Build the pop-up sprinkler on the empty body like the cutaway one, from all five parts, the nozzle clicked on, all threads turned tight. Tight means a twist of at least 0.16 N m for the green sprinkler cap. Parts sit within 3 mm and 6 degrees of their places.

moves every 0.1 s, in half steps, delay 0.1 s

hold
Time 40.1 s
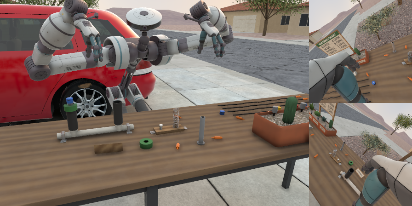C520 R424539522500600501557501418119t521486652i530630654m506630655e331562571 L573539567500600500443500582119t522514652i530370654m506370654e625522676

hold
Ri501500500m501500500
Ri503500500m502500500
Rm503500500
Ri503501500
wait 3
R504502499i500497501 L504500501
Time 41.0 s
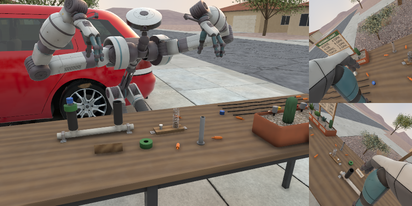C520 R424539522500600501557501418119t521486652i534630654m509630655e331562571 L573539567500600500443500582119t522514652i530370654m506370654e625522676

R526508488t500503501i500494501m500496500 L522500507
R552514476t500507501i500491501m500493500 L542500515
R578522465500498500500t500510501i500490500m500490500 L554500518
R595526459t500511501i500490500m500489500 L549500517
R603530455t500510500i500490500m500489500 L529500510
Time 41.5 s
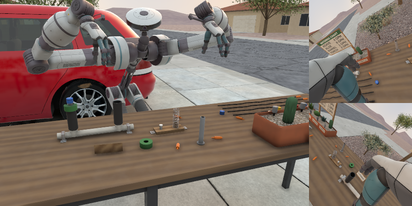C520 R438544515499600501558501419101t522497653i534617655m509620654e331547570 L582539570500600500443500582119t522514652i530370654m506370654e627525683

R604530453500498498500t500511500i500490500m500489500 L509500504
R604530451t500511500i500489500m500489500
R604530453497498497500t500511500i500489500m500489500e557384478
R606530453497498497500t500511500i500489500m500489500e569400469
R606530453t500510500i500489500m500489500
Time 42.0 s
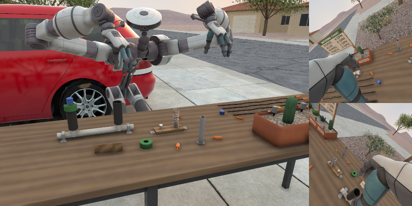C520 R462551504499600501559502419071t522511653i534602655m509604655e339520567 L583539571500600500443500582119t522514652i530370654m506370654e627525684

R606530453500498498500t500509500i500489500m500489500
R604530453t500509500i500489500m500489500
R606530453497496497500t500509500i500494500m500489500
R604530453t500510500i500494500m500495500
R604530453t500499500i500499500m500499500
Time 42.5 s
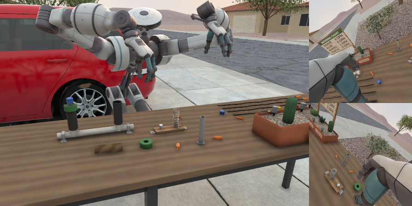C520 R491559490499600501561501421039t521527654i534587655m509586655e369496555 L584539571500600500443500582119t522514652i530370654m506370654e627525684

R606530453t501511497i499491498m500494498
R606530453500498498500t500501500i500499500m500498500
R606530453i500499500m501500500
R605530451498498499500t501516497i499494499m500493498
R606530453497498497500t499500500i500501500m500500501e603526459
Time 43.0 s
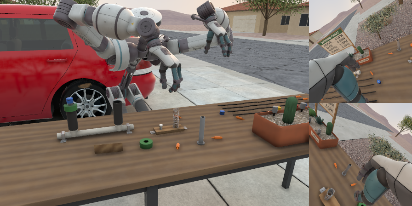C520 R517567477499600501562502422029t522533653i533582654m509584654e398491545 L584539571500600500443500582119t522514652i530370654m506370654e627525684

R606530453t500499500e596552453
R602530451498498499500i501505501e592566454
R596528455t500497501m500502500e589568459
R587526461500498498500e577562470
R562528473e557544480
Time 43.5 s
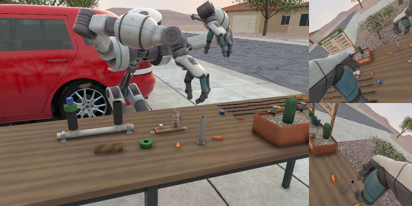C520 R542574465499600501563501423032t521532653i534584655m509585655e422506534 L584539571500600500443500582119t522514652i530370654m506370654e627525684

R535530484e532536486
R513518493e510522491
R503508497498500499500e499512496
hold
hold
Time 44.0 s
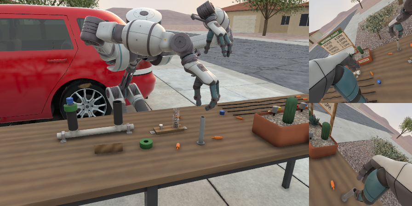C520 R547579463500600500564500423032t521532653i534584655m509585655e426511532 L583539571500600500443500582119t522514652i530370654m506370654e627525684

hold
hold
R498518500t500503500i500497500m500496500
R496536499t501510498i499495499m500496499
R496550499t500502500i500499500m500499500
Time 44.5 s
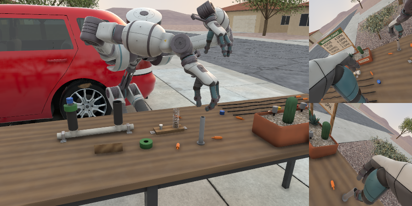C520 R546582463500600500564500423026t522535653i534581654m509582654e426513531 L584539571500600500443500582119t522514652i530370654m506370654e627525684

R495550497t500504499i500498499m500498499
R498546499t499497501i500501501m500500501
R500536500m500499500
R500520502
hold
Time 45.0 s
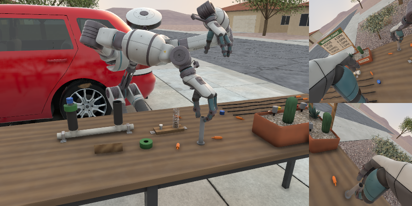C520 R546592463500600500564500423025t521535653i533581655m509581654e426516530 L584539571500600500443500582119t522514652i530370654m506370654e627525684

hold
hold
Rt500502500i500496500m500499501
Rt500506500i500493500m500496501
Rm500495500
Rt500505500i500493500m500494500
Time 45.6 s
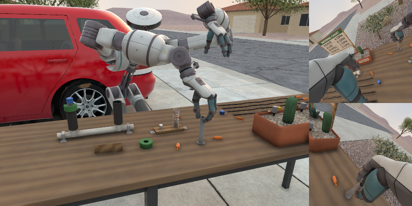C520 R546592463500600500564500423017t521539653i533576655m509578655e426516530 L584539571500600500443500582119t522514652i530370654m506370654e627525684

Rt500505500i500493500m500494500
Rt500505500i500493500m500494500
Rt500502499i500497499m500498499
Rt500506498i500497498m500498498
Rt501508497m500497498
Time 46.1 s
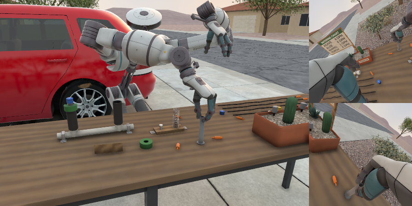C520 R546592463500600500564500423011t521541654i534570655m509574655e426516530 L584539571500600500443500582119t522514652i530370654m506370654e627525684

Rt501509498i499497499
Rm500496498
Rt501507498i499496499
hold
R500496500
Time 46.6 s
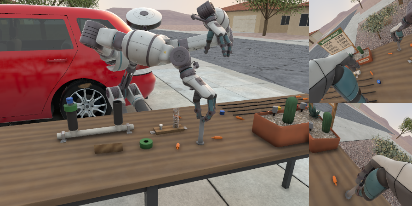C520 R546592463500600500564500423010t522542653i534570655m509574655e426516530 L584539571500600500443500582119t522514652i530370654m506370654e627525684

R498474500
R490452502
R467444510
R443450520500502500500
R419454523500504500500
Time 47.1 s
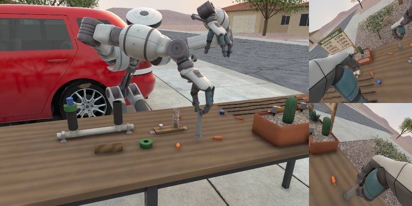C520 R540582465500600500563500422009t522542653i534570655m509574654e418511532 L584539571500600500443500582119t522514652i530370654m506370654e627525684

R404458527500504500500
R396460531502506500500e392490519
R395458533e394494523
R394458531502504501500e395500527
R396460531500504502500e398504530
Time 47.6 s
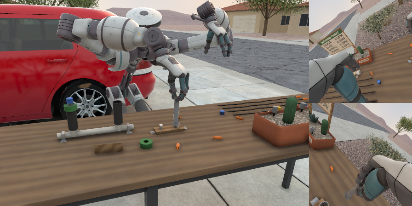C520 R517572472501600499560499420009t522542653i534570655m509574654e397508537 L584539571500600500443500582119t522514652i530370654m506370654e627525684

R396460531500506502500e401510532
R396458531502506501500
R394458531502504501500
R394460531502504501500
R394460531502506501500
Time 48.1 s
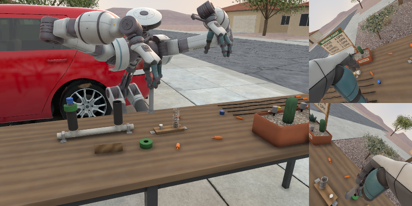C520 R488561481501600499556499417009t522542653i534570655m509574654e366513548 L584539571500600500443500582119t522514652i530370654m506370654e627525684

R396458531
R396458531501504504500
R398460530501504504500
R407464526502504501500e442550532
R423472522502504501500e455548525
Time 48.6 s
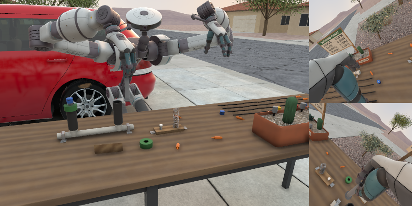C520 R462550490501600499553499415009t522542653i534570655m509574654e346524559 L584539571500600500443500582119t522514652i530370654m506370654e627525684

R448492514
R471508509
R488512503
hold
hold
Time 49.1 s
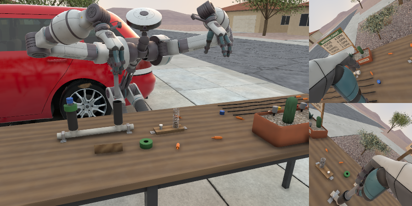C520 R455550492500600500552500415009t522542653i534570655m509574654e341530561 L584539571500600500443500582119t522514652i530370654m506370654e627525684

hold
R500502498
R499506496500500498500
R499508496
R499510496499500496500
R499510496
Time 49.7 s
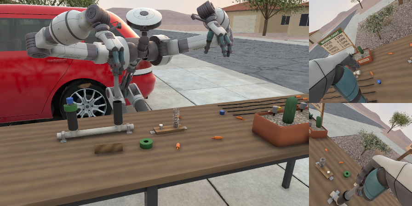C520 R455551491501600500552499415009t522542653i534570655m509574654e341531562 L584539571500600500443500582119t522514652i530370654m506370654e627525684

R500510498
R500508500
R502508500
R500510500
R500510500
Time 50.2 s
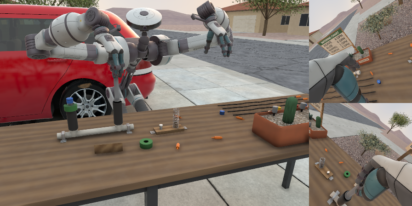C520 R455554491502600499552499415009t522542653i534570655m509574654e340533562 L584539571500600500443500582119t522514652i530370654m506370654e627525684

R500510500
R500510500
R500508500
hold
hold
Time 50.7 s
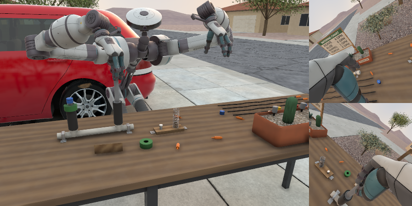C520 R455556491502600499552499415009t522542653i534570655m509574654e340533562 L584539571500600500443500582119t522514652i530370654m506370654e627525684

hold
R500520500
R500542500
R500556500
R500556498
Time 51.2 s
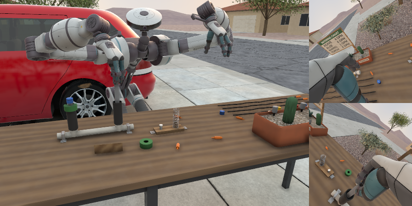C520 R455563491502600499552499415009t522542653i534570655m509574654e339536563 L584539571500600500443500582119t522514652i530370654m506370654e627525684

R500558500
R500556500
R500548500
R500538500
R500528502
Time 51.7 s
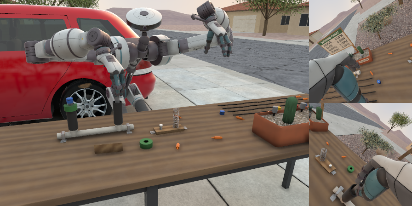C520 R455575491502600500552499415009t522542653i534570655m509574654e338540563 L584539571500600500443500582119t522514652i530370654m506370654e627525684

R500522500
R500512500
hold
hold
Rt501505499i499497499m500497499
Rt500502500i500499500m500499500
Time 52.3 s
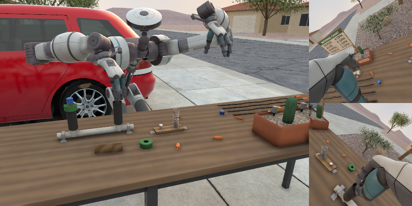C520 R455579491502600499552499415009t522542653i534570655m509574654e337542564 L584539571500600500443500582119t522514652i530370654m506370654e627525684

Rt500499500i500501500m500501500
hold
Rt500499500i500501500m500501500
Ri500501500m500501500
Rt500497500i500503500m500503500
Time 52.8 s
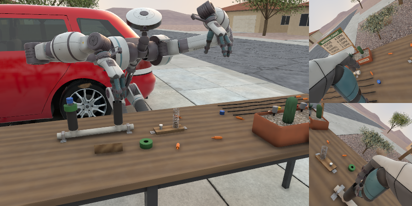C520 R455579491502600499552499415013t522540654i534572655m509576655e337542564 L584539571500600500443500582119t522514652i530370654m506370654e627525684

Rt500494499i500509499m500507499
Rt500494500i500509500m500506500
Rt500497500m500503500
hold
hold
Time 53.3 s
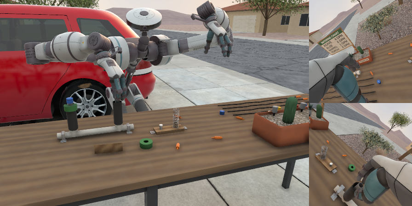C520 R455579491502600499552499415026t522535653i534581655m509582654e337542564 L584539571500600500443500582119t522514652i530370654m506370654e627525684

hold
R500498500
R500494500t500499500
R500476500t500496500i499504500m500504500
R502456500t500492500i499508500m500507500
R515452501m500507500
R532464505500498500500
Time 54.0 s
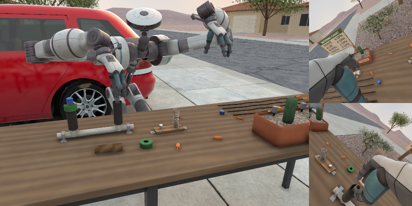C520 R455573491502600499552498415036t521530653i533586655m509586654e337540563 L584539571500600500443500582119t522514652i530370654m506370654e627525684

R557486507500496502500
R579504506500496502500e548446466
R596514508500494500500e564444458
R605518508500494500500e572444456
R607516510500494500500
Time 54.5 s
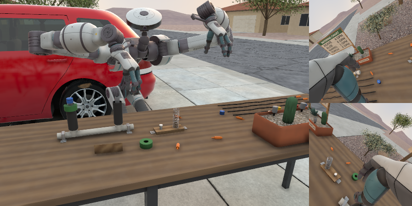C520 R476572492501600500556499417041t521527653i533589655m509589655e352524554 L584539571500600500443500582119t522514652i530370654m506370654e627525684

R608518512500494500500
R609516511500494500500 L500500500
R609518509500494500500
R607516510500494498500
R605516510498494499500e594470470
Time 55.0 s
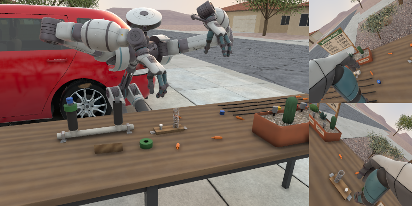C520 R504577495500600501560501420041t521527653i533589655m509589655e376510544 L584539571500600500443500582119t522514652i530370654m506370654e627525683

R597514510498494499500e588480473
R582516507500494500500e577486478
R554520504
R531524503
R511518502
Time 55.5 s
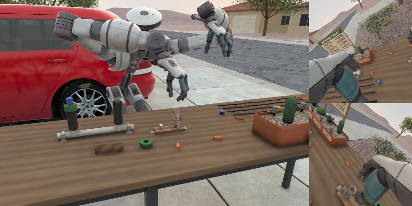C520 R522582496499600501563501422042t521527653i533589655m509589655e393507538 L584539571500600500443500582119t522514652i530370654m506370654e627525684

hold
hold
hold
R500516500t500503500i500497500m500498500
R498534500t500505499i500497499
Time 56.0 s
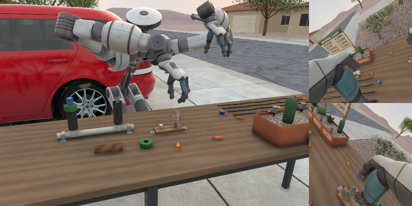C520 R523583496500600500563500422041t521527653i533589655m509589655e394507538 L584539571500600500443500582119t522514652i530370654m506370654e627525684

R498546500t501516497i500492498m499493498
R498546499t500501500i500499500m500498500
R498542500t500508499i500495500m500496499
R500532500t499493502i500502501m500502501
R500516502
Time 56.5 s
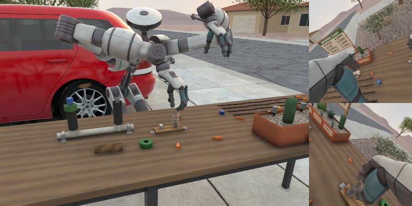C520 R522594496500600500563500422026t522536652i533582654m509584654e395510536 L584539571500600500443500582119t522514652i530370654m506370654e627525684

R500506500
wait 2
Rt500504500i500498500m500498500
Rt500507500i500495500m500495500
Ri500494500
Rt500506500i500494500m500495500
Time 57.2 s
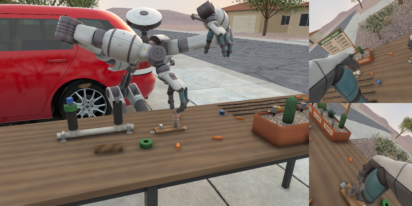C520 R522595496500600500563500422029t521534654i533583655m509584654e395511536 L584539571500600500443500582119t522514652i530370654m506370654e627525684

Rt500505500i500494500m500495500
Rt500501500i500499500m501500500
Rt501505498i500498499m500499499
Rt501507498i500498499m500499499
Rt501507498m500497499
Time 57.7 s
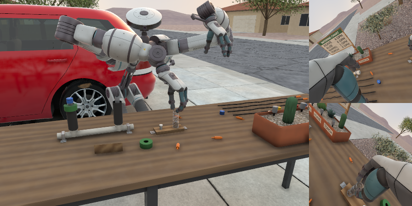C520 R522595496500600500563500422022t521537654i534579655m509581654e395511536 L584539571500600500443500582119t522514652i530370654m506370654e627525684

Rt501507499i499495499m500496499
hold
hold
Rt501507498
R500498500
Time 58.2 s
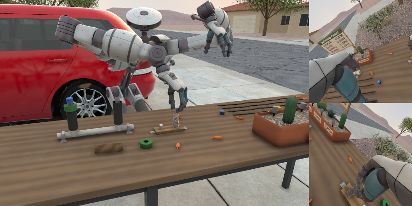C520 R522595496500600500563500422020t521538654i534578655m509580654e395511536 L584539571500600500443500582119t522514652i530370654m506370654e627525684

R500480500
R498460500e489496505
R492444502e481492508
R482442500e477484514
R460444497500502498500t499496502i501501501m500500501e457488518
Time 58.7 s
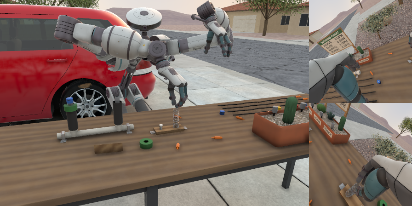C520 R521586496500600500563500422010t522544652i533574654m509577654e392508538 L584539571500600500443500582119t522514652i530370654m506370654e627525684

R462466497t499499502i501497501m500497501
Rt499500501
R498500499500500502500t500505500i500494500m500495500
R504502499t500506500i500493500m500495500 L504502499502500500500
Rt500505500i500494500m500495500
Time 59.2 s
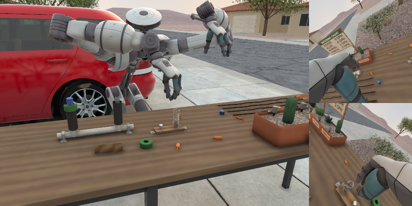C520 R516580496500600500562500422006t521545653i534570655m509573655e386508540 L583539571500600500443500582119t522514652i530370654m506370654e627525683

Rt500505500i500495499m500495500
Rt500504500m500495500
R504500501t500497500i500504500m500501500
R523498501t500493500i501509500m500506500
R537500502500498500500t500489500i500511500m500510500
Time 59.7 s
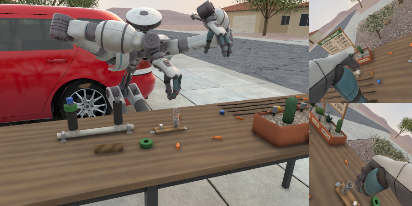C520 R516580496500600500562500422000t522549654i534567655m509568655e388507539 L583539571500600500443500582119t522514652i530370654m506370654e627525683

R533508502t500488500i500512500m500511500
R519516502t500488500i499512500m500511500
R506512501t500488500i500512500m500511500
Rt500490500i500510500m500510500
R500500500i500506500m500506500
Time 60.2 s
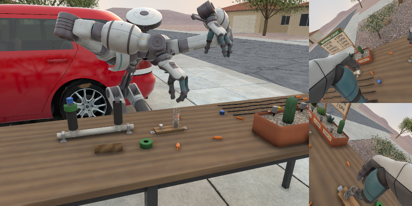C520 R522582496500600500563500422033t521531654i534585654m509585654e393507538 L584539571500600500443500582119t522514652i530370654m506370654e627525683

hold
hold
R500518500t500503500m500499500
R498534500i500497500m500497500
R498546500t501511498m500496499
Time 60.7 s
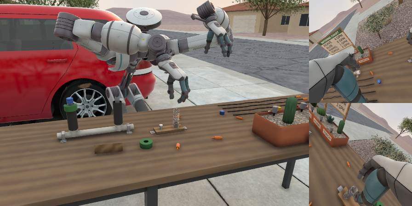C520 R522585496500600500563500422040t521528654i534589654m509589655e393508538 L584539571500600500443500582119t522514652i530370654m506370654e627525683

R500544500t500501500i500499500m500499500
R500542500t500502500i500499500m500499500
R500534500t499496500i500499500
R500518500t500498500
hold
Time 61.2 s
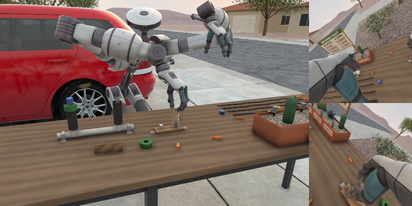C520 R522595496500600500563500422034t522531653i534586654m509586654e394511536 L584539571500600500443500582119t522514652i530370654m506370654e627525683

hold
Rt500501500i500499500m500499500
Rt500504500i500496500m500495500
Ri500496500
Rt500504500i500496500m500495500
Rt500504500i500495500m500495500
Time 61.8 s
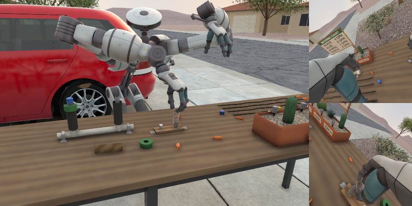C520 R522595496500600500563500422026t522534653i534582654m509581654e394511536 L584539571500600500443500582119t522514652i530370654m506370654e627525683

Rm500495500
Rt499500500i500495500m500499500
Rt500498500i500495500m500501500
Rt500501500i499500500m500499500
R500502500t500506499i500500499m500497499
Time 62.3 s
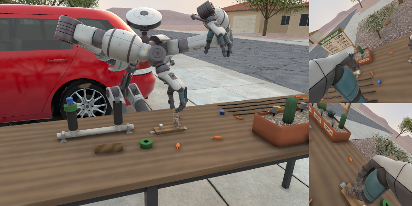C520 R522595496500600500563500422023t521534653i534576655m509579655e394511536 L584539571500600500443500582119t522514652i530370654m506370654e627525683

Rt501507499
Rt500505499
Ri500498500m500497499
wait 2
R500480500e494500501
R500458500
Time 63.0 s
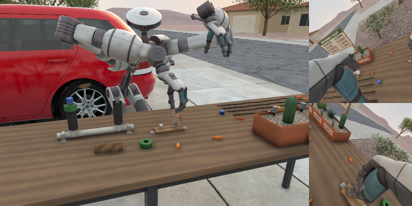C520 R522594496500600500563500422021t521536653i534577655m509578655e394511536 L584539571500600500443500582119t522514652i530370654m506370654e627525683

R494442499
R482440500
R456442496500502500500t500504499
R431448494500504500500i499499500m500498500
R416452491500506500500t500498501i500500501m500500501
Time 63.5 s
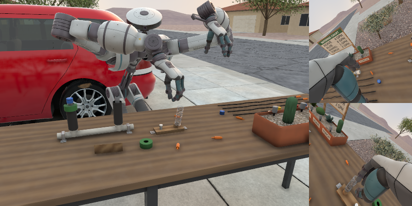C520 R516581496500600500562500422015t522540652i534576654m509575654e389508539 L584539571500600500443500582119t522514652i530370654m506370654e627525683

R441468493t500501501i500496500m500497501
R477486499t500502501i500495500m500496500
Rt500504500i500494500m500495500
Rt500505500i500495500m500495500
Rt500505500i500495500m500495500
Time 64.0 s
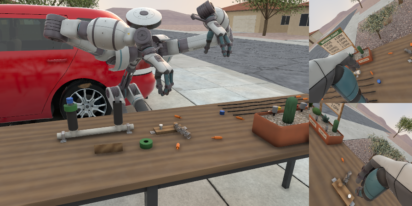C520 R507575495500600500561500420006t522543653i534570655m509570655e378508543 L584539571500600500443500582119t522514652i530370654m506370654e627525683

R498500499t500504500i500494500m500495500
R498500500t500505500i500496500
Rt500505500m500498500
hold
Rt500502499i500498499m500498499
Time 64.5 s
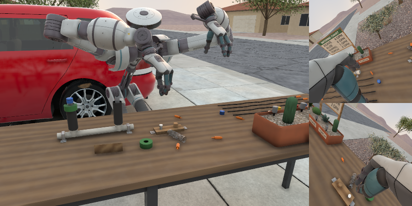C520 R506575495500600500560500420000t522549653i534565655m509565655e378508543 L584539571500600500443500582119t522514652i530370654m506370654e627525683

Rt500505498i499497499m500497499
Rt500505498
Rt500502499i500499499m500499499
hold
hold
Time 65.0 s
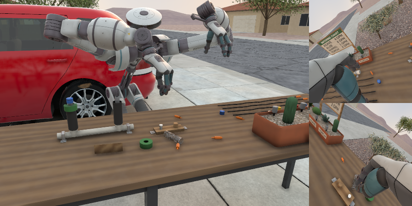C520 R506575495500600500560500420000t522550653i534564654m509564654e378508543 L584539571500600500443500582119t522514652i530370654m506370654e627525683

Ri499499500
Rt499495502i500508503m499496497
Rt499476504i499527505m498487482
Rt499461504i494550503m498484461
Rt501450500i492552498m500492452
Rt502461497i493533496m501502462
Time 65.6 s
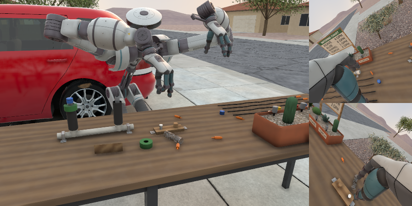C520 R506575495500600500560500420045t521514657i529611658m507547615e378508543 L584539571500600500443500582119t522514652i530370654m506370654e627525683

Rt501473495i493519494
Rt500486497
Ri496506498m500502496
hold
R501500498500498500500t500506501i499491502
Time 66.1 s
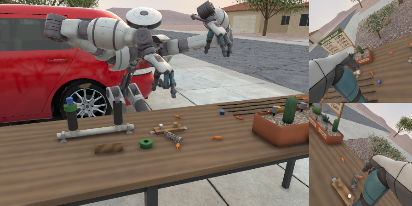C520 R506575495500600500560500420085t522487652i522630653m508554594e378508543 L584539571500600500443500582119t522514652i530370654m506370654e627525683

R503504493500490500500t500510502i500487502
R506510488500480500500t500513501i500486501
R510516481500470500500t500512500i500488500
R511520479500464500500t500511500i500489500
R513522476500462500500t500510500i500489500
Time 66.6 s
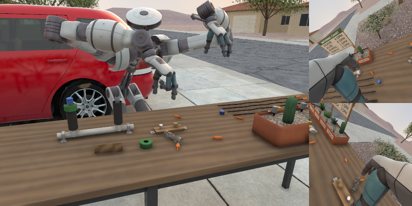C520 R508577493500600500573500431060t522502653i522611654m508554593e378510542 L584539571500600500443500582119t522514652i530370654m506370654e627525683

R511522477500462500500t500511500i500489500
R513522476502460500500t500511500i500489500
R513520476501460498500t500511500i500495500
R513520476500460498500t500510500i500495500
R513520476500462500500t500504500i501494500m500501499
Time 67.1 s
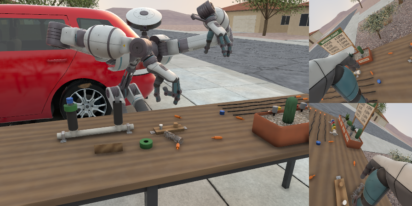C520 R511583487500600500592500460037t522518653i522597655m508554593e381517539 L584539571500600500443500582119t522514652i530370654m506370654e627525683

R513522476500462500500t501520497i503475496m501500497
R513522476500460500500t499499500i499499500m501500500
R511522477500460500500t499502500i499501500m500500501
R511520477500460500500t499493501i498512502
R513520476500462500500
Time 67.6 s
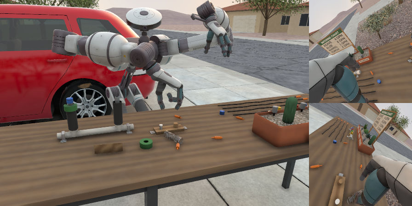C520 R514589480500600500600500498027t521525653i522590654m509554593e391526532 L584539571500600500443500582119t522514652i530370654m506370654e627525683

R513520476500462500500t500498500
R513522476500462500500
R513522476500460500500
R513522476500460500500
R513520476500462500500
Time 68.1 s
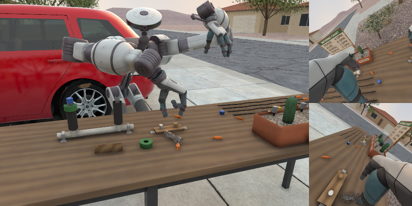C520 R517594474501600500596499529030t521523653i522593655m508554593e401532528 L584539571500600500443500582119t522514652i530370654m506370654e627525683

R513520476498462500500
R513522476499462502500
R513522476499462502500
R513524478500464502500
R510528483500472502500
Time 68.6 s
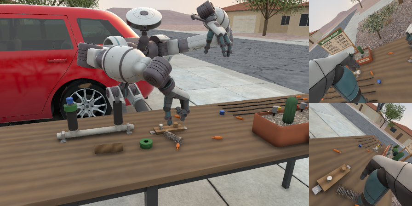C520 R520600468501600500578499562030t521523653i522593655m508554593e424540525 L584539571500600500443500582119t522514652i530370654m506370654e627525683

R508530490499482502500
R503518495498492500500
R500506498
hold
hold
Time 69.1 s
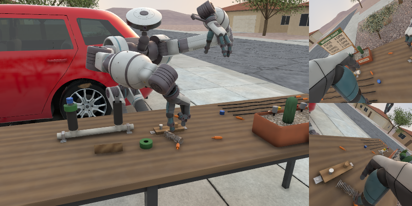C520 R521604466501600500573500569030t521523653i522593655m508554593e429542525 L584539571500600500443500582119t522514652i530370654m506370654e627525683

R494514493t500503500i500497500
R491528486500502502500t501508499i501491499m500500499
R491538488t500502500i500497500m500500499
R496536493500502500500m500501500
R497534497m500500501
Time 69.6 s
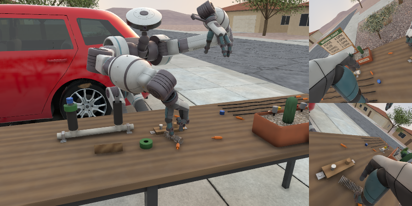C520 R520611464500600500574500568024t522527653i522589655m508554592e430545525 L584539571500600500443500582119t522514652i530370654m506370654e627525683

R498528499
R498518500
R500506500
hold
hold
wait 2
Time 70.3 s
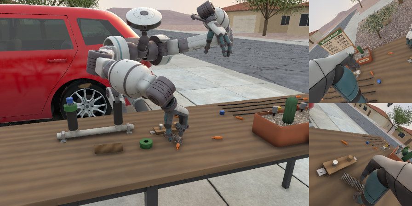C520 R519615464500600500574500567026t521526653i522590655m508554593e430547524 L584539571500600500443500582119t522514652i530370654m506370654e627525683

R500504500
R500508500
R500512500
R502510500
R500506500
R500502500
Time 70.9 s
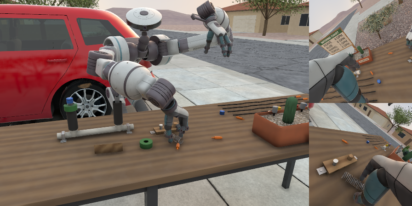C520 R520617464500600500574500567026t521526653i522590655m508554593e430548524 L584539571500600500443500582119t522514652i530370654m506370654e627525683

hold
hold
Rt500504500i501495500
Rt500505500i501494500
Rt500505500i501494500
Rt500504500i501494500
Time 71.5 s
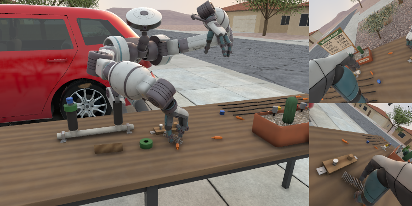C520 R519617464500600500574500567019t522530653i523585655m508554593e430548524 L584539571500600500443500582119t522514652i530370654m506370654e627525683

Rt500504500i501494500
Ri500494500
Rt500504500i500494500
Rt500504500i501494500
Rt500502500i501496499
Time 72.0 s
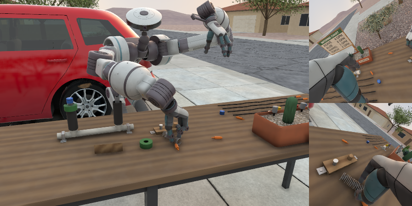C520 R519617464500600500574500567012t522533653i523578656m508554593e430548524 L584539571500600500443500582119t522514652i530370654m506370654e627525683

Rt500507498i501492497m500500497
Rt501513496i502487495m500499496
Rt501514496i502487496
Rt501515496i502487496m500500496
Rt501509498i501491498m500500496
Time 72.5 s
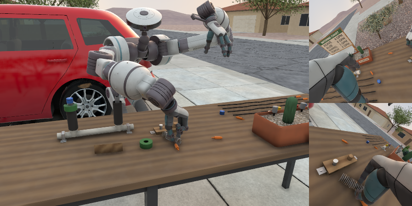C520 R519616464500600500574500567008t522535652i524575654m508554589e430548524 L584539571500600500443500582119t522514652i530370654m506370654e627525683

R500504500t500504499i500496499m500500496
Rm500500497
hold
Rt500503500i500498500m500501500
Rt500501500i500499500m500500501
Rt501500500i500501500
Rt500499500
Ri500501500
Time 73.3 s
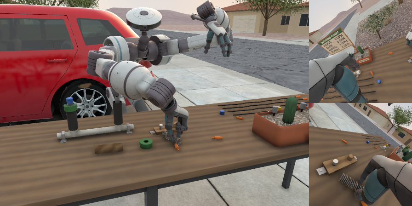C520 R519616464500600500574500567011t521534653i524576655m509554586e430548524 L584539571500600500443500582119t522514652i530370654m506370654e627525683

Rt500499500i500501500
Rt500495500i499505500m500500501
Rt500493500i498511500m500500503
Rt500493500i498511500
Rt500498500i499506500m500500503
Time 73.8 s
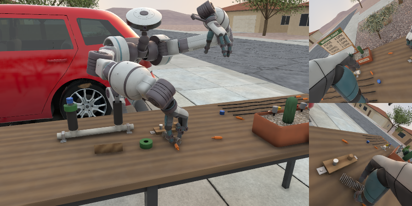C520 R519617464500600500574500567023t521527653i522586655m509554588e430548524 L584539571500600500443500582119t522514652i530370654m506370654e627525683

Rt500501500i500501500m500500503
Rt500503500i500499500
R500502500m500500503
R500508500i500499500
R500512498
R500514498m500501501
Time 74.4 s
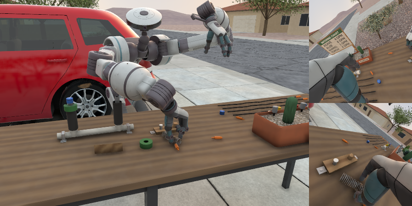C520 R519618464500600500574500567021t521529653i522587655m509554592e431549524 L584539571500600500443500582119t522514652i530370654m506370654e627525683

R500510498
hold
hold
Rt500502500i500496500
Rt500504500i501495500
Ri501494500
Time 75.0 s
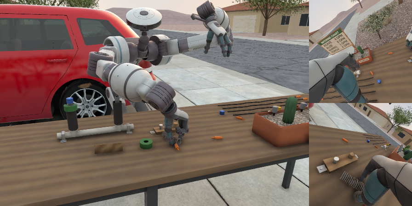C520 R519619464500600500574500567020t521530653i522586655m509554593e431550524 L584539571500600500443500582119t522514652i530370654m506370654e627525683

Rt500504500i501494500
Rt500503500i501494500
Rt500503501i501494500
Rt500503500i501493499
R498504500t500502499i500495498
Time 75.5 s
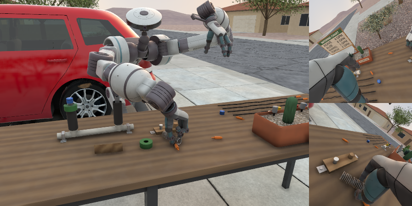C520 R520619464500600500574500567013t521534654i523580656m509555593e431550524 L584539571500600500443500582119t522514652i530370654m506370654e627525683

Rt501508497i501491497m500500497
Rt501513496i502486496m500499496
Rt501514497
Rm500500496
Rm500500496
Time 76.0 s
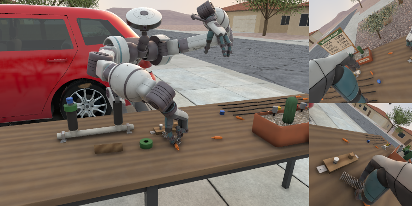C520 R519619464500600500574500567011t521535653i523579655m509554589e431550524 L584539571500600500443500582119t522514652i530370654m506370654e627525683

Rm500500496
Rm500500496
R500492498
R500474498m500500496
R500458500
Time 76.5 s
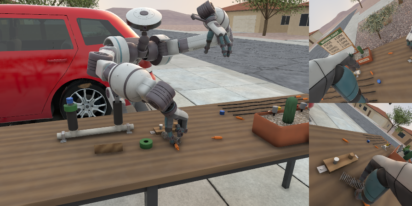C520 R519617464500600500574500567011t521535653i523579655m509554583e430549524 L584539571500600500443500582119t522514652i530370654m506370654e627525683

R499452502m500500497
R498452500
R500452500m500501498
R500454500
R500452500
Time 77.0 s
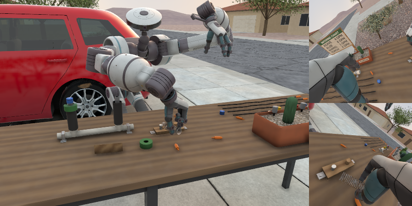C520 R519606464500600500574500567011t521535653i523579655m509555579e430544525 L584539571500600500443500582119t522514652i530370654m506370654e627525683

R495450503497504497500
R484448510492512494500
R468452514485518489500
R457460518480522484500
R454468521477526483500e354488518
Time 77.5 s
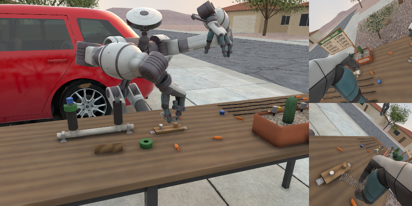C520 R516594466504600492580501561011t521535653i523579655m509555579e418537526 L584539571500600500443500582119t522514652i530370654m506370654e627525683

R456470523477528483500
R458472524477526483500
R458472524476526485500
R458472522474526488500
R458474522474526488500
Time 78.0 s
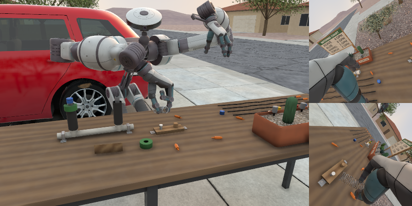C520 R505586470512594468592501539011t521535653i523579655m509555579e385534533 L584539571500600500443500582119t522514652i530370654m506370654e627525683

R460474522474526488500
R460474524473526490500
R462474523471526492500
R462474523472526494500
R462474521472526496500
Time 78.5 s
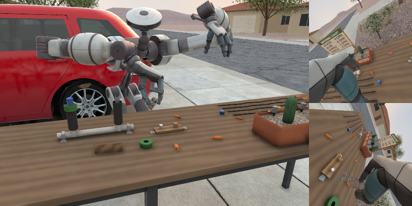C520 R494578476508581442599501514011t521535653i523579655m509555579e360532545 L584539571500600500443500582119t522514652i530370654m506370654e627525683

R463474519473526498500
R463476519473526498500
R463474519471526499500
R464474521471526501500e478516513
R465474518472526503500e485516508
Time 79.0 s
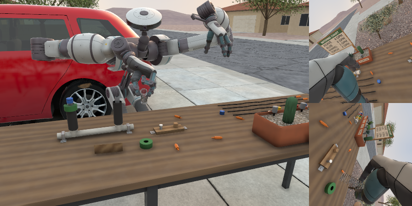C520 R483570480493564423600500491011t521535653i523579655m509555579e351535551 L584539571500600500443500582119t522514652i530370654m506370654e627525683

R465476518470528505500
R465476516471528507500
R465474518471528509500
R465474516473528508500t503513497m500501500
R465476516474528510500
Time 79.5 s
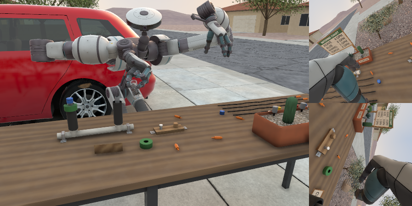C520 R474563485471543414595500468011t521535653i523579655m509555579e351536551 L584539571500600500443500582119t522514652i530370654m506370654e627525683

R465476516474528512500
R467478516475528514500
R466476514475528514500
R464478515475528516500
R464478515475528518500
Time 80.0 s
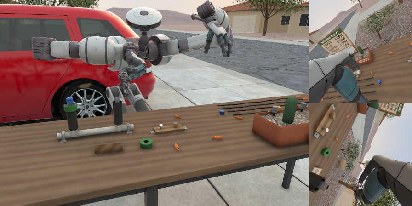C520 R463556489448519417585500447012t523535653i523579655m509556579e357533548 L584539571500600500443500582119t522514652i530370654m506370654e627525683

R468486514479526517500
R474496510483522514500
R481514507486518511500e529500483
R486530503492512508500t500513496e525510486
R494534501497508505500e518508488
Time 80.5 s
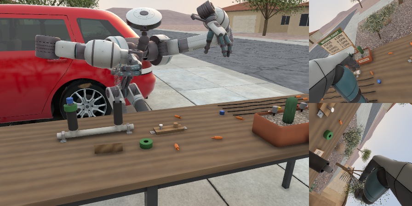C520 R457556492434501425575500434012t522535653i523579655m509556579e363532544 L584539571500600500443500582119t522514652i530370654m506370654e627525683

R496518499499504502500e507506494
hold
hold
hold
R500502500
R500506498500500498500
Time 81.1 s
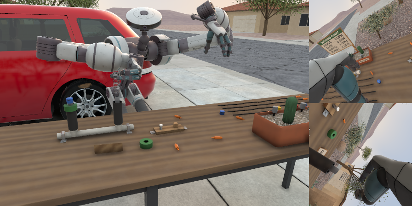C520 R456558492432500426574501432012t521535652i523579655m509556579e364533543 L584539571500600500443500582119t522514652i530370654m506370654e627525683

R500510498
R498512499499500496500
R498512499
R498512499
R500510498
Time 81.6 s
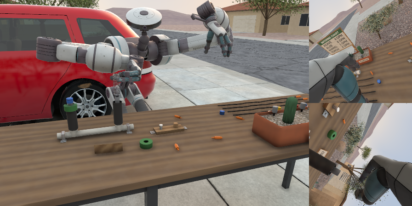C520 R456560492432501426574498432012t521535652i523579655m509556579e363534543 L584539571500600500443500582119t522514652i530370654m506370654e627525683

R500510500
R500510500
R500510500
R500508500
R500508500
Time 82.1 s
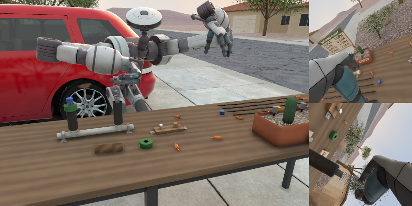C520 R456563492432501426574499432012t521535652i523579655m509556579e364534543 L584539571500600500443500582119t522514652i530370654m506370654e627525683

R500508500
hold
hold
hold
R500520500
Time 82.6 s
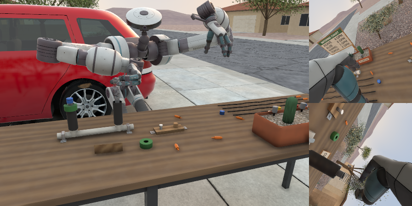C520 R456564492432501426574499432012t521535652i523579655m509556579e364535543 L584539571500600500443500582119t522514652i530370654m506370654e627525683

R502542500
R502558500
R502558500
R500548500
R500538500
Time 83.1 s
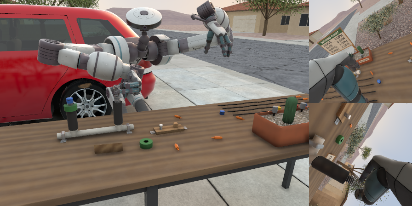C520 R456576492432501426574499432012t521535652i523579655m509556579e367538540 L584539571500600500443500582119t522514652i530370654m506370654e627525683

R500528500
R500522500
R500512500
hold
hold
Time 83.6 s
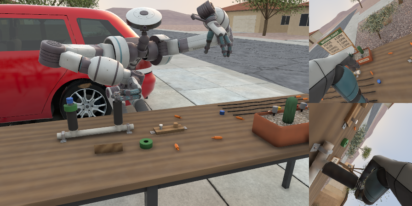C520 R456581492432501426574499432012t521535652i523579655m509556579e368539540 L584539571500600500443500582119t522514652i530370654m506370654e627525683

Rt502510498i502490498
Rt500503499i500497499
Rt500499500i499500500
Ri500501500
Rt500499500
Ri500501500
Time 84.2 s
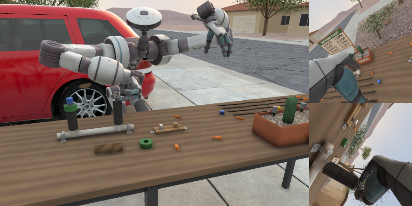C520 R456581492432501426574499432014t521533653i523581655m509556579e368539540 L584539571500600500443500582119t522514652i530370654m506370654e627525683

Rt500497500i499503499
Rt500492500i499509499m500499504
Rt500491500i499509499m500498508
Rt500495500i499506500m500498509
Rm500499509
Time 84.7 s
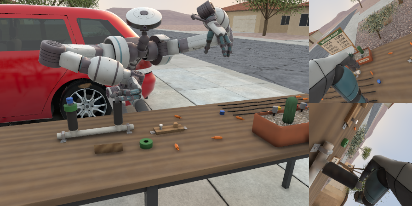C520 R456581492432501426574499432025t521526653i522589654m509554584e368539540 L584539571500600500443500582119t522514652i530370654m506370654e627525683

Rt500501501
Rm500501504
hold
hold
hold
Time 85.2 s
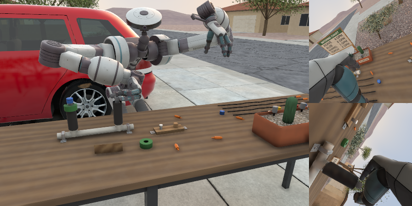C520 R456581492432501426574499432026t521526654i522590655m509555592e368539540 L584539571500600500443500582119t522514652i530370654m506370654e627525683

R500496500
R500476500e489500505
R500454500
R498446500
R499450502
R500472502
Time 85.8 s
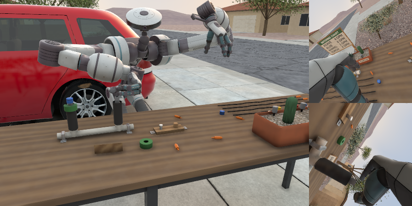C520 R456573492432501426574499432026t521526654i522590655m509555592e365537542 L584539571500600500443500582119t522514652i530370654m506370654e627525683

R502488500
hold
R500500498
hold
Rt500495501i501506502m499500506
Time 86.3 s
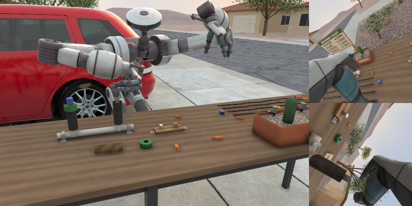C520 R456570492432501426574499432026t521526654i522590655m509555592e365536542 L584539571500600500443500582119t522514652i530370654m506370654e627525683

Rt500484502i500519502m498505526
Rt500470501i507530501m498533552
Rt500467498i507530498m498558553
Rt501476496i510520497m502568534
Ri507510498m502543510
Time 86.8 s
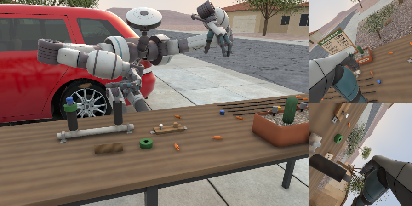C520 R456570492432501426574499432105t521491653i530626655m507607654e365536542 L584539571500600500443500582119t522514652i530370654m506370654e627525683

Ri504504499m502523501
hold
hold
hold
R503478497503500497500t499506501i500499500m500499499
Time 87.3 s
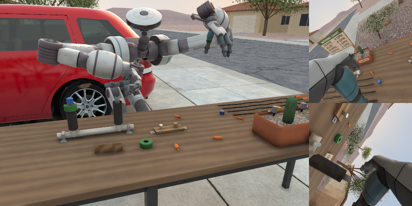C520 R456570492432501426574499432119t522487652i534630654m509630655e365536542 L584539571500600500443500582119t522514652i530370654m506370654e627525683

R507460494506500492500t499510502i500496501m500496500
R512458489513498487500t499512501i500493501m500492500
R517476484519498483500t500512500i500490500m500490500
R521490477524498480500t500511500i500489500m500489500
R526502471527496477500t500510500i500490500m500489500
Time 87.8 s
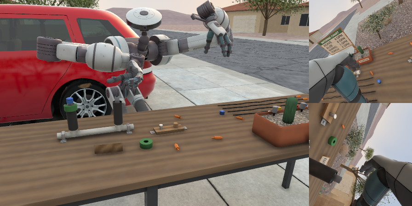C520 R459564488434519427574499433094t521503653i533618655m509619654e364532543 L584539571500600500443500582119t522514652i530370654m506370654e627525683

R526508471527496477500t500507500i500490500m500489500
R524508472527496477500t500507500i500490500m500489500
R524510472529496475500t500505500i500490500m500490500e495504503
R526508471529496475500i500496500m500495500e492508502
R524512470529496475500t500503500i500496500m500496500
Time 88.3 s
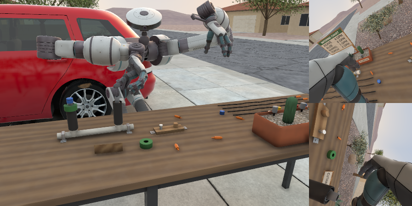C520 R466568481443549434575499434070t521513653i533603655m509603655e364532543 L584539571500600500443500582119t522514652i530370654m506370654e627525683

R524510470529496475500t501511499i500494499m500494499
R524512470529496477500t500499500i500499500m500499500
R524510470529496477500t500505500i500497500m500497500
R524512470529496477500t500496500i500502500m500502500
R523512468529496475500t500498500
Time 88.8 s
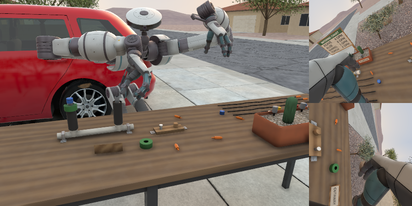C520 R473572474458575449577500436061t521518653i533600654m509599654e364532543 L584539571500600500443500582119t522514652i530370654m506370654e627525683

R523514468529496475500
R523518468529496477500
R523522468529498477500e510514491
R523524468529498477500
R523530468529496477500
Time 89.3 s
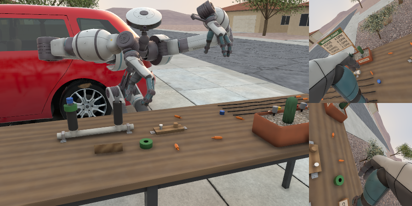C520 R480577467477593471578500437066t521515653i533601654m509601654e366534541 L584539571500600500443500582119t522514652i530370654m506370654e627525683

R523536468529496477500
R523550468529498477500
R523562468528498479500
R520580471525498482500
R515590478519498485500e514538491
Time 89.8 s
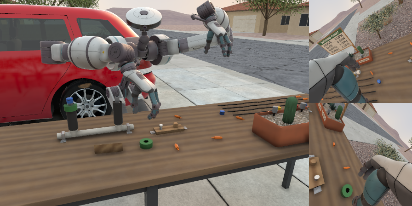C520 R487591460496600495579501439066t521515653i533601654m509601654e371538538 L584539571500600500443500582119t522514652i530370654m506370654e627525683

R507582488510498489500e506538492
R501562496503500495500
R500530500
hold
hold
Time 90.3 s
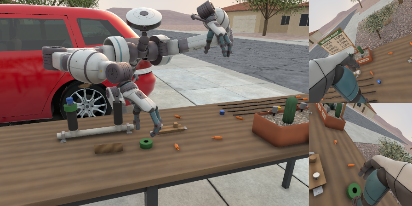C520 R488604458500600500580500440066t521515653i533601654m509601654e372543537 L584539571500600500443500582119t522514652i530370654m506370654e627525683

hold
R499520496t500502500i500498500m500499500
R497538495t500505500
R497552497t501520498i500490500m500491499
R499552496t500501500i500498500m500498500
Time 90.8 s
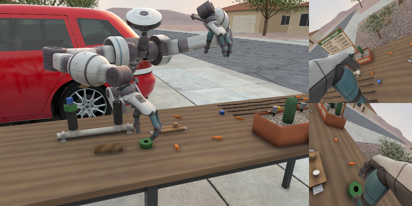C520 R487611458500600500580500440057t522521653i533598654m509599654e372545537 L584539571500600500443500582119t522514652i530370654m506370654e627525683

R500546498t501510499i500493500m500494500
R500536500t499491501i500503500m500502501
R500522500
Rt499491500i500504500
Rt500496500i500502500
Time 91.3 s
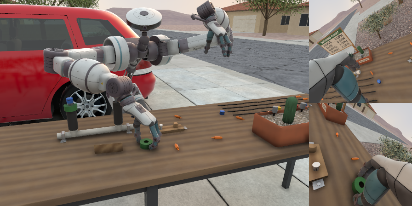C520 R487619457500600500580500440058t521519653i533598654m509597655e373547536 L584539571500600500443500582119t522514652i530370654m506370654e627525683

Rt500499500
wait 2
Rt500504500i500497500m500496500
Rt500506500i500495500m500495500
Rm500495500
Rt500505500i500495500m500495500
Rt500504500i500496500m500495500
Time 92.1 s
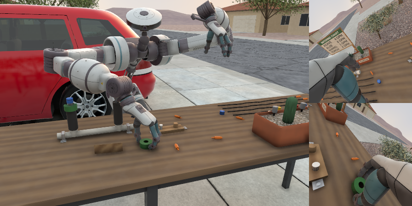C520 R487618457500600500580500440050t521522653i533594654m509593655e373547536 L584539571500600500443500582119t522514652i530370654m506370654e627525683

Rt500499500i500496500m501500500
Rt500501499i500501500m500499499
Rt501507499i500499500m500497499
Rt501513498i500497499m500494498
Rt501515498i499493499m500493498
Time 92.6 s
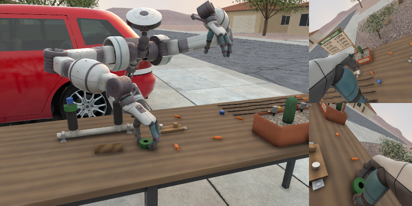C520 R487618457500600500580500440048t521524653i534592655m509591654e373547536 L584539571500600500443500582119t522514652i530370654m506370654e627525683

hold
Ri499493499m500492498
hold
hold
R500472500e500496500
R500444500e495490503
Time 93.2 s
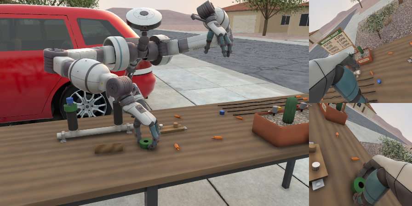C520 R487618457500600500580500440046t522524653i534591654m509591654e373547536 L584539571500600500443500582119t522514652i530370654m506370654e627525683

R500418502e497478503
R499412502e497478503
R497404503500498500500
R491410506
R485406516500494500500
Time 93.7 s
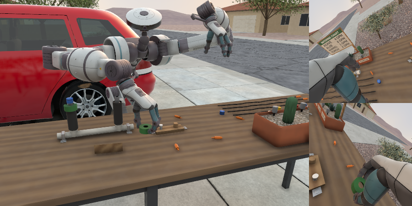C520 R487597458500600499580499440046t522524653i534591654m509591654e371541538 L584539571500600500443500582119t522514652i530370654m506370654e627525683

R473410527502492501500
R458418541500488502500
R445432554500482500500e447498529
R433450565502478500500e433510538
R424464571502476500500e428518544
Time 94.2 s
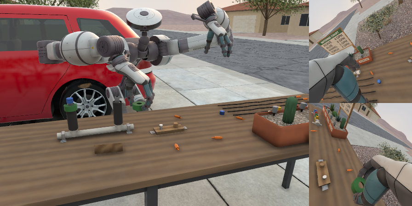C520 R477576468500600499586499449046t522524653i534591654m509591654e360538545 L584539571500600500443500582119t522514652i530370654m506370654e627525683

R421474576502476501500e427522548
R421480576502476501500
R430484570502478501500
R440488559502480501500
R458502541502486501500
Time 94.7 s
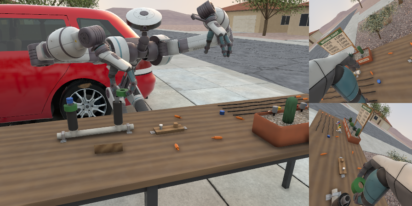C520 R459570486500600499595499467046t522524653i534591654m509591654e343543557 L584539571500600500443500582119t522514652i530370654m506370654e627525683

R476516522502492500500
R492518508
hold
R500502500502500501500
hold
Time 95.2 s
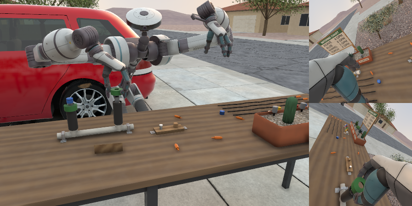C520 R454572491501600499596499472046t522524653i534591654m509591654e340545560 L584539571500600500443500582119t522514652i530370654m506370654e627525683

hold
hold
R500504500
R500508500
R500512500
R500512498
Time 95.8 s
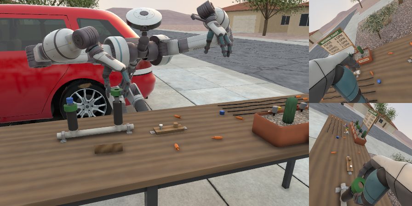C520 R454573491500600500596500472046t522524653i534591654m509591654e340545560 L584539571500600500443500582119t522514652i530370654m506370654e627525683

R500510498
R500510498
R500510500
R500512500
R500510500
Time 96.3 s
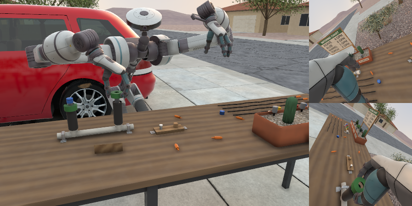C520 R454575491500600500596500472046t522524653i534591654m509591654e340545560 L584539571500600500443500582119t522514652i530370654m506370654e627525683

R500510500
R500510500
R500510500
R500510500
R500510500
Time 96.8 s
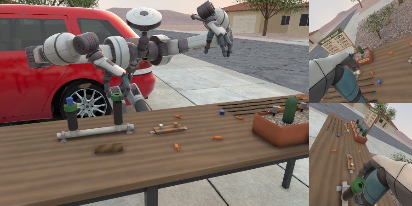C520 R454578491500600500596500472046t522524653i534591654m509591654e340546560 L584539571500600500443500582119t522514652i530370654m506370654e627525683

R500512500
R500512500
R500512500
R500510500
R500510500
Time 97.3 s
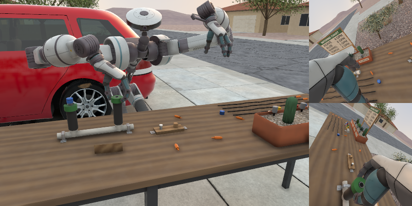C520 R454581491500600500596500472046t522524653i534591654m509591654e339547561 L584539571500600500443500582119t522514652i530370654m506370654e627525683

R500510500
hold
hold
R500502500500532500500
R500502500500566500500
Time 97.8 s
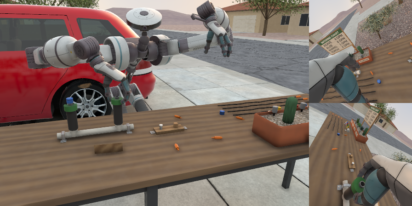C520 R454583491500600500596500472046t521524653i534591654m509591654e339547561 L584539571500600500443500582119t522514652i530370654m506370654e627525683

R500500500500582500500
R500500500500584500500
R500500500498584500500
R502500500498588500500
R500500498498590500500e532486468
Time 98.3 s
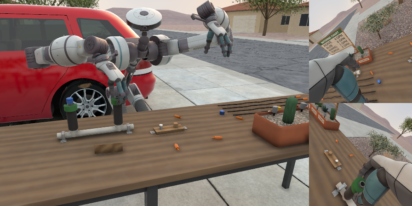C520 R454583491500600501553501415046t521524653i534590654m509590654e338546562 L584539571500600500443500582119t522514652i530370654m506370654e627525683

R500500498498596500500
R501500498500604500500t500514498i500494499m499494499e568476441
R501500498500610502500
R501502498500612502500
R501500498499608504500
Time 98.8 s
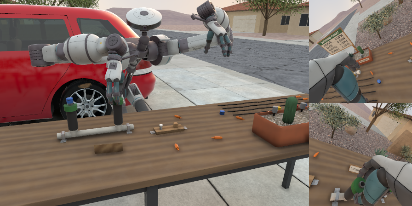C520 R454583491502600501466501406045t521524653i534590654m508590654e355540548 L584539571500600500443500582119t522514652i530370654m506370654e627525683

R501500498499592504500e586444455
R500500498501578504500e575430470
R500500498502574501500e570408484
R500500498502588501500t503515498e582392489
R498500499500596502500e585396494
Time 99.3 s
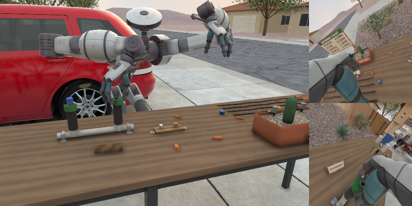C520 R455583491501600500410501456045t519524653i534589654m508590654e374521540 L584539571500600500443500582119t522514652i530370654m506370654e627525683

R499498496501568504500
hold
hold
R498500499500500500500
Rt505515497
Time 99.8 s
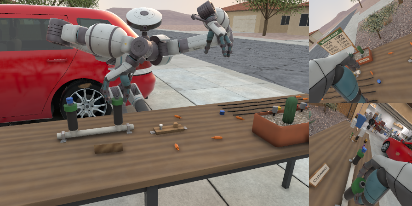C520 R455583490500600500400500494045t519524653i534590654m508590655e382513540 L584539571500600500443500582119t522514652i530370654m506370654e627525683

hold
Rt503511498i499497499m500495499
Rt500504500i500499500m500498500e501488504
R500500500500498500500t499500500i501500500m500501500e503482505
R500500502500496500500t499500500i500501500e502478508
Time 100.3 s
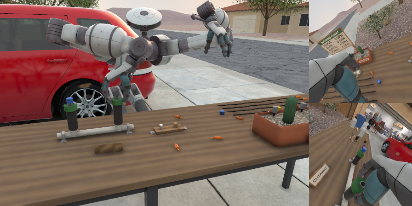C520 R454583491500600500400500494047t520523653i534590654m508590655e382511540 L584539571500600500443500582119t522514652i530370654m506370654e627525683

R500500502500488500500t500499500i500501500m500501500e498482509
R500500502500454500500i499501500m500501500
R500500502500416500500t500497500i500503500m500504500
R499498502500396500500t500494500i500507500m500508500
R499498502500392500500t501492500i500511500m501510500
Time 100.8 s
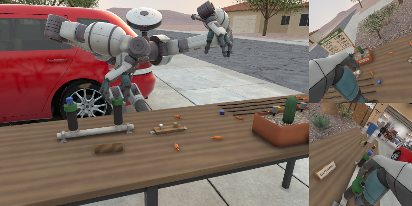C520 R455583491500600500407500463051t520521653i534593654m508593655e377509543 L584539571500600500443500582119t522514652i530370654m506370654e627525683

R500500500500392498500t501495500i499507500m501506500e394560539
R500502500500392498500
R500500500500394498500
R498500500500396498500t501500500
R498498500499402496500
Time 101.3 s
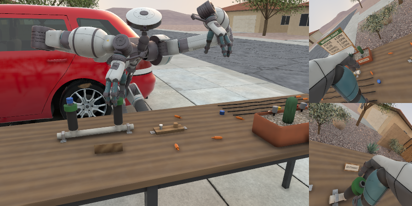C520 R455583491499600501476501403066t521515653i534602654m509601655e352523554 L584539571500600500443500582119t522514652i530370654m506370654e627525683

R498500500499406496500
R500500498500412498500
R500500498501414498500
R500498500501416498500
R500500498501418498500e491524504
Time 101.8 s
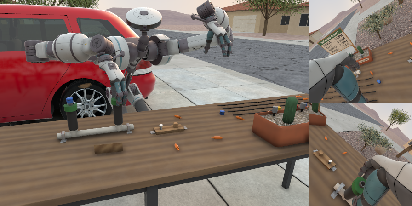C520 R455583491499600500561501421066t521515653i533602654m509601655e337541564 L584539571500600500443500582119t522514652i530370654m506370654e627525683

R500500498501420498500
R500502498501420498500
R500498498501418498500
R500498500502418500500
R502498500502416500500
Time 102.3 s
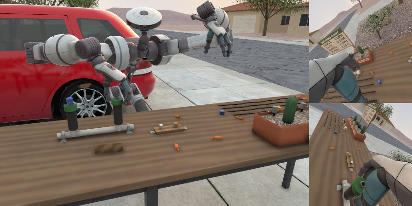C520 R454583491500600499598500482066t521515653i533602654m509601655e341538560 L584539571500600500443500582119t522514652i530370654m506370654e627525683

R502500500502410500500
R501500498502404501500t500503500i500497500m500497500e574458448
R501500498502398501500i500499501m500498500
R502500500502394501500t500501500i500499500m500499500
R502498500502392501500t500503500i500497500m500497500
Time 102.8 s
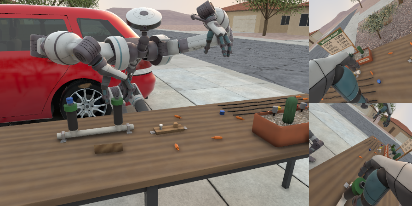C520 R454583491501600499580500561063t522517653i533600655m509600655e359528547 L584539571500600500443500582119t522514652i530370654m506370654e627525683

R502498500503408503500t500504500i500495500m500495500
R504498499503448503500i500495500m500495500
Rt500504500i500495500m500494500
R498500500500502502500t500504500i500495500m500494500
R498498500500520502500t500499500i500495500m500494500
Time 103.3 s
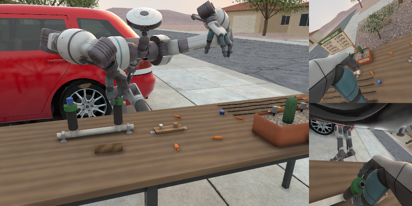C520 R455583491500600500539500592054t522520653i533595655m509594655e371524541 L584539571500600500443500582119t522514652i530370654m506370654e627525683

R500500502500558500500i500495500m500494500
R500500502500590500500i500495500m500499500
R496500501500606498500t501507499i500499500m500498499
R496498501500606498500t501512499i500497499m500496498
R498500500499602496500t501516498i499495499m500492498
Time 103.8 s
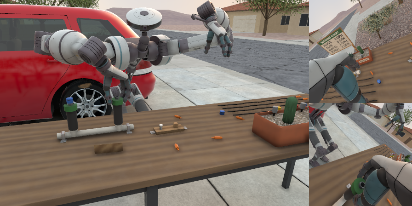C520 R455583491499600500587501550048t521521653i534589655m509590655e353529552 L584539571500600500443500582119t522514652i530370654m506370654e627525683

R500500500499596496500t501513498i499493498m500491497
R500500500499592496500t501514498i499492498m500489497
R500500500498586499500
R500498500498584499500
R500498500498582499500i499493499
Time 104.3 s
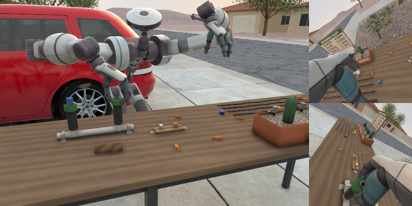C520 R455583491499600501596501471046t521523653i534589654m509590655e339539562 L584539571500600500443500582119t522514652i530370654m506370654e627525683

R498498500498582499500
R498498500498582499500e493516504
R498500500498582499500
R498500500498584499500
R500498502498588500500
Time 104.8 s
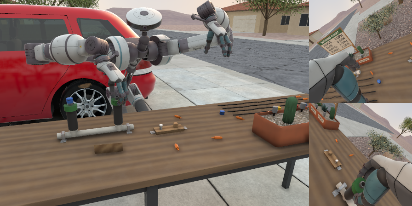C520 R455583491500600501553501415046t521523653i534589654m509590655e338540563 L584539571500600500443500582119t522514652i530370654m506370654e627525683

R500500502498592500500
R499500502498598500500
R499500502499602502500
R500500502500604502500e601414448
R500500502500606502500
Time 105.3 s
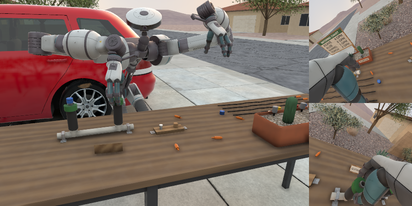C520 R455583491501600500471501404046t522523653i534590655m510590655e354522553 L584539571500600500443500582119t522514652i530370654m506370654e627525683

R500500502501608504500
R501500504501608504500e625398471
R503502503501608504500e635372491
R501500504501608504500e632382502
R500498502501580504500
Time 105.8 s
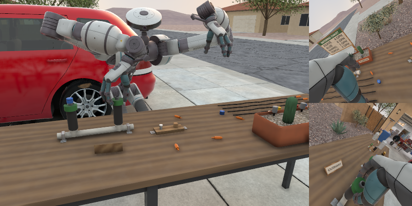C520 R455584491501600499405501468046t522523653i534589655m510590655e384497546 L583539571500600500443500582119t522514652i530370654m506370654e627525683

R500498502502538501500
hold
hold
R500498502500498502500t499512498m499491498
Rt500506499i500497499m500496499
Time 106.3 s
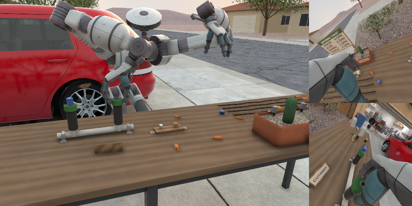C520 R454583491501600500400501494046t523523653i534589655m509590655e388495546 L583539571500600500443500582119t522514652i530370654m506370654e627525683

R500498500500496502500t499500500i500501500m500501500
R500500500500488500500t500499500
R500500500500454500500i500501500m500501500
R500500500500418500500t500499500i500501500m500501500
R500498500500396500500t500498500i500502500m500502500
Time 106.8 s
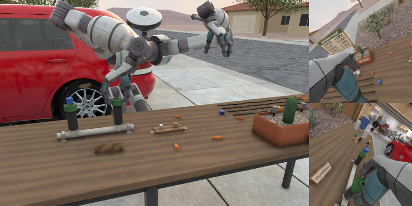C520 R454584490500600501404500472049t523521653i534591655m509592655e382495548 L584539571500600500443500582119t522514652i530370654m506370654e627525683

R499498502498392500500t499494500i500507500m500506499
R499500502498392499500t499492500i500509500m500509499
R500502500500392498500t499494500i500508500
R500500500500396498500t499498500
R498500500500400498500
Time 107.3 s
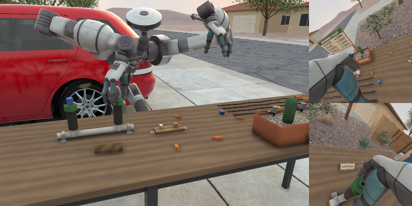C520 R454583491499600501467500406066t522514653i534600655m509601654e354509558 L584539571500600500443500582119t522514652i530370654m506370654e627525683

R500500500500406498500
R500502500500410498500
R500500500500414498500
R500500498500416498500
R500500498501420498500
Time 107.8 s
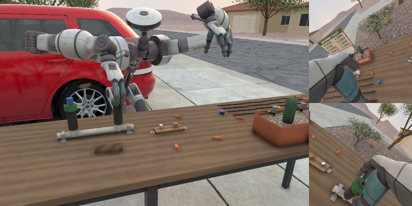C520 R455583491499600500539501408066t521514653i534601655m509601654e339529564 L584539571500600500443500582119t522514652i530370654m506370654e627525683

R500502498501422498500
R500500498501422498500
R500500498502422500500
R500498500502422500500
R500498500502424500500
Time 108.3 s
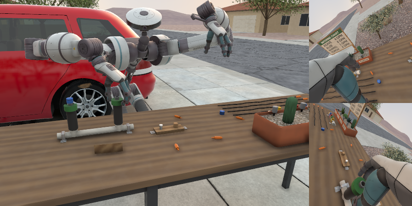C520 R454584491499600500590501456066t521514653i534601655m509601654e337535564 L584539571500600500443500582119t522514652i530370654m506370654e627525683

R500500500502422500500
R500500498502418500500e556462458
R501500498502414500500t500502500i499499500
R501500498502406501500i499500500
R502500500502398501500t500505500i499498500m500498500
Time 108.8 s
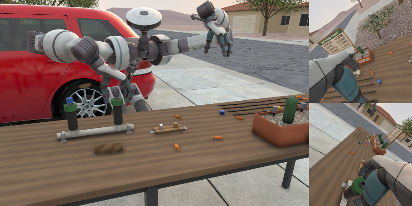C520 R454583491500600499594500533065t521515653i534601655m509601654e352524554 L584539571500600500443500582119t522514652i530370654m506370654e627525683

R504500499502394501500t500502500i500498500
R504500499502392501500t500504500i500495500m500495500
R502498500503418503500t500504500i500495500m500495500
Ri500495500m500495500
R500500502t500504500i500495500m500495500
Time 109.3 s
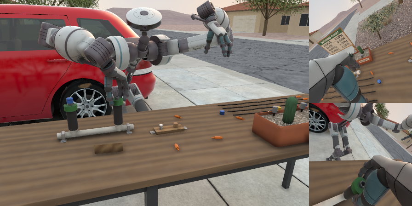C520 R455583490501600500540500592055t522520653i533596655m509596654e372517543 L584539571500600500443500582119t522514652i530370654m506370654e627525683

R498500500500502500500t500504500i500495500m500495500
R500500500500528500500t500499500i500495500m500495500
R500500500500570500500i500499500m499500500
R498500500500598500500t500505499i500498499m500498499
R496500501500608498500t501511498i500496499m500496498
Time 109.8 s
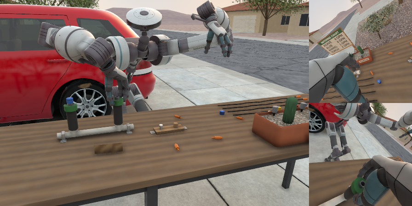C520 R455584490499600500566501575050t521521653i534591655m509592655e362519548 L584539571500600500443500582119t522514652i530370654m506370654e627525683

R498500500500606498500t501515498i499493499m500493498
R500500500499598496500
R502500500499592496500i499492499m500492498
R500500500499586496500
R500500500500580498500
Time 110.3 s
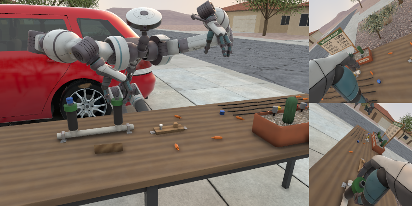C520 R454584491499600501600501497046t521524653i534590654m509591654e342530561 L584539571500600500443500582119t522514652i530370654m506370654e627525683

R500500500498576499500
R500500500498576499500
R500500500498578499500
R500500500498578499500
R500500500498580499500
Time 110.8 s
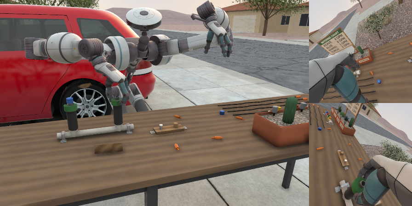C520 R454584491500600501575501434046t521524653i534590654m509591654e336535565 L584539571500600500443500582119t522514652i530370654m506370654e627525683

R500500498498580500500e517460492
R500500498500582500500
R500500498500584500500
R500500500498590500500
R500500500498596500500
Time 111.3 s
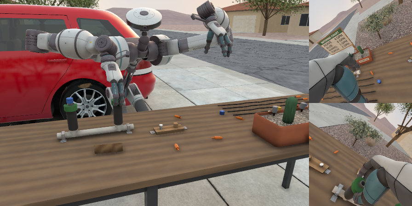C520 R454584491500600501512501401046t522524653i534590655m509591654e346518561 L584539571500600500443500582119t522514652i530370654m506370654e627525683

R500500500498600500500
R500500498500604500500
R500500498500608502500
R500500500500608502500
R500500500500608502500
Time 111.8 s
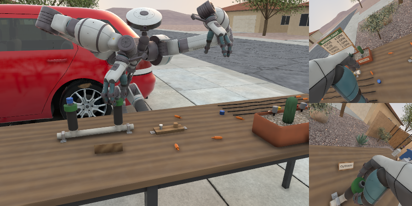C520 R454584491501600500429501430046t522524653i534590654m509590654e374495552 L584539571500600500443500582119t522514652i530370654m506370654e627525683

R500500500500608502500
R500500500500592502500e579494471
R500500500500552502500
hold
hold
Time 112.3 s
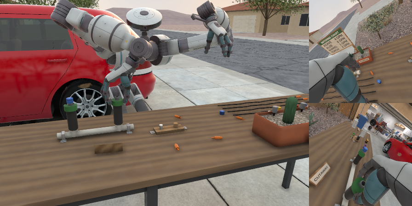C520 R455584491500600499400500494046t521524653i534590654m509590654e389493547 L584539571500600500443500582119t522514652i530370654m506370654e627525683

R500500500502500501500t502514498i499494499m499494499
hold
hold
R499500502500498500500t501508499i499496499m500496499
Rt500501500i500499500m500499500
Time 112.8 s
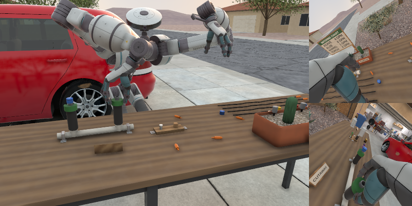C520 R455584491500600500400500494046t521524653i534590655m508591654e390492547 L584539571500600500443500582119t522514652i530370654m506370654e627525683

R499500504500496500500t500499500i500501500m501500500
R501500504500488500500m500501500
R500500502500454500500t499499500i500501500m500501500
R500500502500418500500i500501500m500502500
R499498502498398500500t499496500i500504500m500505500
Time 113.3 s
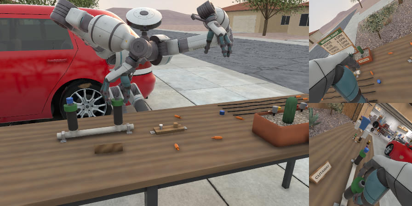C520 R455584491500600501404500472050t522522653i534592655m509592655e383493549 L584539571500600500443500582119t522514652i530370654m506370654e627525683

R498498500498392499500t500493500i500509500m500508500
R500500500500392498500t500493500i500509500m500508500
R500502500500392498500i500505500m500505500
R500500500500396498500
R498500500500400498500
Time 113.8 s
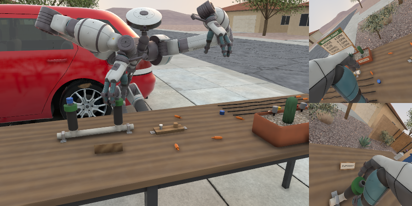C520 R455584491499600501467501406066t521515653i534602655m509601655e355507558 L584539571500600500443500582119t522514652i530370654m506370654e627525683

R498500500500404498500e401620534
R500500500500408498500
R500500500499414496500
R500500500499418496500
R500502498500420498500
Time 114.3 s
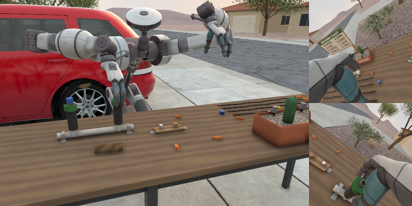C520 R455584491499600500546500411066t521514653i534601655m509601655e337532565 L584539571500600500443500582119t522514652i530370654m506370654e627525683

R500500498501420498500
R500500498501422498500
R502498500501422498500
R502498500502422500500
R501498498502424500500
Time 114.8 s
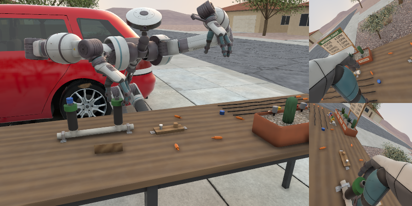C520 R455584491500600499593500462066t521514653i534601655m509601655e338533564 L584539571500600500443500582119t522514652i530370654m506370654e627525683

R500500498502422500500
R500500500502418500500
R502500500502414500500t500502500
R501500498502406500500t500503500i500497500m500497500
R501500498502398501500t500506500i499498500m500498500
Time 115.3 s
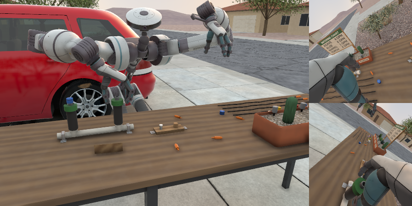C520 R454584491500600499594500533066t521515653i534601655m509601655e352522554 L583539571500600500443500582119t522514652i530370654m506370654e627525683

R502500500502394501500t500502500
R504500499500392502500t500504500i500496500m500496500
R502500500500420502500t500504500i500495500m500495500
R502498500503462503500i500495500m500495500
Rt500499500i500494500m500495500
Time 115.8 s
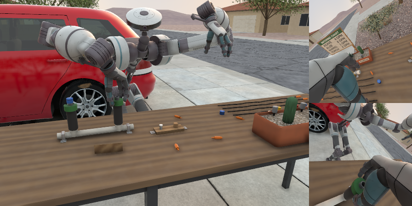C520 R455584491501600499543500590056t521520653i534597655m509597655e371516544 L584539571500600500443500582119t522514652i530370654m506370654e627525683

R498500500500502502500i500494500m500495500
R500500502498530500500i500494500m500495500
R500500502500570500500i500494500m500495500
R498500500500598500500i500499500m500495500
R496498501500608498500m500495500
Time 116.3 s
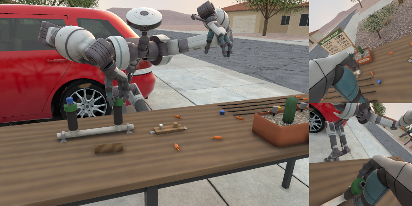C520 R455584491499600500566501575049t521518654i534588655m509589655e362518548 L584539571500600500443500582119t522514652i530370654m506370654e627525683

R498498500499604496500t500506499i500497499m500498499
R500500498499598496500t501511499i499493499m500495498
R500502498500592498500t501515498i499491498m500492497
R500500498499586496500m500491497
R498500499497580497500t500513498i499491498m500489497
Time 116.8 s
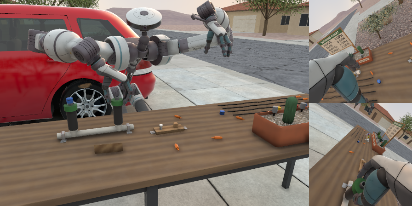C520 R455584491499600501600501498046t522523653i534587655m509590655e342528561 L584539571500600500443500582119t522514652i530370654m506370654e627525683

R498500499498578499500
R498500499498578499500m499489497
R498500499500578498500e482528512
R496500499500580498500
R496500499498580500500
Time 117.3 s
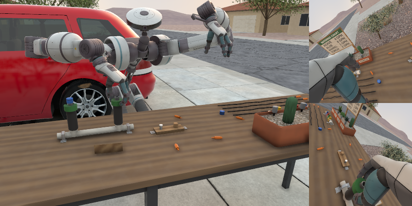C520 R455584491500600501576501435045t522523653i534587655m509590655e337534565 L584539571500600500443500582119t522514652i530370654m506370654e627525683

R496500501498580500500e513462495
R496500501498584500500
R496500501498586500500e548422478
R497500503499590502500
R495500503500594502500
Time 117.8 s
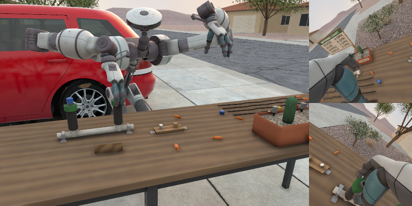C520 R455584491501600500513500401045t523524653i534588655m509591655e346517561 L584539571500600500443500582119t522514652i530370654m506370654e627525683

R495500503500598502500
R495500505500604502500
R497500505499608502500
R497500507500610502500
R497500507500608502500t496512498i498489498
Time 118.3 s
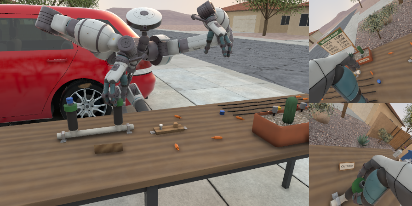C520 R455584490501600500430501428045t524523653i534588655m509590655e374495552 L584539570500600501443500582119t522514652i530370654m506370654e627525683

R497500507503608503500
R499500506503596503500
R502500508503558503500
hold
hold
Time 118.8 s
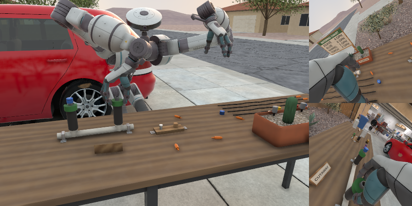C520 R454584490500600500400500493045t523523653i534587655m509589655e390492547 L584539570500600501443500582119t522514652i530370654m506370654e627525683

hold
R501500506t497508499i499494499m500494499
R501500506500498500500t499502500i500498500m500498500
R501500504500496500500t500499500i500501500m500501500
R501500504500488500500
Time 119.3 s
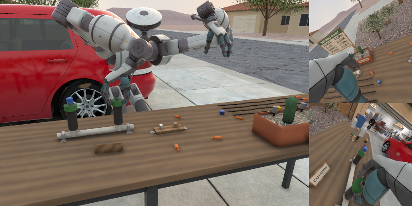C520 R454584490500600500400500492047t524522653i535588655m509590656e390492547 L584539571500600500443500582119t522514652i530370654m506370654e627525683

R500500502502454500500t499499500i500501500e463508509
R500500502500416500500t499499500m500501500
R499500502500396500500t500496500i500502500m500503500
R499500502500392500500t499493500i499509499m500509499
R500500500500392498500t499492500i499513499m500510499
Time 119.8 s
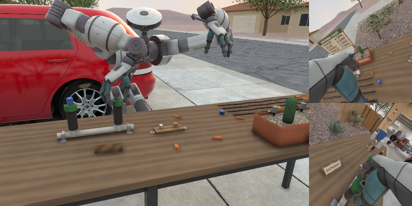C520 R454584491499600501421500438053t523519653i535591655m509593655e373495552 L584539571500600500443500582119t522514652i530370654m506370654e627525683

R502500500500392498500t499495500i499509499m500507499
R500500500500396498500t499499500
R498500500500400498500t499501500
R498500500499406496500i500499500
R500500500499410496500
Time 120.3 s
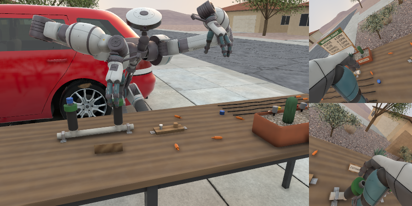C520 R454584491499600501493501400068t522514653i534602654m509602654e350512560 L584539571500600500443500582119t522514652i530370654m506370654e627525683

R500502500500414498500
R500500500500416498500
R502500500500418498500
R500500500501420498500
R500500500501422498500
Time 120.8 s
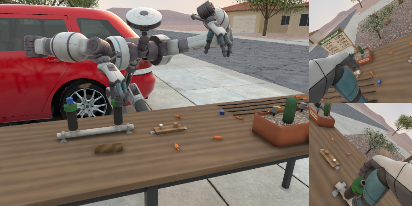C520 R455584491499600500570500428067t522514653i534601654m509602654e336535565 L584539571500600500443500582119t522514652i530370654m506370654e627525683

R500498498501424498500
R501498498502424500500e524476480
R501498498502422500500
R502500500502422500500
R500500500502418500500
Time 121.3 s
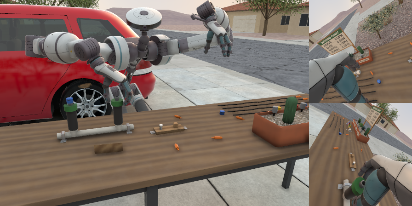C520 R454584491499600499599501489067t522514653i534601654m509602654e342529561 L584539571500600500443500582119t522514652i530370654m506370654e627525683

R500500500502414500500
R501500498502406500500t500504500i500497500m500496500
R501500498502398501500t500503500i500498500m500499500
R504500499502394501500t500507500i500496501m500497500
R504500499502392501500t500502500m500498500
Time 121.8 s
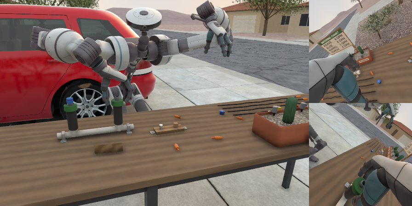C520 R454584491500600499576500565062t522517653i534599654m509600654e362519548 L584539571500600500443500582119t522514652i530370654m506370654e627525683

R504500499502418501500t500504500i500495500m500495500
R502500500500460502500t500504500i500494500m500495500
Ri500494500m500495500
Rt499504500i500495500m500495500
R500498500500500502500t500499500i500494500m500495500
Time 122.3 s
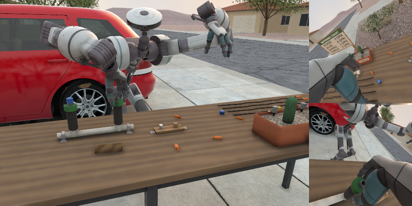C520 R454584491501600500539500592050t522522653i534592655m509594654e373516543 L584539571500600500443500582119t522514652i530370654m506370654e627525683

R502500500500526502500t500498500i500499500m500495500
R502500500500568502500t501505499i500497499m500499499
R498500499500600500500t500511499i499495499m500498499
R496498499500610498500t501516497i499492498m500496498
R498498500499608496500t501514498m500495499
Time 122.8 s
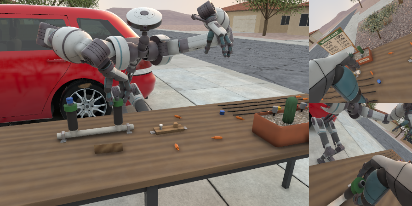C520 R455585490498600500572501570047t521523653i534590655m509591654e363518547 L584539571500600500443500582119t522514652i530370654m506370654e627525683

R500498500499600496500t503513498i499490498m500492498
R500498500499592496500
R500498500498586499500
R500498500498580499500
R500498500497576497500
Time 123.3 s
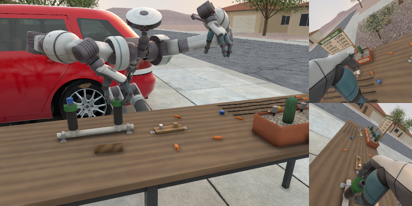C520 R454585490498600501599502484046t521524653i534590655m509590654e341530562 L584539571500600500443500582119t522514652i530370654m506370654e627525683

R500498500497576497500
R500498500498578499500
R500498500498578500500
R500498500498578499500
R500498500498578499500e513468495
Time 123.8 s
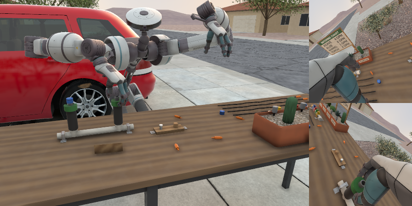C520 R454585490499600501566501425045t522524653i534590655m509589654e337532566 L584539571500600500443500582119t522514652i530370654m506370654e627525683

R500498500498580500500t501514498m499495499
R500498500498584500500
R500498500498588500500
R500500500498592500500e585396470
R500500500498598500500
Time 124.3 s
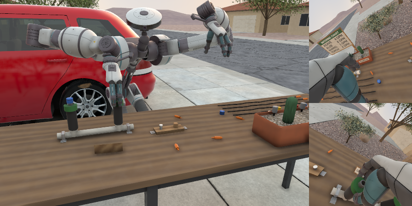C520 R454585490500600501498501400046t522523653i534590655m508589654e350511560 L584539571500600500443500582119t522514652i530370654m506370654e627525683

R500500498500604500500
R500500498500604502500
R502500500500588502500
R502500500500568502500
R500498498500554502500
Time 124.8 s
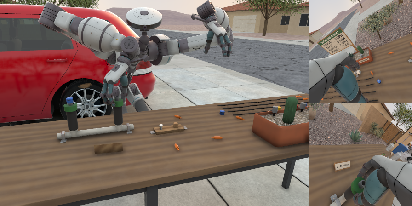C520 R454585491501600500424500434045t520523653i534589654m508589654e376494552 L584539571500600500443500582119t522514652i530370654m506370654e627525683

R498500499500552502500
R500500498500552502500
R500500500502552501500
R500500498502550500500
R500500498502550500500t504515498
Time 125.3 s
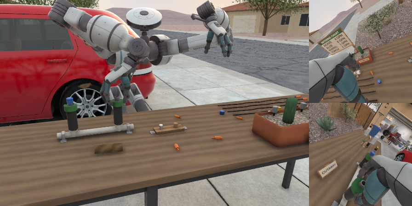C520 R454585491500600500403500475045t520523653i534589654m508589654e388491548 L584539571500600500443500582119t522514652i530370654m506370654e627525683

R500500500500552500500
R500500500500556500500
R500500498502556500500e527510485
R500500498502554500500
R500500498502536500500
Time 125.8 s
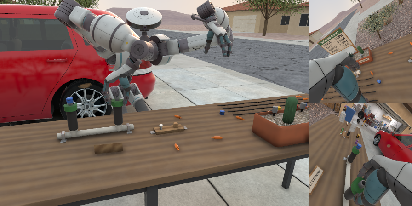C520 R454585491499600499401500517045t520523653i534589654m508589654e395491546 L584539571500600500443500582119t522514652i530370654m506370654e627525683

R500500498502516500500
hold
hold
Rt503509499i499496499m500497499
R500500498500498498500t500501500i500499500m500499500
R501500498500496498500t500499500i500501500m500501500
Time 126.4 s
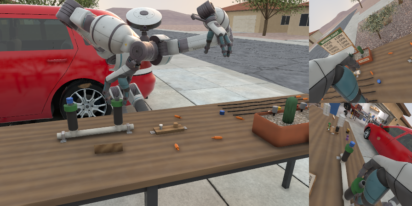C520 R454585491499600500406499533046t520523653i534589654m508589654e397492545 L584539571500600500443500582119t522514652i530370654m506370654e627525683

R500500498502488500500
R500500498502454500500t500499500i500501500m500501500
R500500498502416500500t500499500i500501500m500501500
R500500502500396500500t500495500i500504500m500505500e432498524
R500498502500392498500t501492500i500509500m501510500
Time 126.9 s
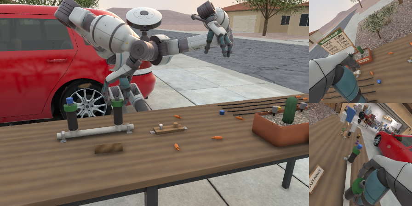C520 R454585490499600501400499492050t520520653i534591655m508592654e390491548 L584539571500600500443500582119t522514652i530370654m506370654e627525683

R499500502500392498500t501493500i500509500m501510500
R498500500500392498500t501497500m501506500
R500502502500392498500t501500500
R500502502500392498500
R499500502500394498500
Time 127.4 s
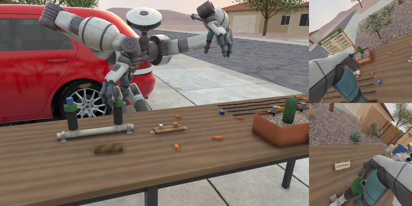C520 R454585490499600501441500419067t521514653i534600655m509602654e368497554 L584539571500600500443500582119t522514652i530370654m506370654e627525683

R498500500500398498500
R500502500500406498500
R500504500501410498500
R500502500501414498500
R500500500501418498500
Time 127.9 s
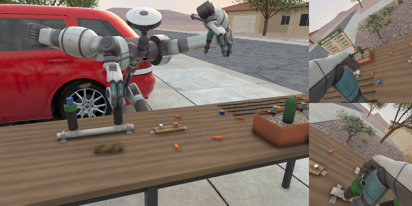C520 R454585491498600500532501405066t521514653i534601655m509602654e340526564 L584539571500600500443500582119t522514652i530370654m506370654e627525683

R500500500501420498500
R500500500501422498500
R500500500501424498500
R500500500501426498500
R502500500503424497500
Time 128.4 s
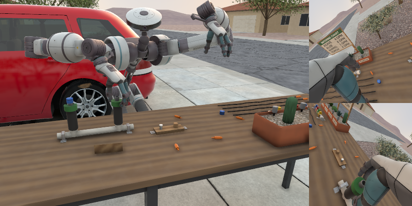C520 R454585491498600500581501442066t521514653i534601655m509602654e337534565 L584539571500600500443500582119t522514652i530370654m506370654e627525683

R502500500503424497500
R501500498502422500500
R500500498502418500500
R500500500502414500500
R502500500504408499500t500504500i499497500m500497500
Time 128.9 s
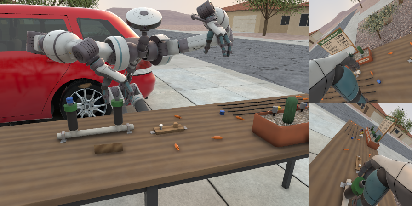C520 R454585491499600499599501514066t521514653i534601655m509602654e348524557 L584539571500600500443500582119t522514652i530370654m506370654e627525683

R502500500504400499500i499498500m500498500
R503500497502394500500t500501500i500499500m500499500
R504500499502392501500t500503500i500497500m500497500
R504500499502412501500t500504500i500495500m500495500
R502500500502452501500m500495500
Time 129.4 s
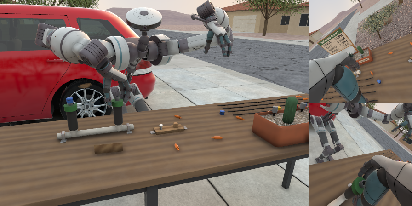C520 R454585491500600499550500586060t522518653i534598655m509598655e371516543 L584539571500600500443500582119t522514652i530370654m506370654e627525683

Rt500504500i500495500m500495500
R498498500500498502500t500504500i500495500m500495500
Rt500504500i500495500m500495500
Rt500499500i500499500m500495500
R500500500500518500500t500504499i500498499m500499499
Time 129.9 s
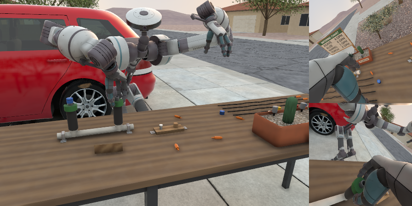C520 R454585491500600500539500592049t521522654i534591655m509591655e374516542 L583539571500600500443500582119t522514652i530370654m506370654e627525683

R500500500500540500500t500510498i500496499m500497498
R498500499500556500500t501516497i499493499m500495498
R498500500500560498500t502514498
R500498500500560498500t504514498i499492499m500493499
R500498500500560498500
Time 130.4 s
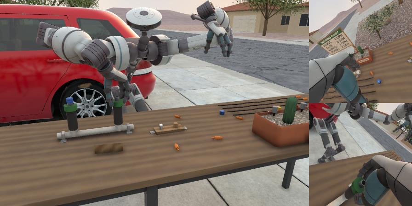C520 R454585490499600500571500570046t519524653i534590654m509591654e362519548 L584539571500600500443500582119t522514652i530370654m506370654e627525683

R500500500500560498500
R500498500500560498500t506513498m499493498
R500498500500550498500
R500498500498536499500
R502498500498526499500
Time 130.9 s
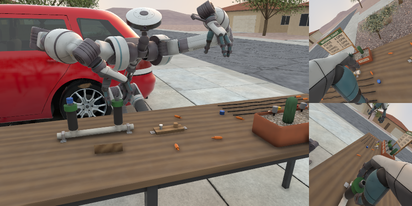C520 R454585491499600501595500530045t518524653i535590655m509591654e350523555 L583539571500600500443500582119t522514652i530370654m506370654e627525683

R502500500500492500500t508514498
R500500500
hold
hold
hold
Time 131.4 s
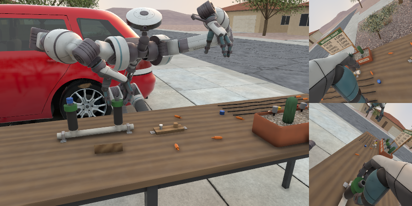C520 R455585490499600500595500532046t521524653i534590655m509590654e351523554 L584539571500600500443500582119t522514652i530370654m506370654e627525683

Rt503509499i499495499m500497499
Rt501501500i500499500m500499500
Rt500499500i500501500m500501500
hold
Rt501499500i500501500m500501500
Ri500501500m500501500
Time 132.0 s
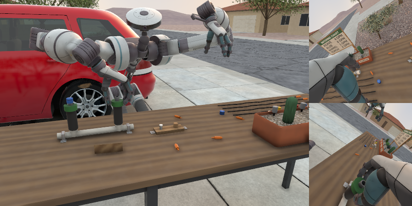C520 R455585490499600500595500532050t520521653i535592655m508592654e351523555 L584539571500600500443500582119t522514652i530370654m506370654e627525683

Rt501496500i500504500m500504500
Rt501494500i500506500m500507500
Rt500496500i499505500
Rt500499500
Rm501500500
hold
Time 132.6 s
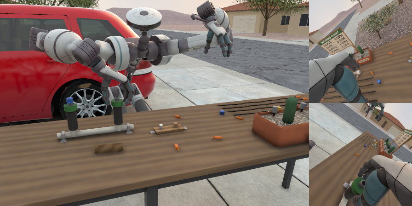C520 R454585490499600500595500532060t521517653i534598655m509598654e351523555 L584539571500600500443500582119t522514652i530370654m506370654e627525683

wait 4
R500490500
R500468500
R500444500
R504430501500502500500
R513432501500504500500t500503500i500497500m500498500
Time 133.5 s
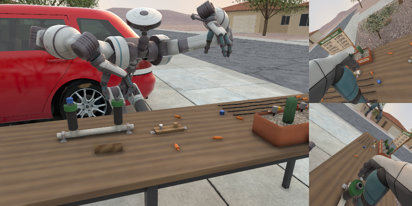C520 R455575490500600500595500531060t521517653i534598655m509598654e351520555 L584539571500600500443500582119t522514652i530370654m506370654e627525683

R527452500500508500500t500507500i500494500m500494500
R543484500502516500500t500510500i500490500m500491500
R564518501502522500500t500511500i500489500m500489500
R579538502500526500500t500510500i500494500m500490500
R589550502498530500500t500503500i500495500m500495500
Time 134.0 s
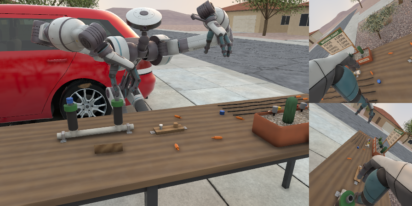C520 R467573490499600501599500517036t521530653i534586655m509586654e357514553 L584539571500600500443500582119t522514652i530370654m506370654e627525683

R595552502498532499500t500502500i500496500m500497500
R596554504500532498500t500499500i500499500m499500500
R595554502500532498500t501509499i500495499m499495499
R595554502498532499500t500499500i500499500m500499500e574456481
R591556503498530499500t500502500e580452483
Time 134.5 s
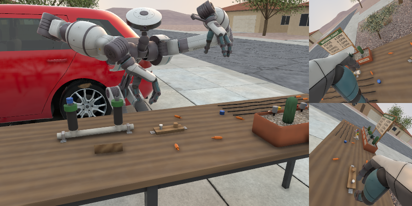C520 R491586490499600501599501489025t522535653i534581654m509581654e373505548 L584539571500600500443500582119t522514652i530370654m506370654e627525683

R577562504497524497500e578462484
R556566501497518497500
R529562499498510499500
R511548502500504498500
R502526501500502498500
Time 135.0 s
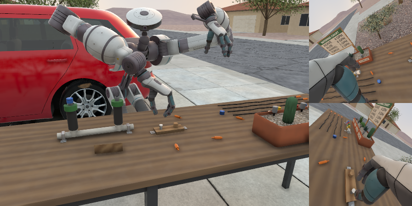C520 R504601490500600501597501475027t522534653i534582655m509582654e387500543 L584539571500600500443500582119t522514652i530370654m506370654e627525683

R500508500
hold
hold
R498518499t500502500i500498500m500498500
R495534497t500504499i500497499
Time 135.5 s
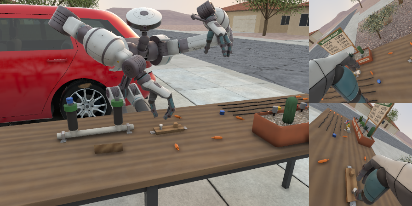C520 R504603490500600500597500475027t522534653i534582655m509582654e387500543 L584539571500600500443500582119t522514652i530370654m506370654e627525683

R495546497t501519495i499490497m499491497
R497544497t500501500i500499500m500499500
R498542500t501508498i499496499m500496498
R500532500t499491503i501504502m500504502e511506493
R500520500
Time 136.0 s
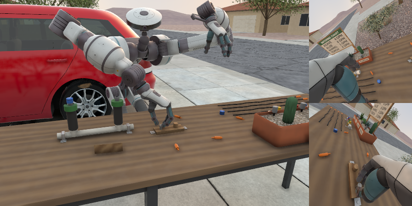C520 R503613490500600501597500475012t522543651i533576654m509577653e389505540 L584539571500600500443500582119t522514652i530370654m506370654e627525683

hold
hold
hold
Rt500504500i500495500m500497500
Rt500506500i500494500m500495500
Rt500506500i500493500
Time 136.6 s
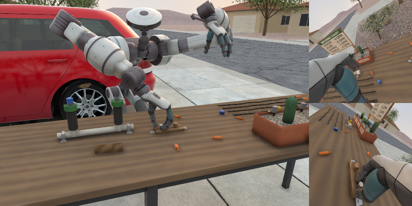C520 R503614490500600500597500475019t521538653i534577655m509579655e389505540 L584539571500600500443500582119t522514652i530370654m506370654e627525683

Rt500505500i500493500m500495500
Rt500505500i500493500m500495500
Rt500505500i500493500m500495500
Rt500503500m500495500
Rt500503499i499497499m500499499
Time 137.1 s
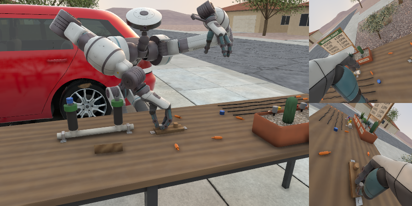C520 R503614490500600500597500475004t521545654i534567656m509572655e389505540 L584539571500600500443500582119t522514652i530370654m506370654e627525683

Rt501506497i499497498m500498498
Ri499498498
Rt500507498i499498499m500495498
Rt500506499
hold
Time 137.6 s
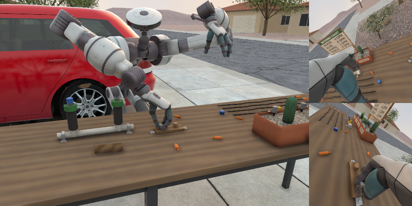C520 R503614490500600500597500475001t522547653i534565654m509572654e389505540 L584539571500600500443500582119t522514652i530370654m506370654e627525683

hold
hold
R500478500
R498456500
R496438501
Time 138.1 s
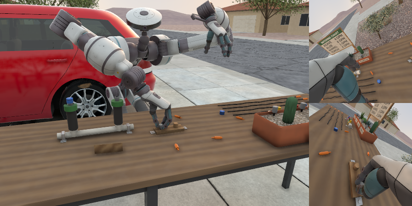C520 R503612490500600500597500475001t522547653i533565655m509571654e388503541 L584539571500600500443500582119t522514652i530370654m506370654e627525683

R492436502500502500500
R484430502500504500500
R473430500500508502500e473460533
R457428500500514502500e463454542
R443428501500518500500e452454550
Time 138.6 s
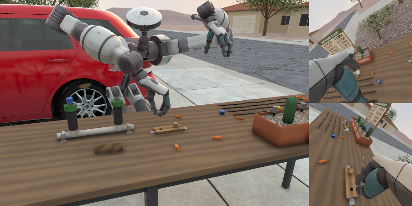C520 R499594490500600500596500471001t522547653i533565655m509571654e381495549 L584539571500600500443500582119t522514652i530370654m506370654e627525683

R422432502500524500500
R408438503500528502500
R400440503500530502500
R398442503500532502500e439454580
R398442501500532502500e445452583
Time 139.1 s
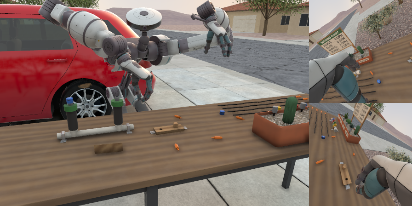C520 R477578491501600500586499449001t522547653i533565655m509571654e364484567 L584539571500600500443500582119t522514652i530370654m506370654e627525683

R402444501500530502500t499506499i500498500e454454583
R414454502500526502500e465462572
R433470501500522502500
R457496500500514502500
R477518497500508502500
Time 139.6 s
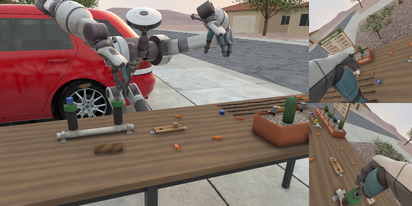C520 R456566492501600500572499431001t521547654i534565655m509572655e355477583 L583539571500600500443500582119t522514652i530370654m506370654e627525683

R491522498
R498510499
hold
hold
hold
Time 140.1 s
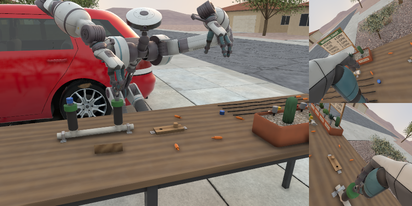C520 R454569492501600500571500429001t521547654i534565655m509572655e356476583 L584539571500600500443500582119t522514652i530370654m506370654e627525683

hold
R502502500497500503500
R504506499493500504500
R504508501491500504500
R502508501492500502500e516480508
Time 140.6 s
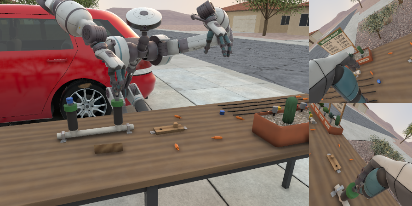C520 R454570492498600496571498429001t521547654i534565655m509572655e359473584 L584539571500600500443500582119t522514652i530370654m506370654e627525683

R500508502494500501500e505494503
R500512500e493510496
R500512498e492512492
R500512498
R500510500
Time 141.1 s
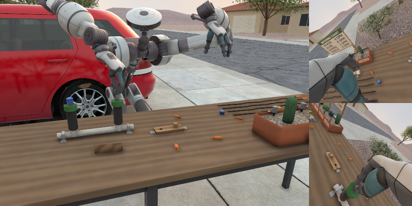C520 R454573492498600494571497429001t521547654i534565655m509572655e359473584 L583539571500600500443500582119t522514652i530370654m506370654e627525683

R500512502
R500510500
R500510500
R500508500
hold
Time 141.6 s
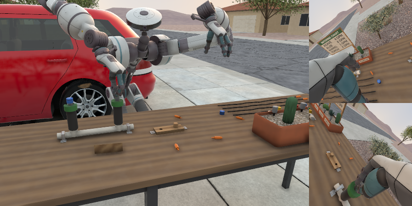C520 R454575492498600494571497429001t521547654i534565655m509572655e360473583 L584539571500600500443500582119t522514652i530370654m506370654e627525683

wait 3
Li501500500
Li502500500m502500500
Li503500500m503500500
hold
hold
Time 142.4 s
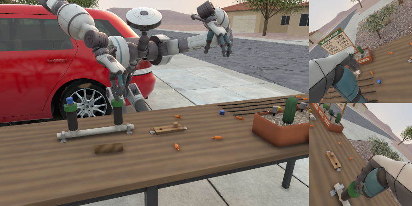C520 R454575492498600494571497429001t521547654i534565655m509572655e360473583 L584539571500600500443500582119t522514652i533371654m509370654e627525683

hold
Li501500500
hold
Rt499503499i500499500m500498499 L503514495500504500500t500497501i501506501m500503500
Rt500501500i500499500m500499500 L507538484500508500500t500494501i500510501m500507500
Rt500499500i500501500m500501500 L510568473500514500500t500490501i500512500m500510500
Rt500499500 L515590466500520500500t500489501i500510500m500511500
Rt500499500i500502500m500501500 L518604461500522502500t500489500i500510500m500511500e509552504
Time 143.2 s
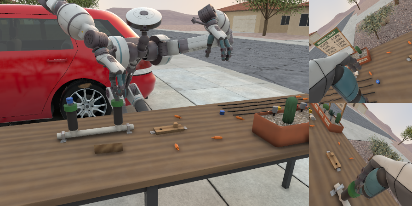C520 R454575492498600494571497429003t521546654i534566655m509573655e360473583 L585548567500600501449500586105t522505653i534383655m509378654e628533683

Rt500499500i500502500m500502500 L517606459500524502500t500490500i500510500m500511500
R496488501t500495500i500506500m500506500 L515606458498524500500t500489500i500511500m500511500
R492468500t500492499i500514499m500510499 L515606458498524500500t500489500i500511500m500511500
R476458502500502500500t500492499 L515608459498524500500t500489500i500511500m500511500e503554497
R452462505502506500500i500508500m500504500 L515606459498524500500t500490500i500511500m500511500e501546494
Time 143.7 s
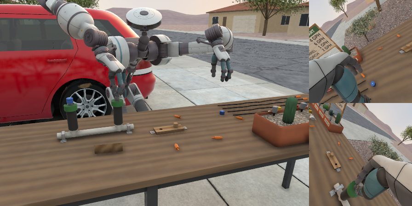C520 R454573492498600493571497429013t521541654i534572655m509578655e358474584 L589573557500600501466499594075t522491653i534397655m509394654e630544682

R424472510502508500500m500500501 L515604459498522500500t500491500i500511500m500511500
R406476510502510500500m500498500e440516559 L515602459498522500500t500491500i500505500m500511500
R394480511502512500500m500497500e442518567 L513592466498518500500t500491500i500505500m500505500
R392478511502512500500e442518569 L509574477498512500500t500492500i500503500m500505500
R392478511502512501500 L504546489498506500500t500497500
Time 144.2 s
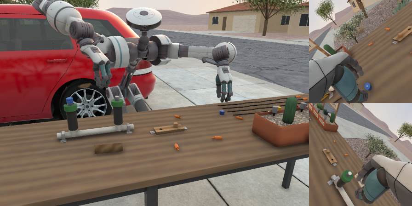C520 R434565494498600495565497424024t521536653i534580655m509581654e344478597 L592599547500600501485499599046t522476654i534410655m509410654e629557679

R390478512504512501500 L500520498t500497499i500503499
R390478512504512501500 L500504500t501484496i499509498m500509497
R390478512502514500500e467514567 Lt500497500i500501500m500502500
R389478510502514501500e472508566 Lt501489498i499504500m500505499
R392478511502512501500e475512561 Lt499508502i501495501m501496502
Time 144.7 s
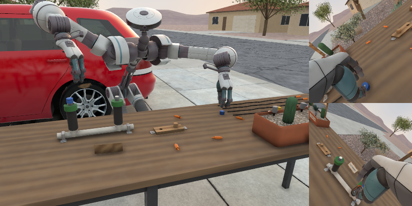C520 R404559498499600497556498417023t521536653i534580655m509580655e330485618 L593605546500600500488500599027t522465652i533417654m509416653e629560679

R392478511502512501500e476514557
R390480512504512499500e480514554 Lm500496501
R391478509504512499500
R395480508502512500500
R410482509502510501500
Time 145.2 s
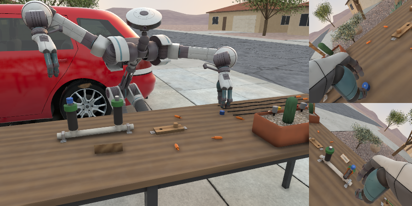C520 R376553501500600499547499412023t521536653i534580655m509580655e324490632 L593605546500600500488500599037t521471653i534413654m509413655e629560679

R430486508502508501500
R456490504
R480496501
R496500499500502502500
hold
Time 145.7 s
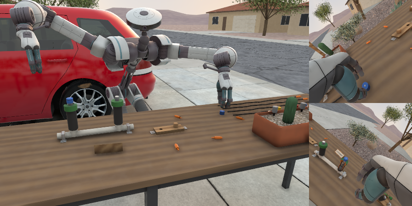C520 R363551503500600500543500410023t521536653i534580655m509580655e322491636 L593605546500600500488500599037t521471653i534413654m509413655e629560679

hold
L502524501t500498500m500501500
L504546501t501492499i499502500m500503499
L504558501t500498500i500501500m500502500e499520504
L504548499t500496499i500501500m500502499
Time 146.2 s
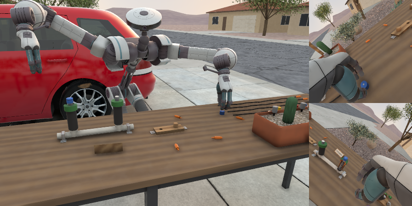C520 R363551503500600500542500409023t521536653i534580655m509580655e323491636 L594611546500600500488500599032t522467653i534414654m509415654e629563680

L500530500t500503500i500501500m501500500
Lt500502500
hold
hold
Lt500499500i500501500m499501500
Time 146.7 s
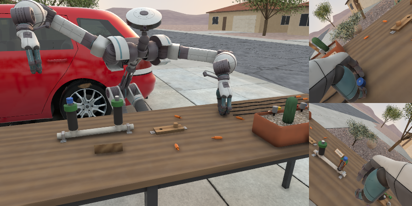C520 R363551503499600500542500409023t521536653i534580655m509580655e323491636 L594617546500600500488500599032t522468653i534415654m510415654e629564680

Lt500496500i500504500m499504500
hold
Lt500496500i500504500m500504500
Lt500497500i500504500m500504500
Lt500497500i500504500m500504500
Lt500497500i500504500m500504500
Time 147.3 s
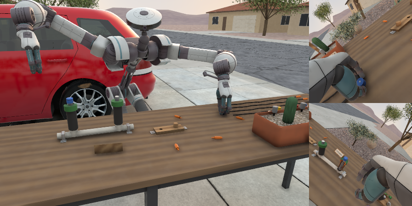C520 R363551503499600500542500409023t521536653i534580655m509580655e323491636 L594617546500600500488500599023t522464653i534420654m509420654e629564680

Lt500501500i500505500m500504500
Lt500495499i500502499m500502499
Lt501483495i499507498m500506497
Lt503470490i498511496m499511495
Lt503469488i498514495m499513494
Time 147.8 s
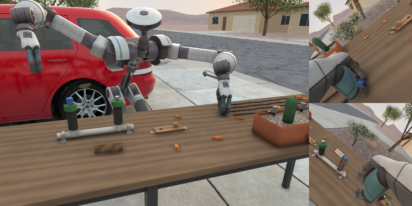C520 R363551503500600500542500409023t521536653i534580655m509580655e323491636 L594616546500600500488500599018t522462653i534424654m509423654e629564680

Lt503470489i497516495m499515494
Li497516494
hold
hold
L495478497500502500500
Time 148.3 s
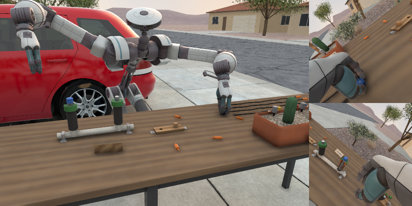C520 R363551503499600500542500409023t521536653i534580655m509580655e323491636 L594616546500600500488500599016t522460653i534424654m508424654e629564680

L484456493
L457448483500504500500
L430462473502508500500e491480451
L409468464502510500500e484482434
L400468458500510500500e481482426
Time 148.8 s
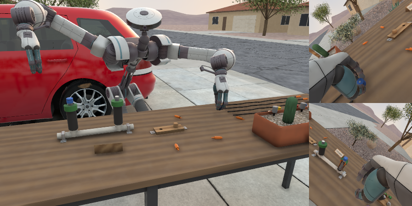C520 R363550503499600500542500409023t521536653i534580655m509580655e323491636 L584607542500600501492499600015t522460653i534424654m508424654e627560671

L396468459500510500500e475486422
L396468459500510500500e473484422
L396466459500510500500e469482421
L394470459500512500500e464484418
L395466457498512500500e460482419
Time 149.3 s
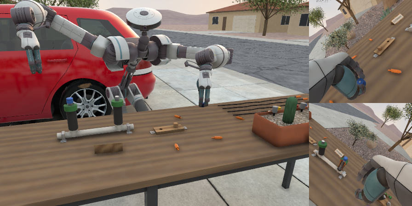C520 R363550503499600500542500409023t521536653i534580655m509580655e323491636 L556599532500600501501499600015t522460653i534424654m508424654e619555651

L396468459498510500500e457482420
L396466459498510500500e453480421
L396468459500510500500e449480422
L397468456500510500500e445480423
L395468457500512500500e441480423
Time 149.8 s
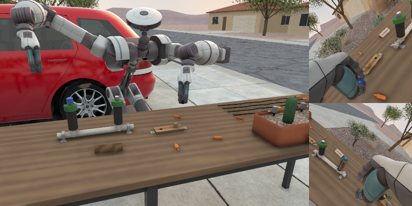C520 R363550503499600500542500409023t521536653i534580655m509580655e323490636 L529590521500600501510499599015t522460653i534424654m508424654e606550630

L396468459498512500500e438480426
L396466459498510500500e434478429
L396466459498510500500e431478432
L396470459500510500500e427480435
L396468459500510500500e421478436
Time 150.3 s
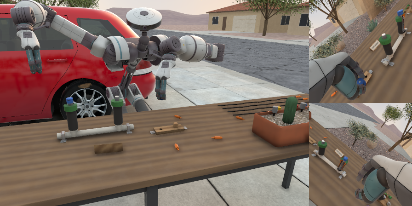C520 R363551503499600500542500409023t521536653i534580655m509580655e323491636 L502582510500600501520499598015t522460653i534424654m508424654e588545612

L396468459498510500500e418478439
L396468459498510500500e414480442
L396468459498510500500e412458449
L396468459498512500500e410426459
Re498500500 L398468460498512500500e409402472
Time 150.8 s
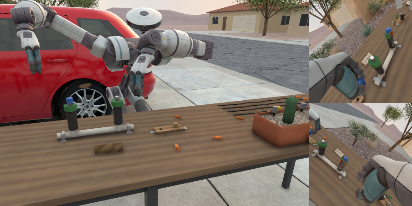C520 R363551503499600500542500409023t521536653i534580655m509580655e323491636 L475574500501600501529499596015t522460653i534424654m508424654e565534599

L409470464499510502500e413416477
Re500498500 L423476469499506502500e423454479
L449496477498504500500
L472510486
L490514494
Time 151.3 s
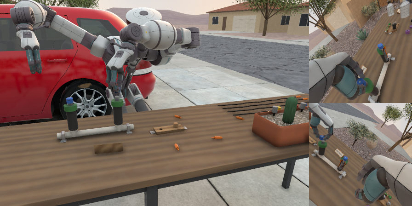C520 R362551503499600500542500409023t521536653i534580655m509580655e323491636 L455569493501600501536499593015t522460653i534424654m508424654e548524594

hold
hold
L500500502
R500500500 L502502500
L503504497
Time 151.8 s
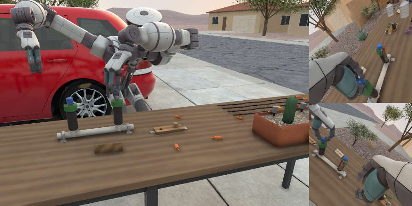C520 R363551503499600500542500409023t521536653i534580655m509580655e323491636 L454570492500600500536500593015t522460653i534424654m508424654e548524594

L507504494
L507506494
L507506494
L503506497
L502504500
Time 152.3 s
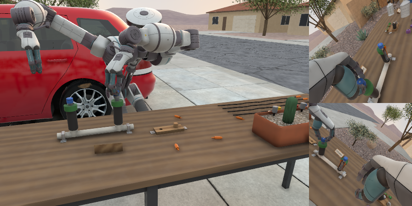C520 R363551503499600500542500409023t521536653i534580655m509580655e323491636 L455572491500600500536500593015t522460653i534424654m508424654e549526593

L500506500
L500508500
L500510500
L500512500
L500512500
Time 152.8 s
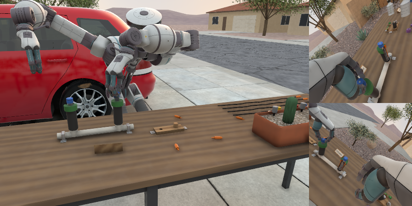C520 R363551503499600500542500409023t521536653i534580655m509580655e323491636 L455573491500600500536500593015t522460653i534424654m508424654e549527593

L500514500
L500518500
L500520500502504500500
L500522500502514500500
L500524500502526500500e507528496
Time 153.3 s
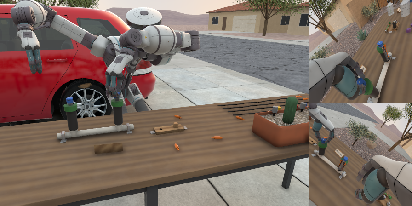C520 R363550503499600500542500409023t521536653i534580655m509580655e323491636 L456574491500600500537500593015t522460653i534424654m508424654e549528593

L500526500502532501500e510530498
L500526500502534501500e504540493
L498522500502534500500e503540495
L498526500502536500500e497524495
L498528500502536500500e492512494
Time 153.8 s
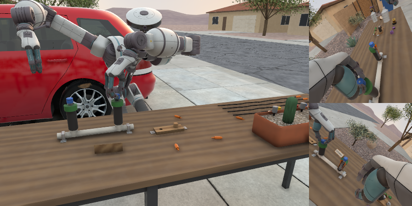C520 R363550503499600500542500409023t521536653i534580655m509580655e323490636 L456575491500600500559500581015t522460653i534424654m508424654e550534592

L498530500502532500500e492516494
L498530500502522500500
hold
hold
hold
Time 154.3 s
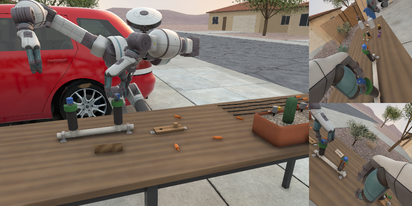C520 R363550504499600500542500409023t521536653i534580655m509580655e323491636 L456576491500600498575501566014t525460652i534424654m508425653e550535592

L496514501
L496500501t500477492i498511496m500510496e491482498
L496498501t500492498i499504499m500504499
L496498501502500500500t501500500i500499500m500500499
Lt500501500m500499500
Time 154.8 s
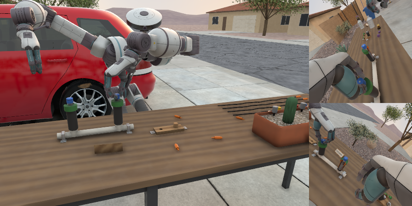C520 R363551503499600500542500409023t521536653i534580655m509580655e323491636 L456575491500600500575500566017t525461653i534423654m507425653e549533592

hold
Lt500500499i500499500m500499500
Lt500502500i500497500m500497500
Lt499506500i500493500m501493500
Lt498507500m501491500
Lt497505500m501494501
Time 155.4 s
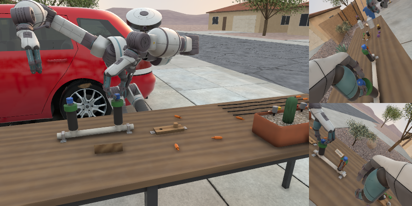C520 R363550503499600500542500409023t521536653i534580655m509580655e323491636 L455575491500600500575500566027t524466653i534418654m508419653e549533592

hold
Lm501500501
Lt499500500
hold
L500496500t500502500i500497500m500497500
L500476500t500506500i500494500m500494500
L500454502t500509500i500491500m500491500e495470503
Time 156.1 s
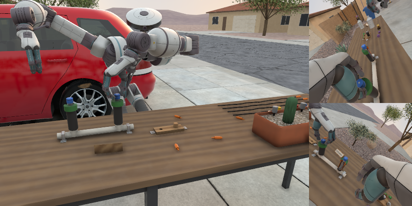C520 R363551503499600500542500409023t521536653i534580655m509580655e323491636 L455574491500600500575500566036t521470653i534414654m509414655e548532592

L503432503t500511500i500489500m500490500e490440509
L507422511e495432514
L513418528m500496500e515442521
L521426546e535454525
L531436561e553460533
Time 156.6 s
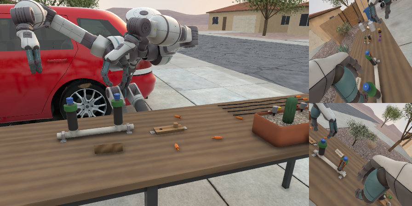C520 R363551503500600500542500409023t521536653i534580655m509580655e323491636 L457556495501600500575500566059t521482653i534402654m509402655e551518596

L534448568e560464537
L531462561e553474533
L521474544e537482524
L509488522e517490512
hold
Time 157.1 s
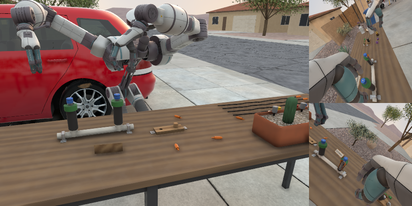C520 R363550503500600500542500409023t521536653i534580655m509580655e323491636 L464545508500600499575500566060t521482653i534402654m509402655e562512603

hold
hold
hold
hold
hold
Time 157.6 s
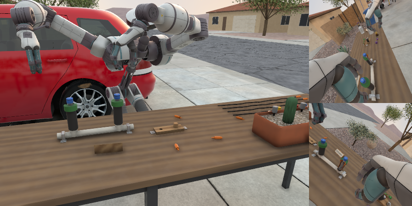C520 R363551503500600500542500409023t521536653i534580655m509580655e323491636 L464545509500600500575500566060t521482653i534402654m509402655e563511604

hold
hold
hold
hold
hold
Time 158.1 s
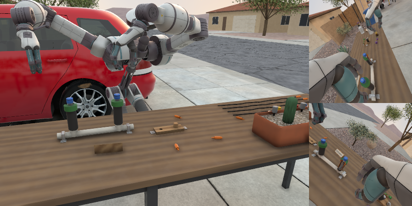C520 R363551503499600500542500409023t521536653i534580655m509580655e323491636 L464545509500600500575500566060t521482653i534402654m509402655e563511604

done
